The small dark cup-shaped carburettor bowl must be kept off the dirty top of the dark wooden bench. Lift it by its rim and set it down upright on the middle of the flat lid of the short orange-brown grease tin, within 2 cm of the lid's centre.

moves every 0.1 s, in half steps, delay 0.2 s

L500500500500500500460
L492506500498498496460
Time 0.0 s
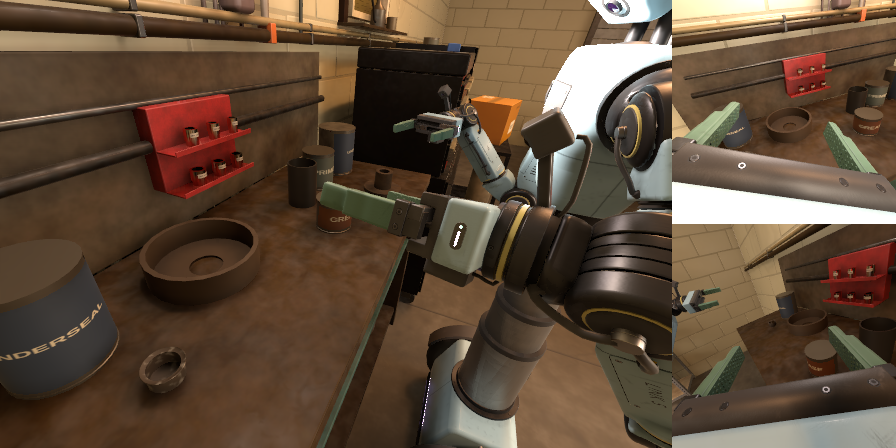C530 R551551445422508438438504578110e644598457 L509538321424508565563536569110e602587294

L476516502496496493460
L461526504493492488460
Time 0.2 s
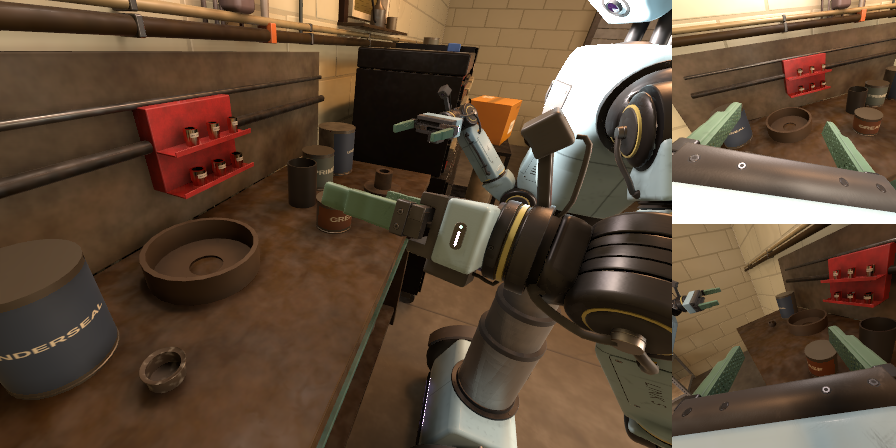C530 R551551445422508438438504578110e644598457 L509538321424508565563536569099e602587294

L449534504491488483460
L442540503488484478471
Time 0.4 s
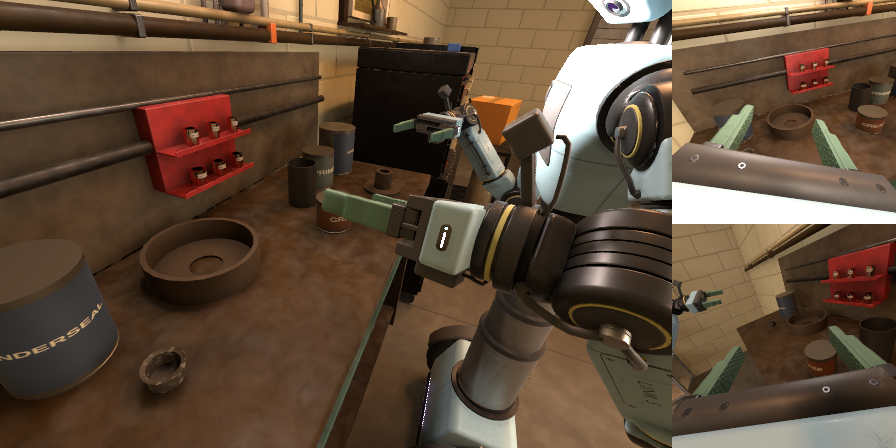C530 R551551445422508438438504578110e644598457 L506540321423512563563535569070e601586293

L439544503488484475500
L441544502486482474500
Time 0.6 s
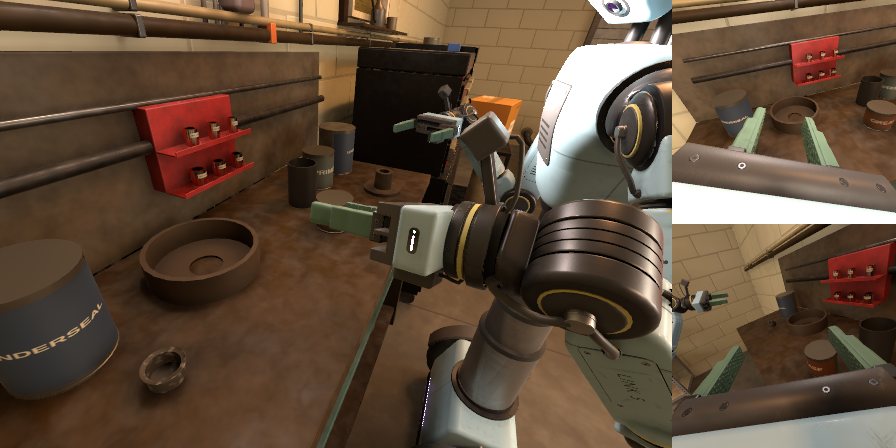C530 R551551445422508438438504578110e644598457 L498546322421523557561533572034e596584289

L443544502486482474500
L443544502485482475500
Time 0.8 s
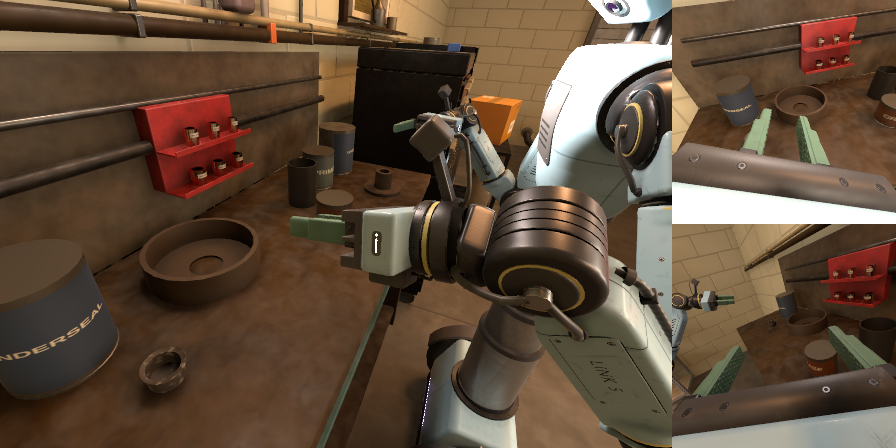C530 R551551445422508438438504578110e644598457 L492550322420533551560530574034e591581286

L446544502485482475500
L449544502486482474500e435482502
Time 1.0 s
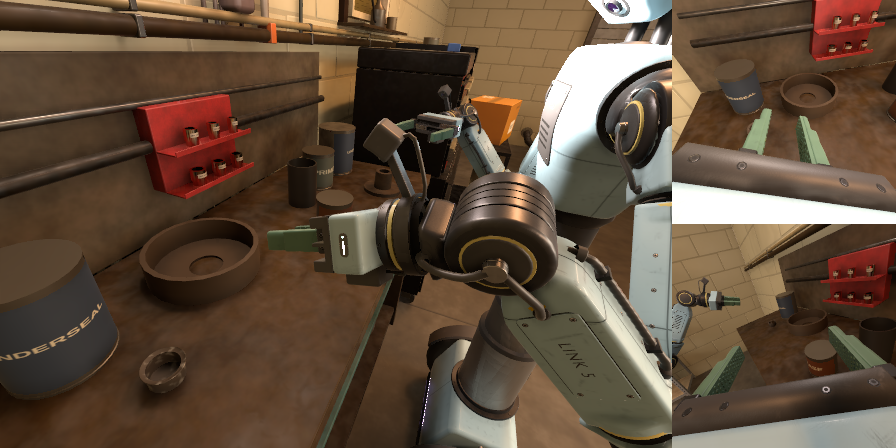C530 R551551445422508438438504578110e644598457 L486555322421543544558529576034e585579284

L450544500486482474500e430496528
L450544500485482472500e426504546
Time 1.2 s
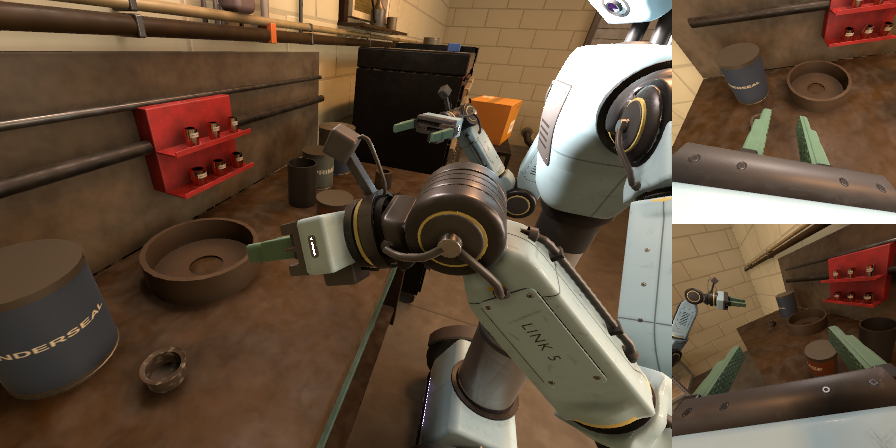C530 R551551445422508438438504578110e644598457 L481559322422550538556528578034e582577283

L453544500486484474500e430506555
L455546499486484474500e434506562
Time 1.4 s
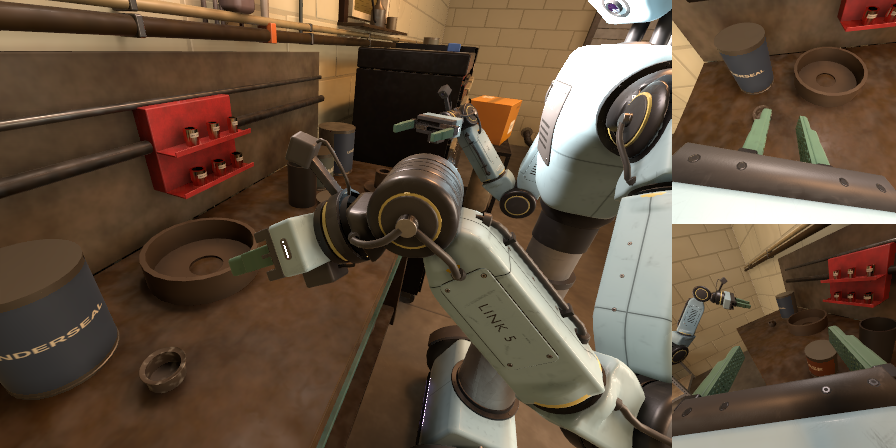C530 R551551445422508438438504578110e644597457 L474565322427562528553526581034e570577289

L455548499485482475500e436504566
L453550500485482475500e440500570
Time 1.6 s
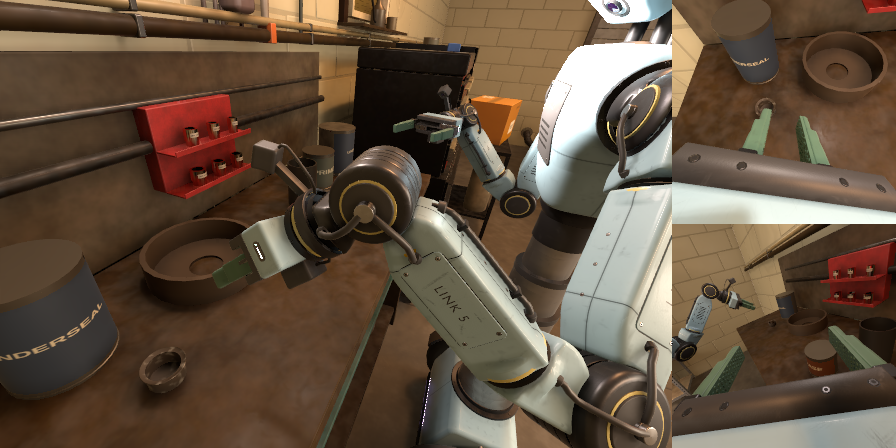C530 R551551445422508438438504578110e644597457 L470570322432570521551525583034e563577295

L453554500486482474500e443498573
L456554500486484474500e448490561
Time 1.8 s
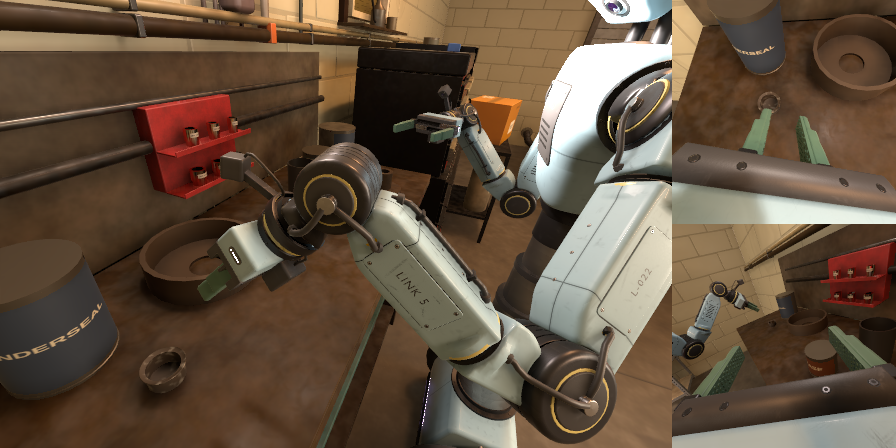C530 R551551445422508438438504578110e644597457 L466574321436576514548525584034e560578299

L460554498487486476500
L466550495488488481500
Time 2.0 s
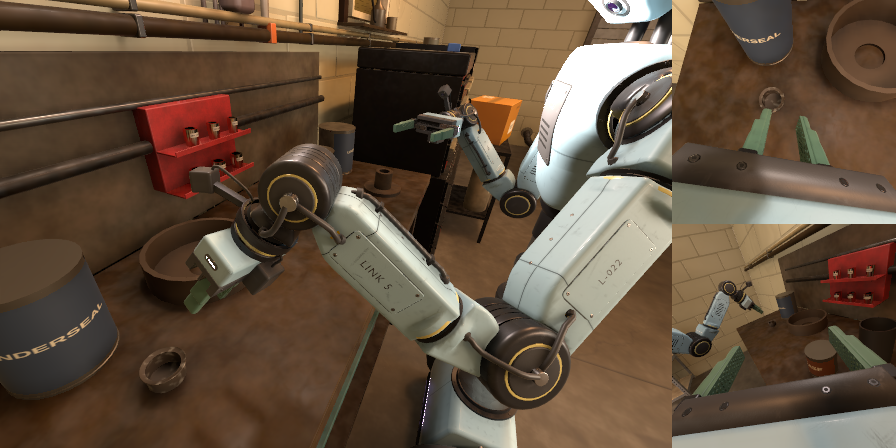C530 R551551445422508438438504578110e644597457 L461580321443582507545524586034e554577306

L473544497491488486500e476490538
L480536498494492492500e484498537
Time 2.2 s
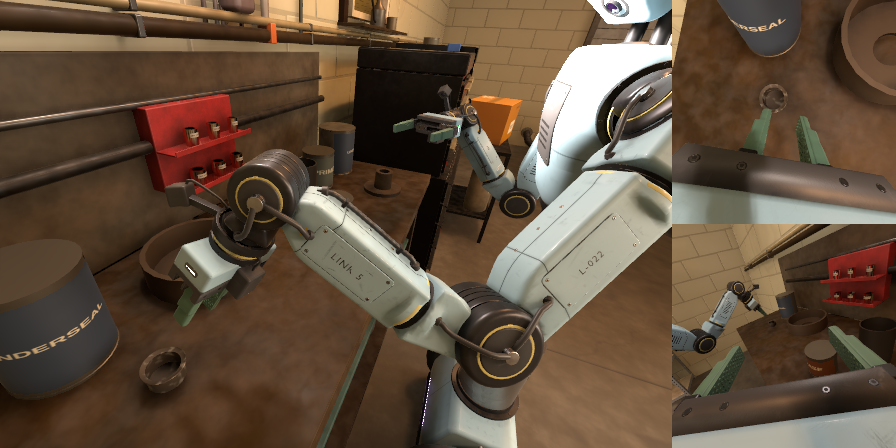C530 R551551445422508438438504578110e644598457 L456587321452588498542525587034e547574312

L486530500497496494500
L491520497
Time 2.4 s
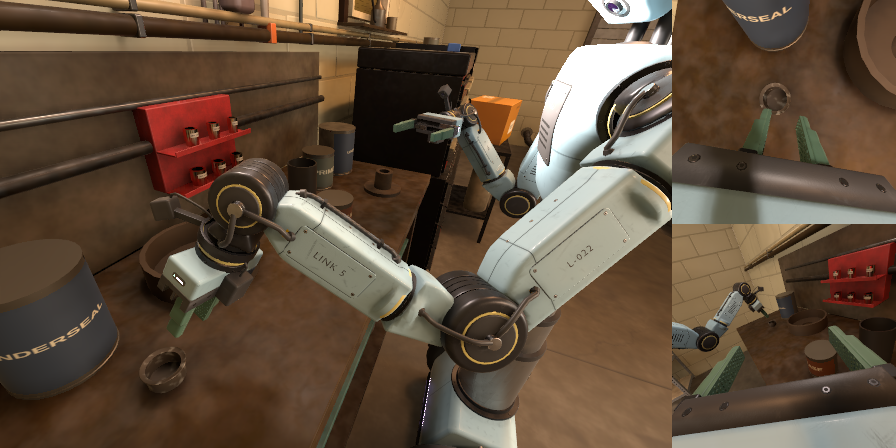C530 R551551445422508438438504578110e644598457 L454591321456589495540525588034e545574316

L496508499
hold
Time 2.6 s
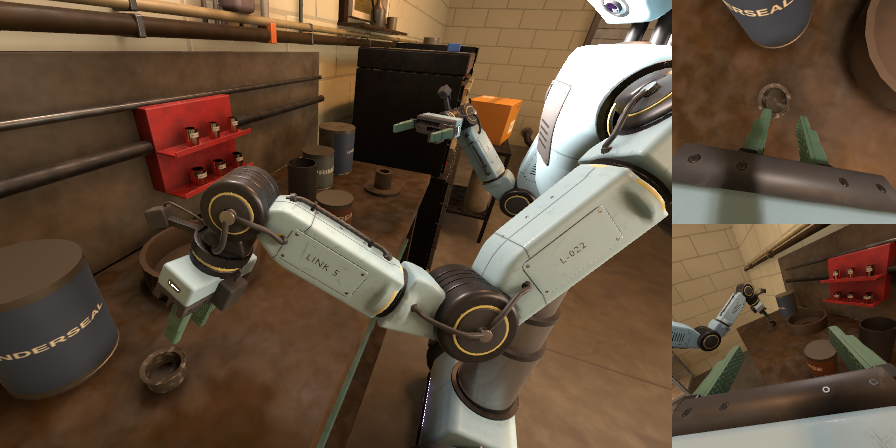C530 R551551445422508438438504578110e644598457 L453593321457590494540525588034e544573317

hold
L499502501
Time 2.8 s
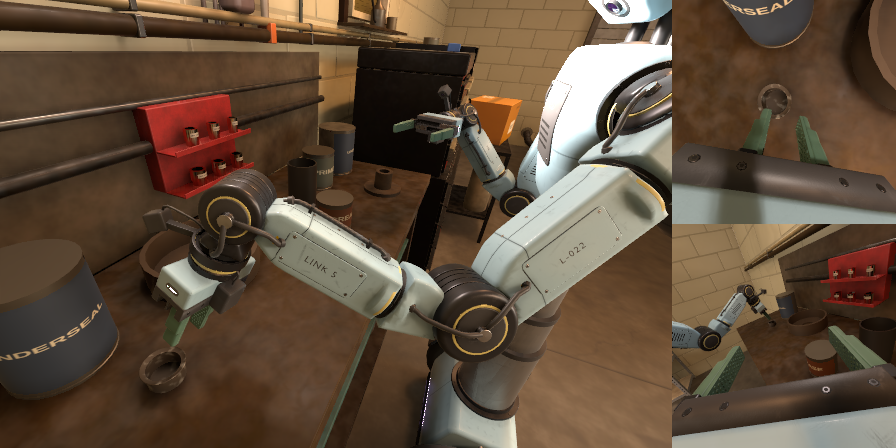C530 R551551445422508438438504578110e644598457 L452594321457590494540525588034e544573317

L493516502
L487532502
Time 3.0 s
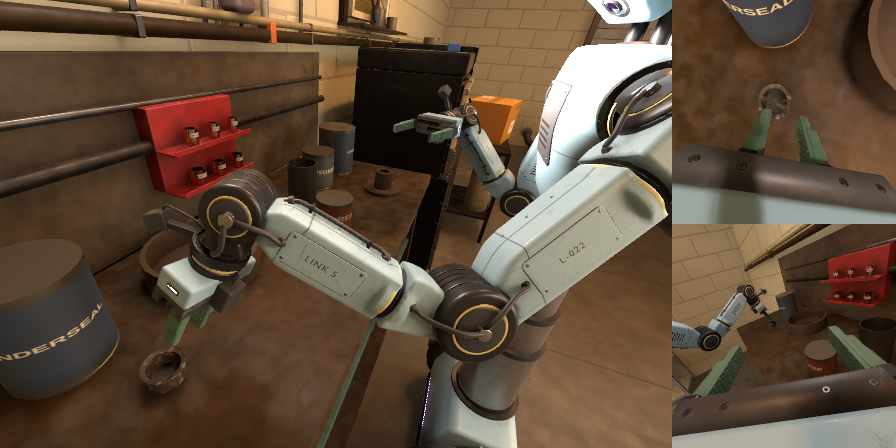C530 R551551445422508438438504578110e644598457 L452594321457590494540525588034e544574317

L484546502
L482552502
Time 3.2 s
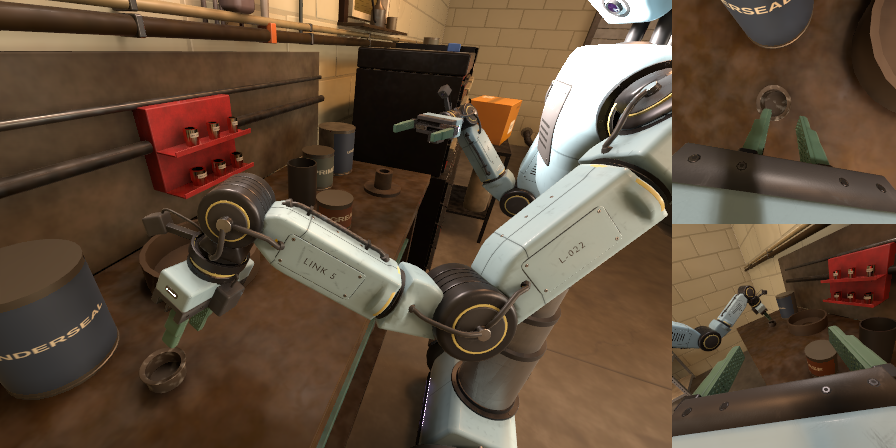C530 R551551445422508438438504578110e644598457 L451596321457590494540525588034e544574318

L480548501
L482538499500500503500
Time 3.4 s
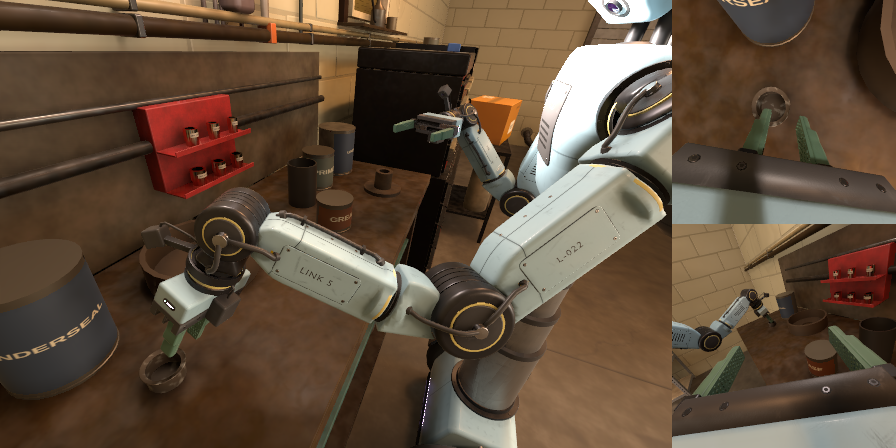C530 R551551445422508438438504578110e644598457 L449603321457590494540525588034e544574319

L487530499
L491522497
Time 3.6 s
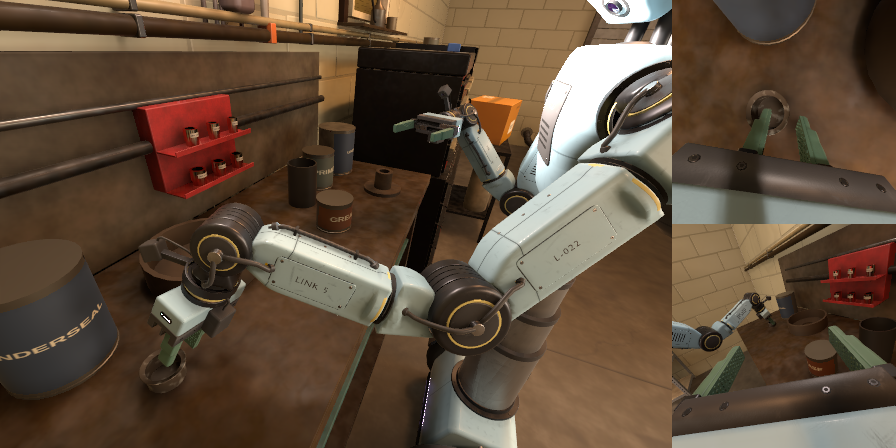C530 R551551445422508438438504578110e644598457 L447607321456590494540525588034e543574320

L494510500500500500500
hold
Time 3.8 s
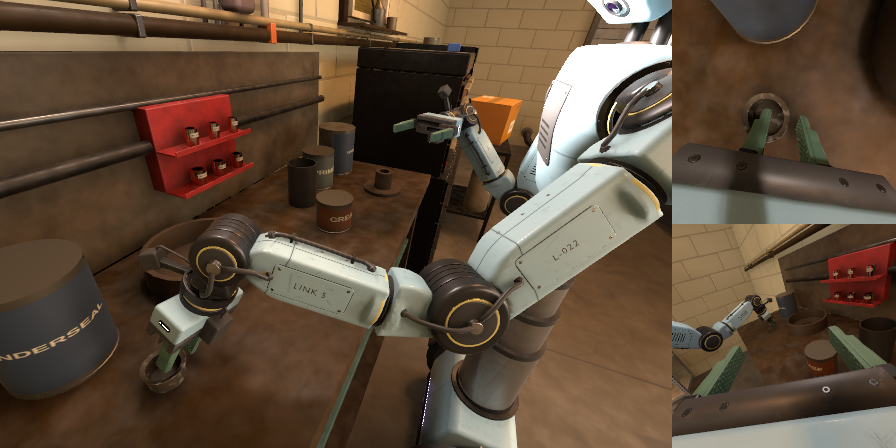C530 R551551445422508438438504578110e644598457 L446610321456589494540525588034e543574320

L500500500
hold
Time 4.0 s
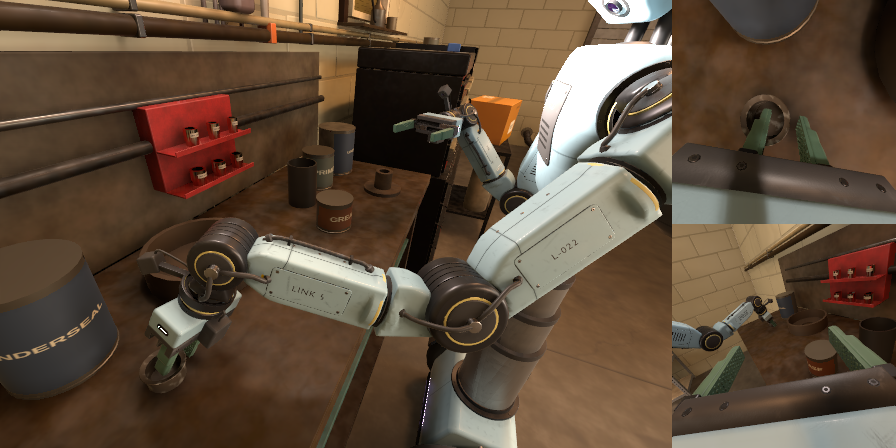C530 R551551445422508438438504578110e644598457 L446610321456590494540525588034e543573321

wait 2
L500500500500500500466
hold
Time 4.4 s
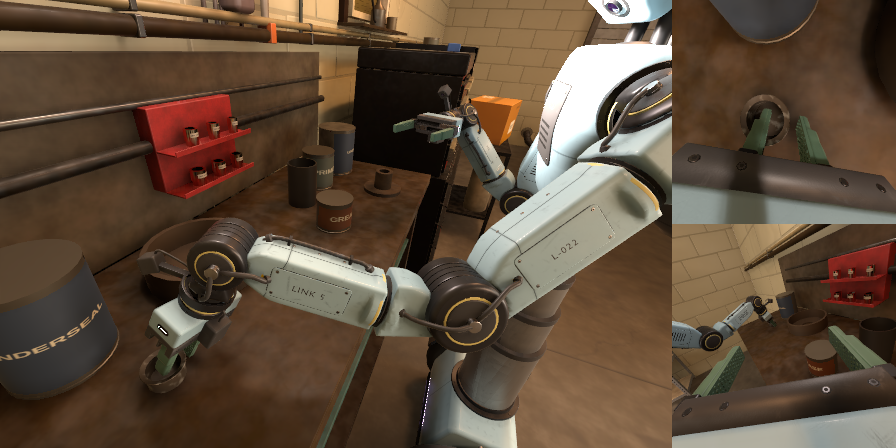C530 R551551445422508438438504578110e644598457 L446610321456590494540525588034e543574321

hold
hold
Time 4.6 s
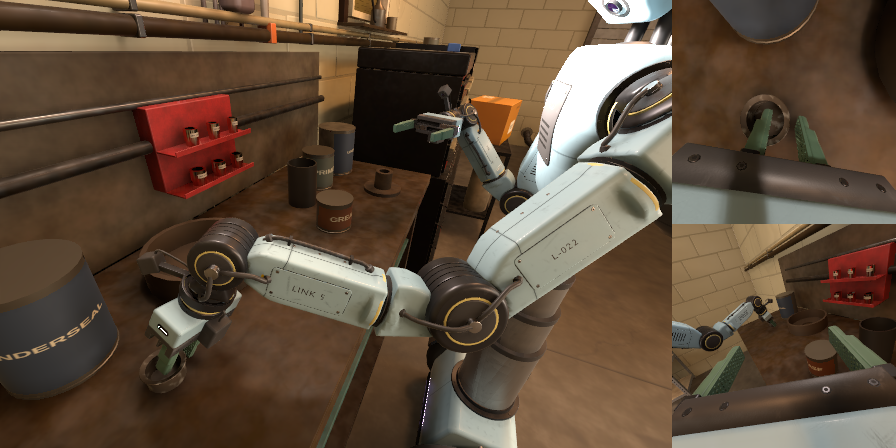C530 R551551445422508438438504578110e644598457 L446610321456590494540525588016e543574321

hold
hold
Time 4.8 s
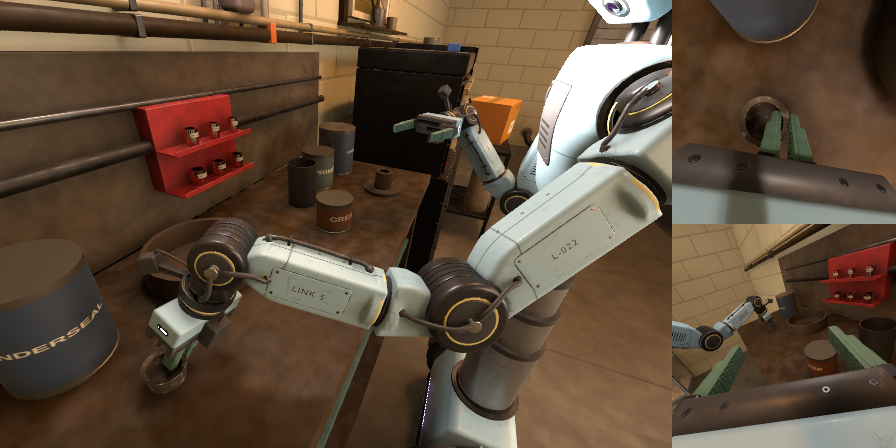C530 R551551445422508438438504578110e644598457 L446610321456590494540525588009e543574321

L500490503
L504476507
L509460514
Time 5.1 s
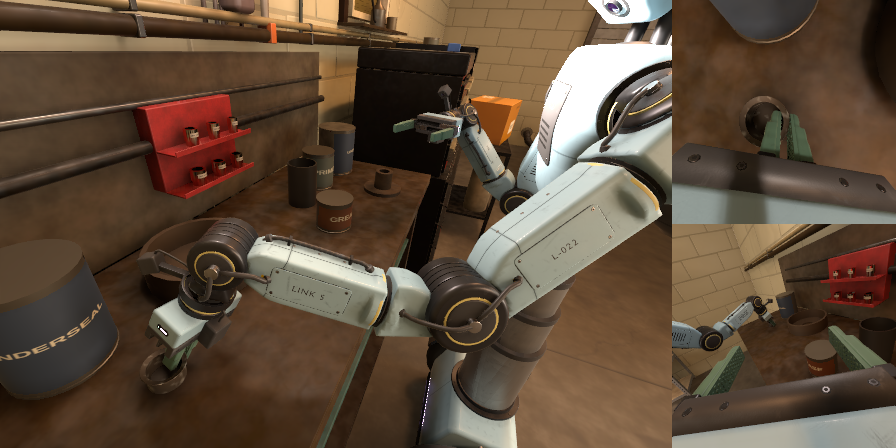C530 R551551445422508438438504578110e644598457 L446610321456590494540525588009e543574321

L515452525
L523446540500504500500e501506523
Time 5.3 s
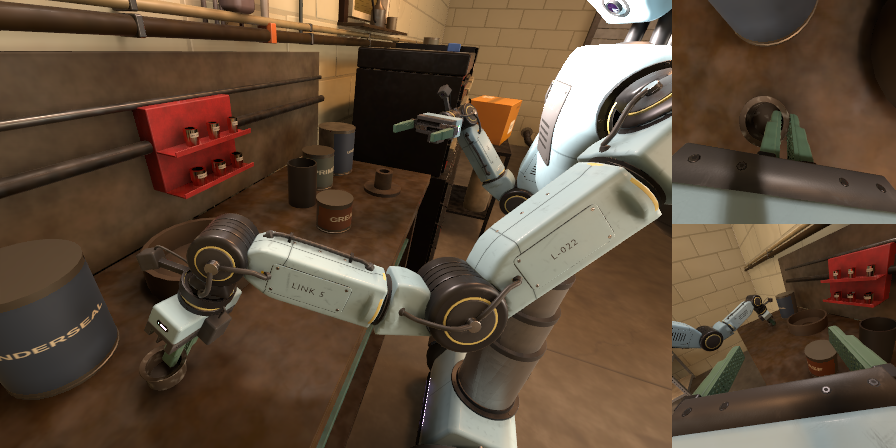C530 R551551445422508438438504578110e644598457 L446607322456590494540525588009e543574321

L530442556500510500500e504510528
L538442568500516500500
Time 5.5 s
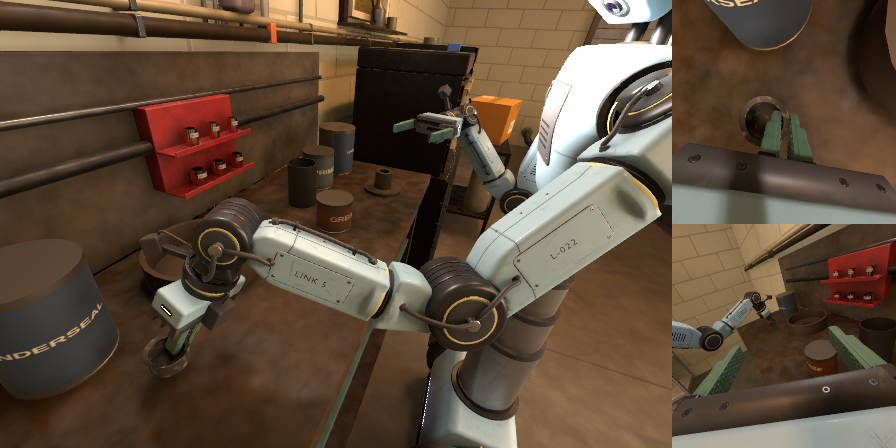C530 R551551445422508438438504578110e644598457 L448601325456590494540525588009e543574323

L543446576499520499500
L547452585499522499500
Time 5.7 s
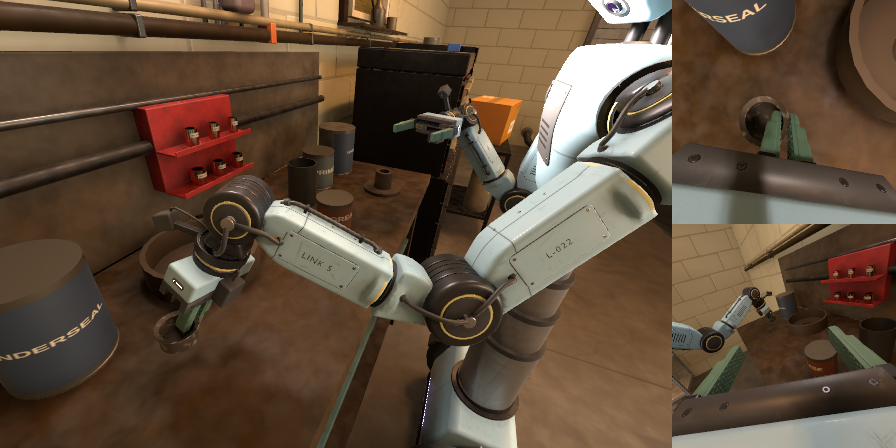C530 R551551445422508438438504578110e644598457 L452595331455589496544526586009e544576326

L547458588500522500500
L550464590501524499500e507506528
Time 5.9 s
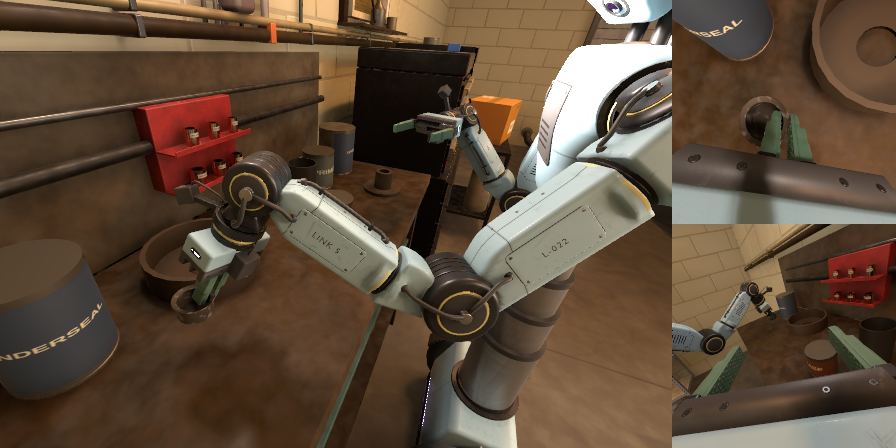C530 R551551445422508438438504578110e644598457 L456589340455589499551526582009e545577329

L551468592501526499500e504504528
L551472592500526500500e505504532
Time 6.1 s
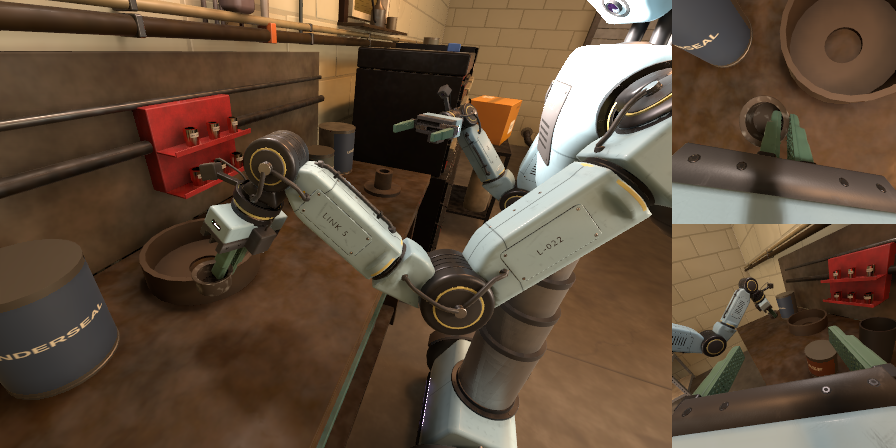C530 R551551445422508438438504578110e644598457 L461585349455589503557526578009e545577332

L551476595500526500500e505504538
L551478595500526500500e504502539
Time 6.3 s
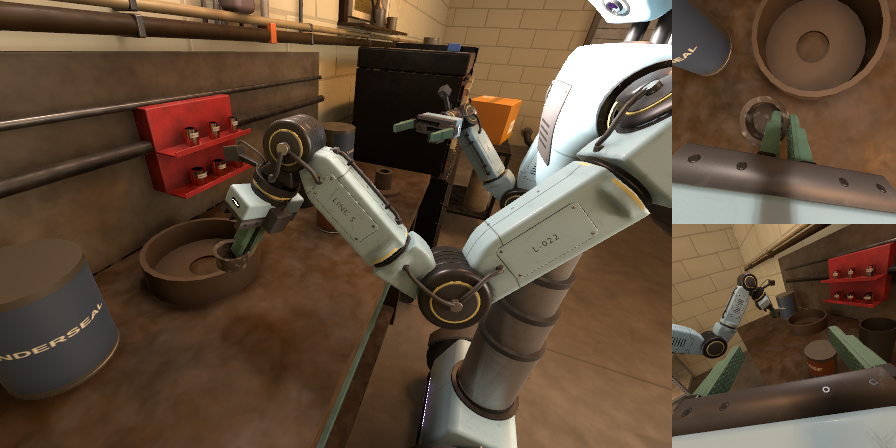C530 R551551445422508438438504578110e644597457 L467582359456590508564525572009e546578336

L553480593499526499500e506502541
L553484593499526499500e507500542
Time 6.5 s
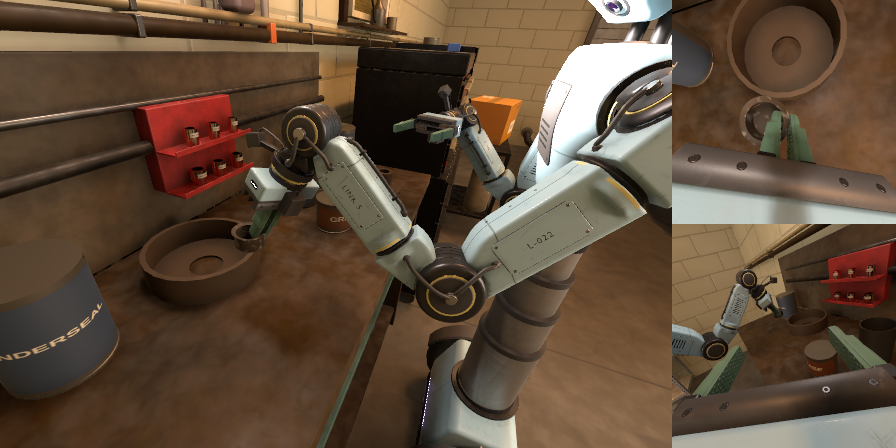C530 R551551445422508438438504578110e644597457 L472579369457589512571526566009e547578340

L554488594500526500500e508500544
L554490594501524499500e508500544
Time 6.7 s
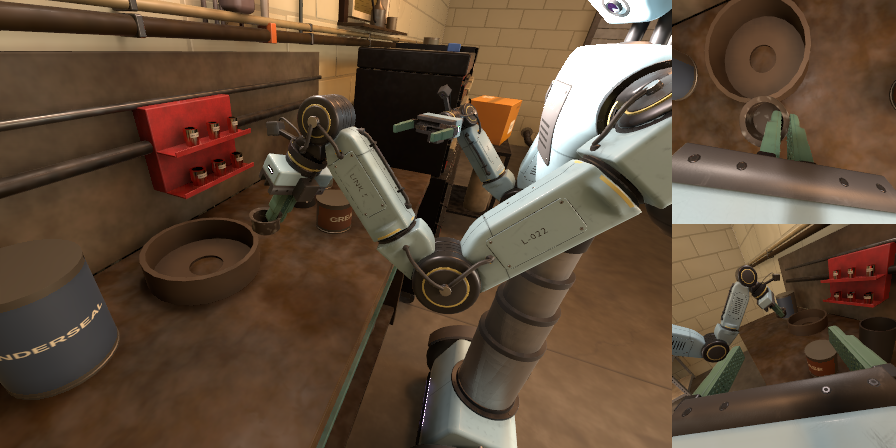C530 R551551445422508438438504578110e644597457 L478577379458590515577526558009e547578344

L554492594501524499500
L553496593500524500500
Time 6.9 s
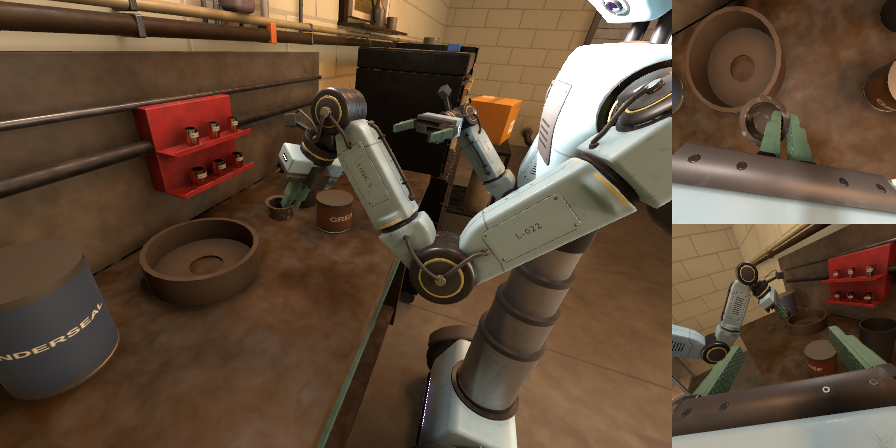C530 R551551445422508438438504578110e644598457 L484576390460590519582526551009e548579349

L554500594500524500500
L551502592500522500500e514496541
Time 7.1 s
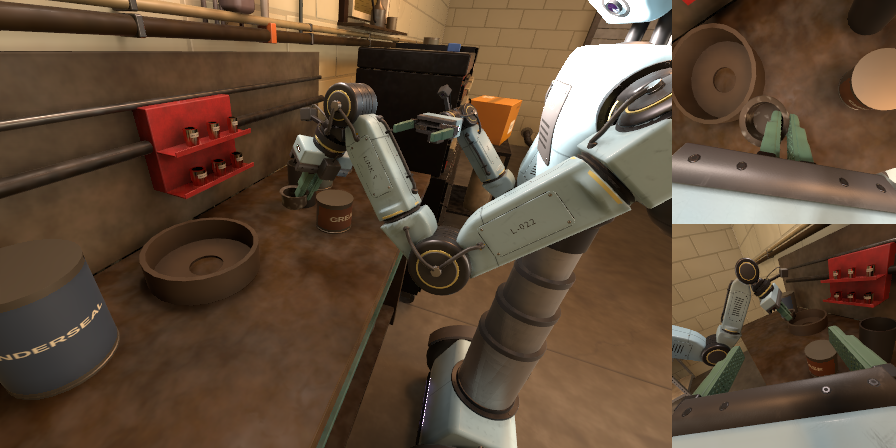C530 R551551445422508438438504578110e644598457 L489575400462590523586525543009e550578354

L548506586500520500500
L543510576500518500500
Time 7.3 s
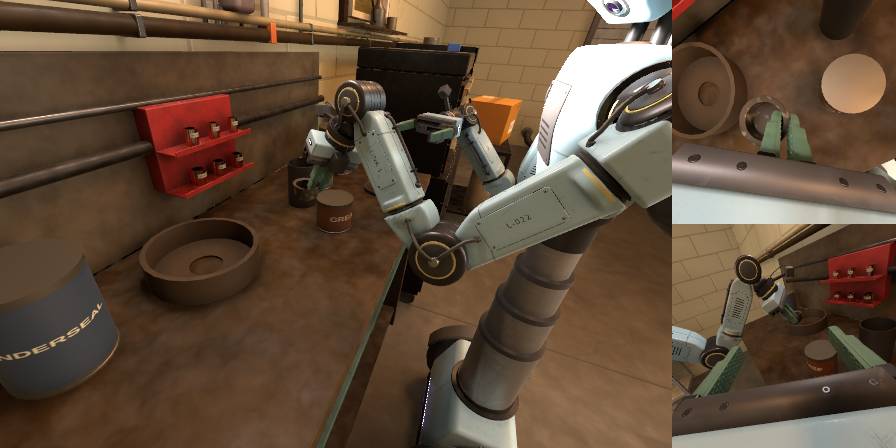C530 R551551445422508438438504578110e644598457 L495575410464590526590525536009e551578359

L540512568500516500500
L534514557500512500500
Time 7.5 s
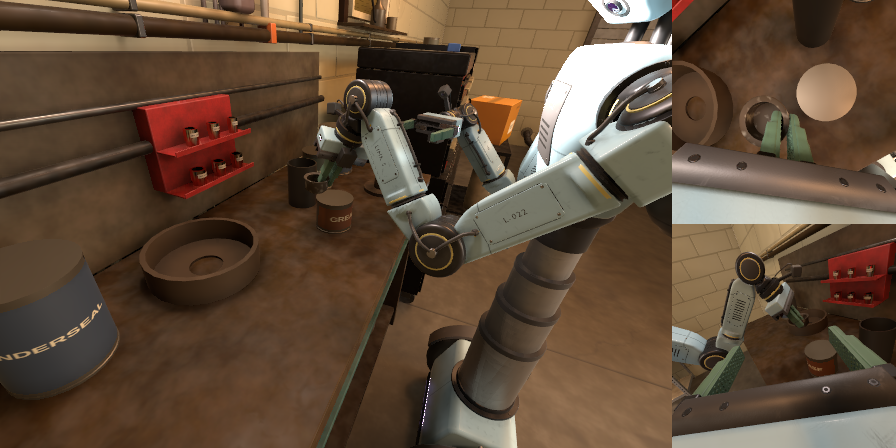C530 R551551445422508438438504578110e644597457 L500576419466590528592525529009e553578363

L527516547500508500500
L521514539503506500500
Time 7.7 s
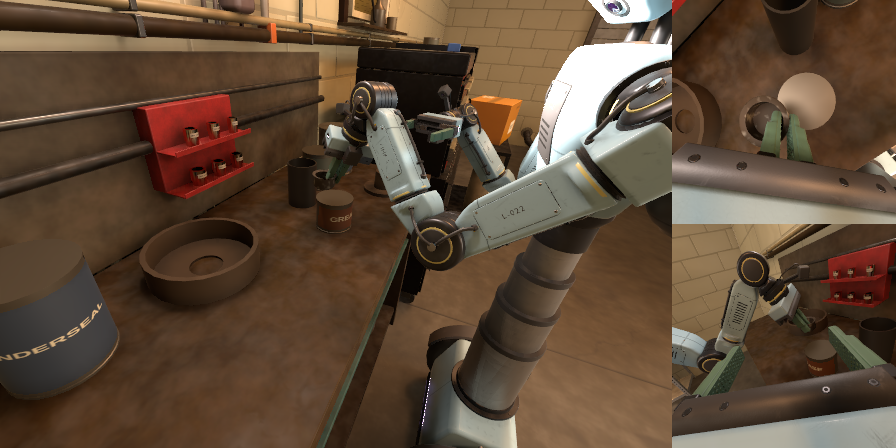C530 R551551445422508438438504578110e644597457 L504577426468590530594525524009e555578366

L518512531e507502507
L512508519
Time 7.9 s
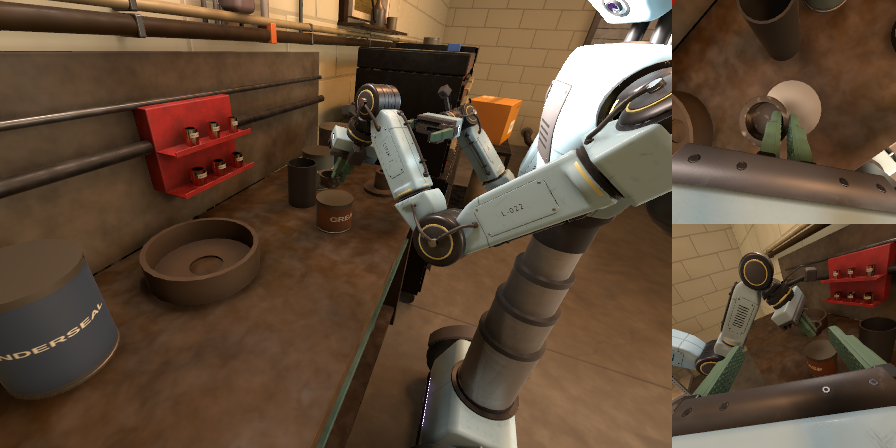C530 R551551445422508438438504578110e644597457 L507579431469590530594525522009e557578368

hold
hold
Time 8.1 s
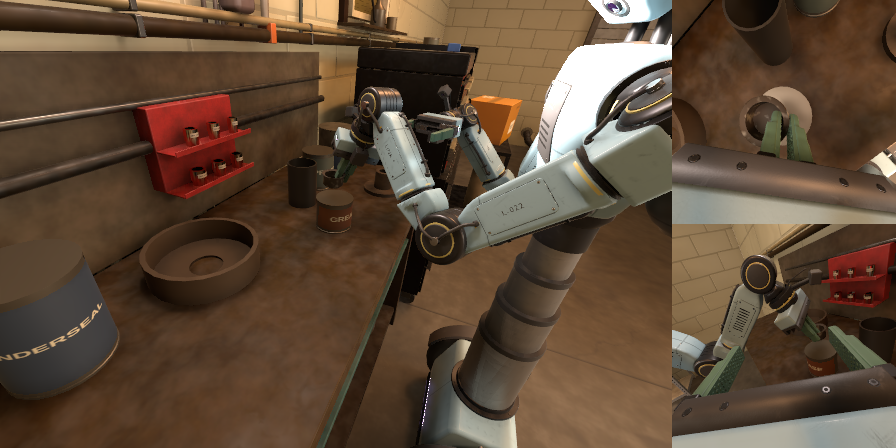C530 R551551445422508438438504578110e644598457 L508580434469590531594525521009e557578368

hold
L501514499
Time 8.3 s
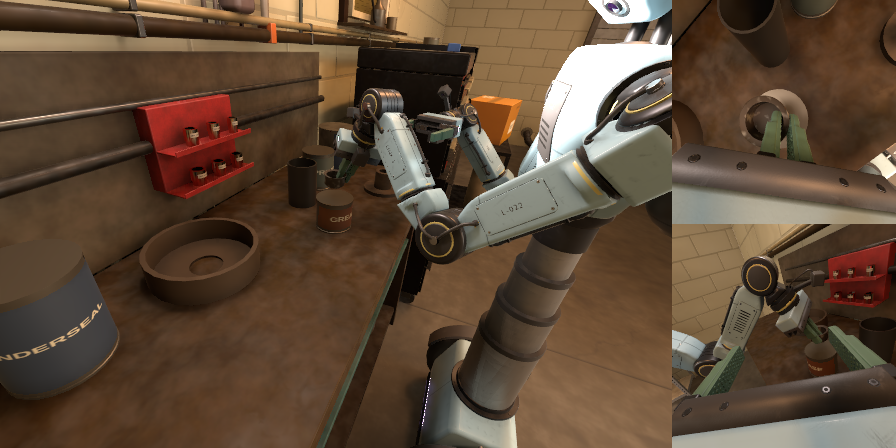C530 R551551445422508438438504578110e644598457 L509581434469590532594525521009e557578369

L504528498
L504532498
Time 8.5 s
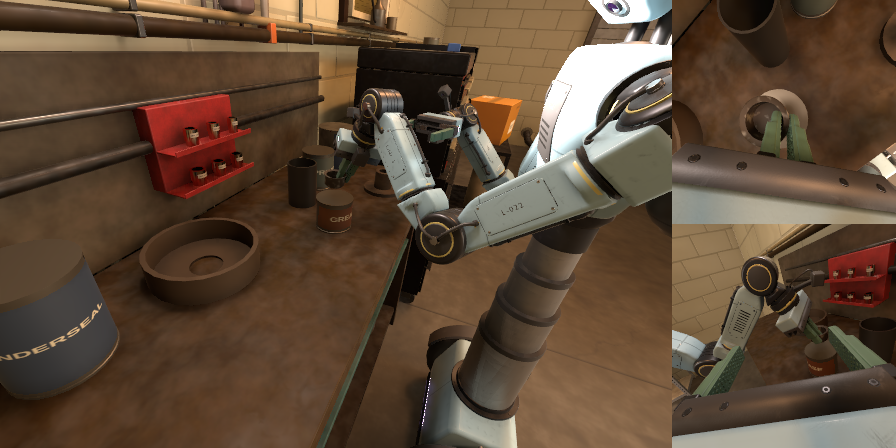C530 R551551445422508438438504578110e644598457 L509581434469590532594525521009e557578369

L503530500
L501524501
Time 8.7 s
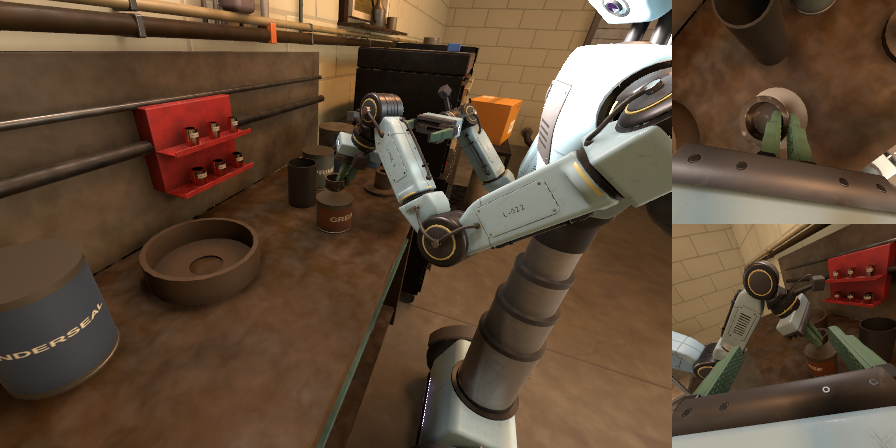C530 R551551445422508438438504578110e644598457 L509584434469590532594525521009e558579368

L501516499
L501508499
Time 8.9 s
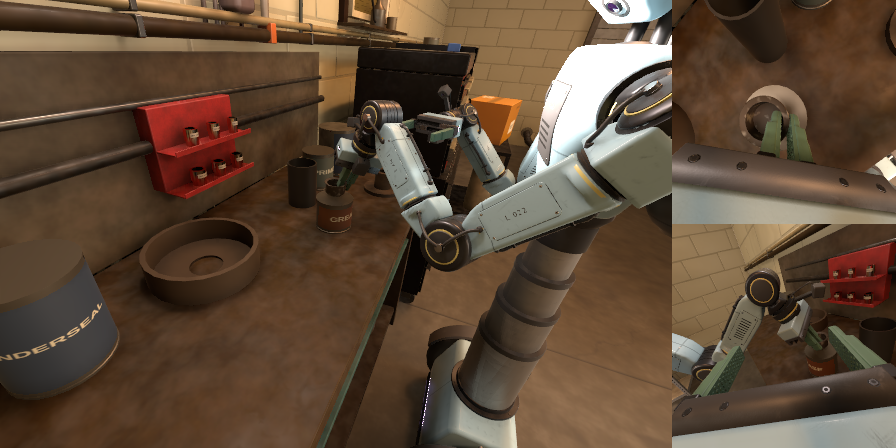C530 R551551445422508438438504578110e644598457 L509588434469590532594525521009e560581366

L500502500
hold
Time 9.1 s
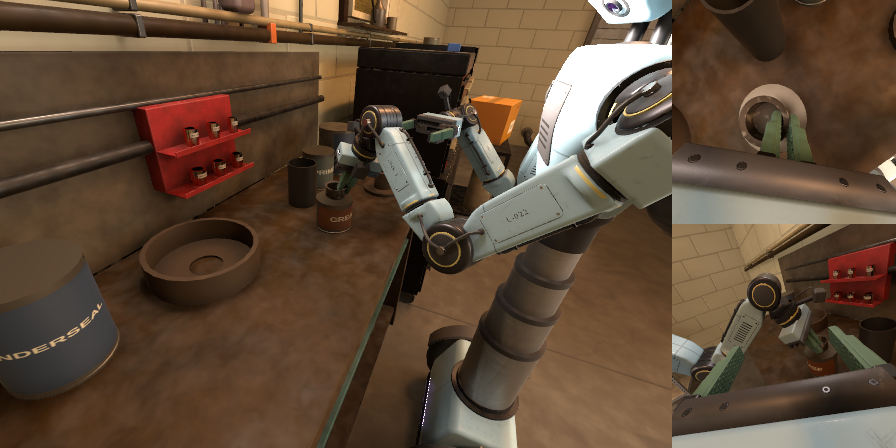C530 R551551445422508438438504578110e644598457 L510589434469590532594525521009e561582366

hold
L500502500500500500526
hold
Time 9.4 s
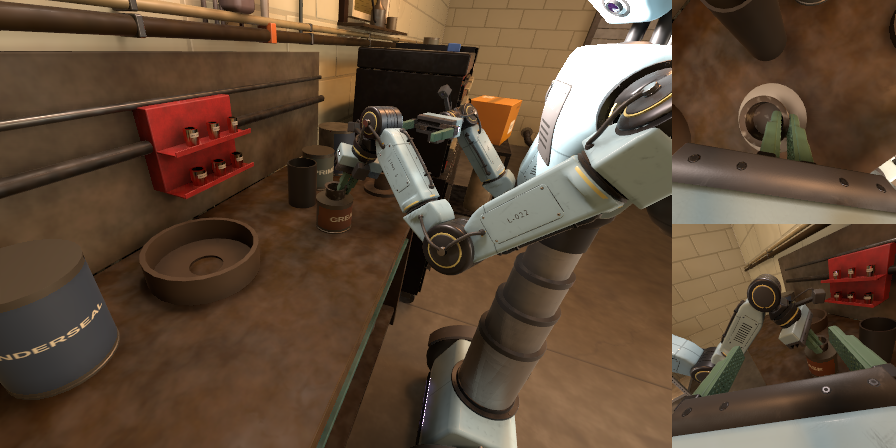C530 R551551445422508438438504578110e644598457 L510589434469590532594525521009e561582366

hold
hold
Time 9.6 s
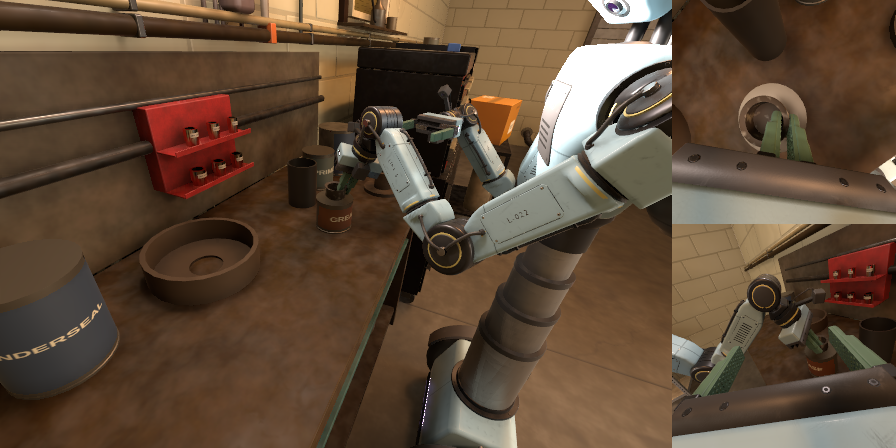C530 R551551445422508438438504578110e644598457 L510589434469590531594525521022e561582366

hold
hold
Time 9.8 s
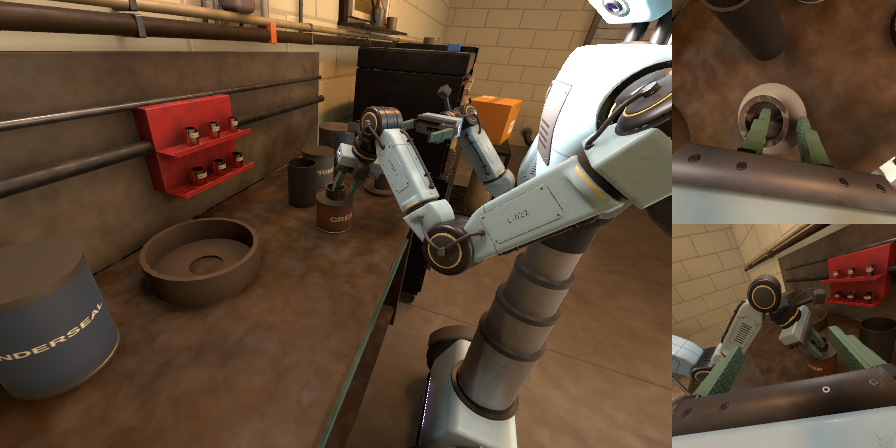C530 R551551445422508438438504578110e644598457 L510589434469590532594525521035e561582366

L503492497
L508476491
L512460487
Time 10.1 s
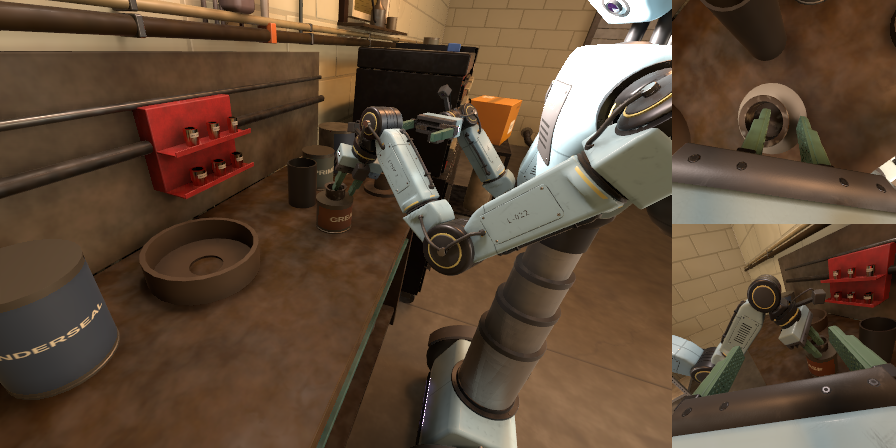C530 R551551445422508438438504578110e644598457 L510589434469590531594525521035e561582366

L519448482
L521444481e479486502
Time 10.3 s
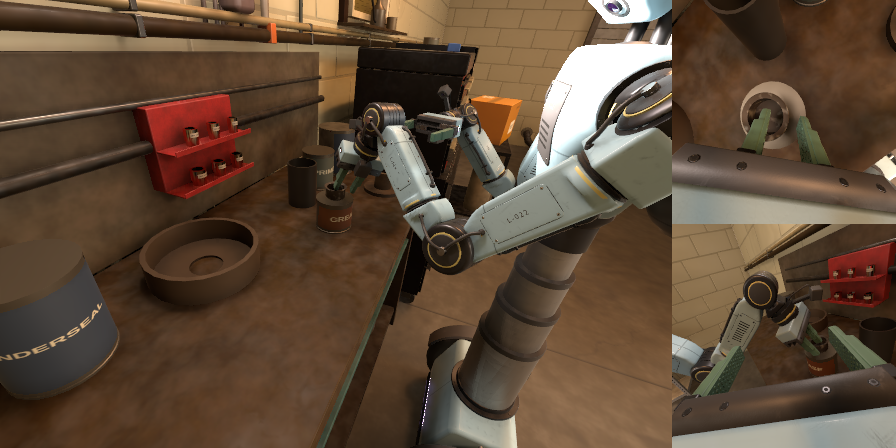C530 R551551445422508438438504578110e644598457 L511584432469590532594526521035e560581366

L518440484500500500500e428466463
L515452484e399450435
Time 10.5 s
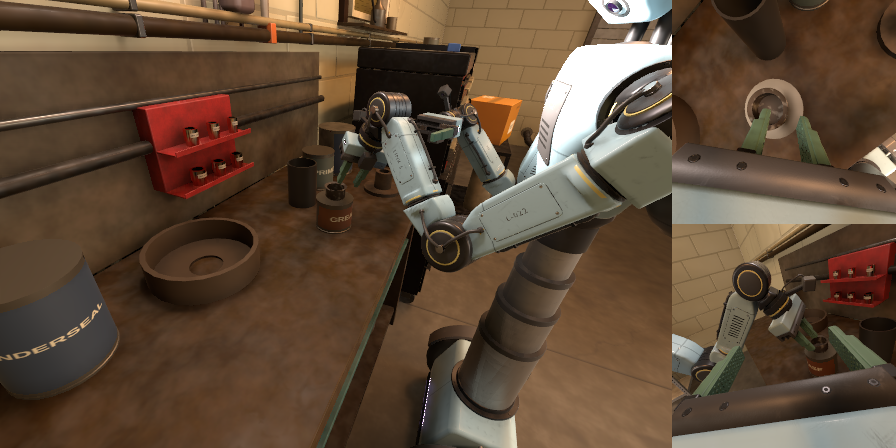C530 R551551445422508438438504578110e644598457 L514578430469589532594526521035e559580367

L509468481e425456449
L505482489e465476476
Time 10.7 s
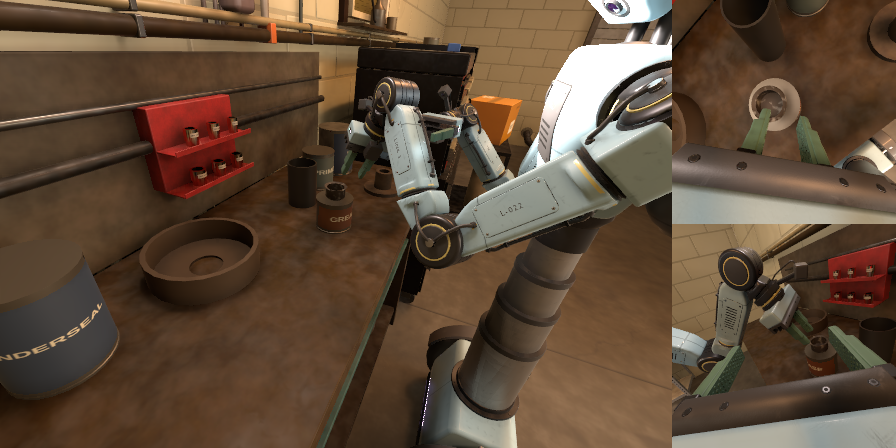C530 R551551445422508438438504578110e644598457 L515573429468589532594526521035e548575360

hold
L500500500
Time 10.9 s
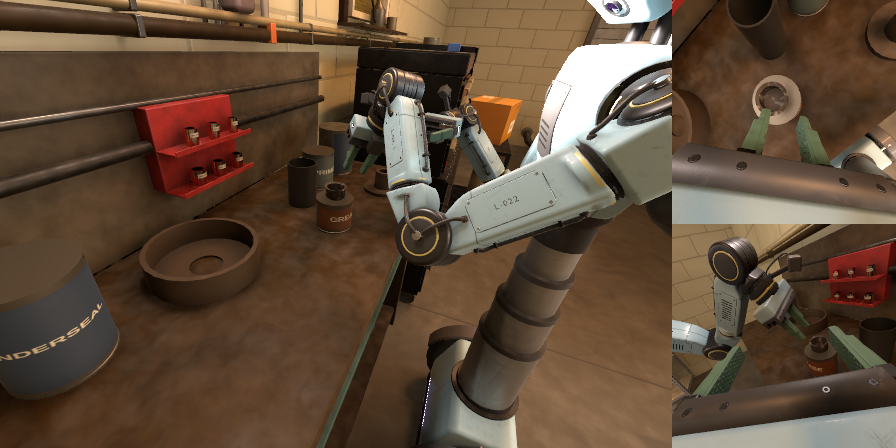C530 R551551445422508438438504578110e644597457 L516570427468589532594526521035e544572357

hold
hold
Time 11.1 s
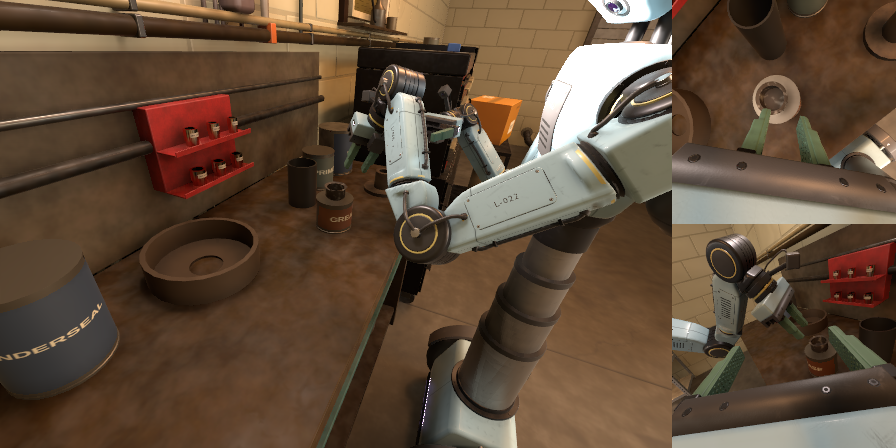C530 R551551445422508438438504578110e644597457 L516570427468589532594526521035e544572357

hold
L500500500
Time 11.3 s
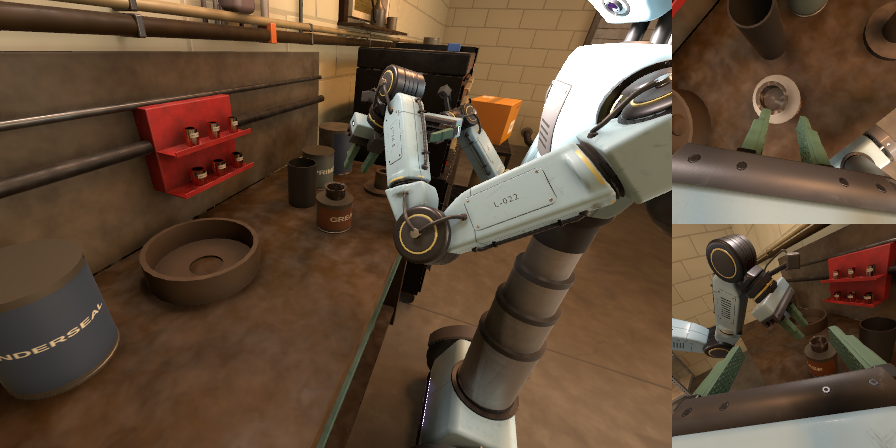C530 R551551445422508438438504578110e644597457 L516570427469590532594526521035e544572357

hold
hold
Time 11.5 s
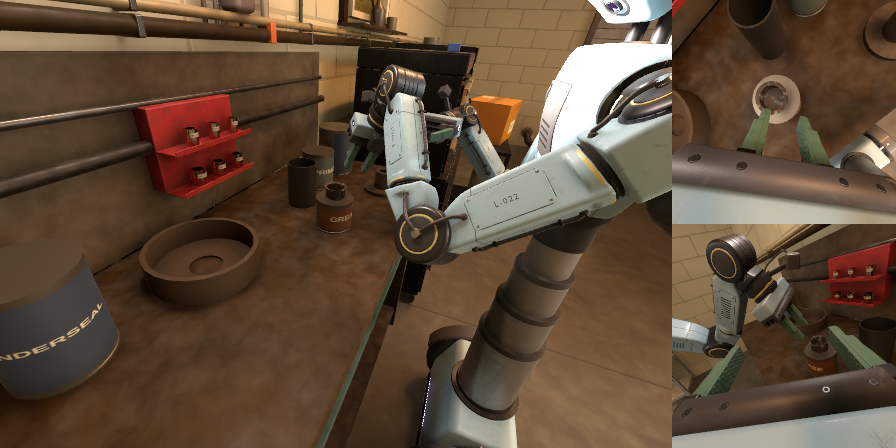C530 R551551445422508438438504578110e644597457 L516570427469590532594526521035e544572357

hold
hold
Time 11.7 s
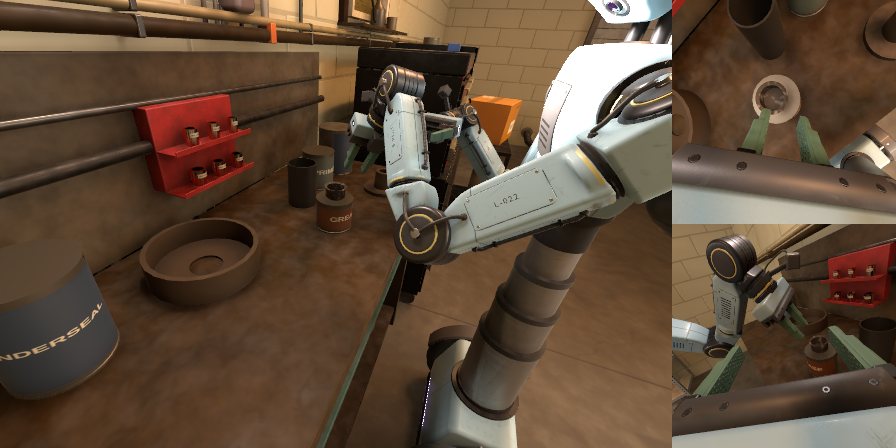C530 R551551445422508438438504578110e644597457 L516570427469590532594526521035e544572357

hold
hold
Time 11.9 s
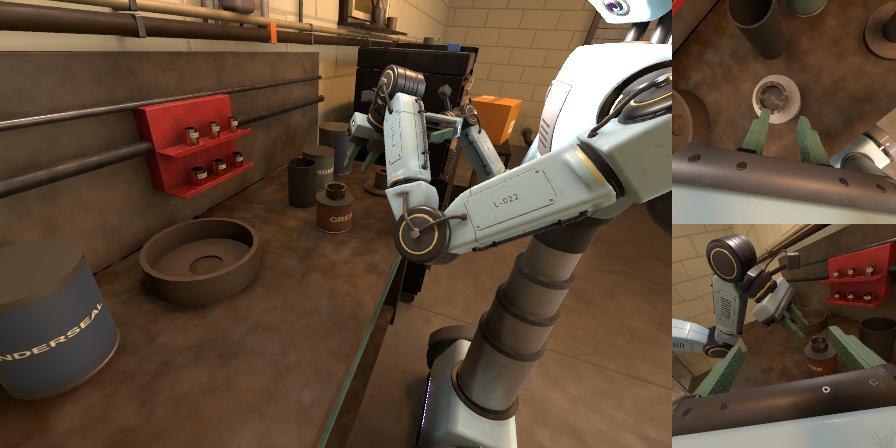C530 R551551445422508438438504578110e644597457 L516570427469590532594526521035e544572357

done
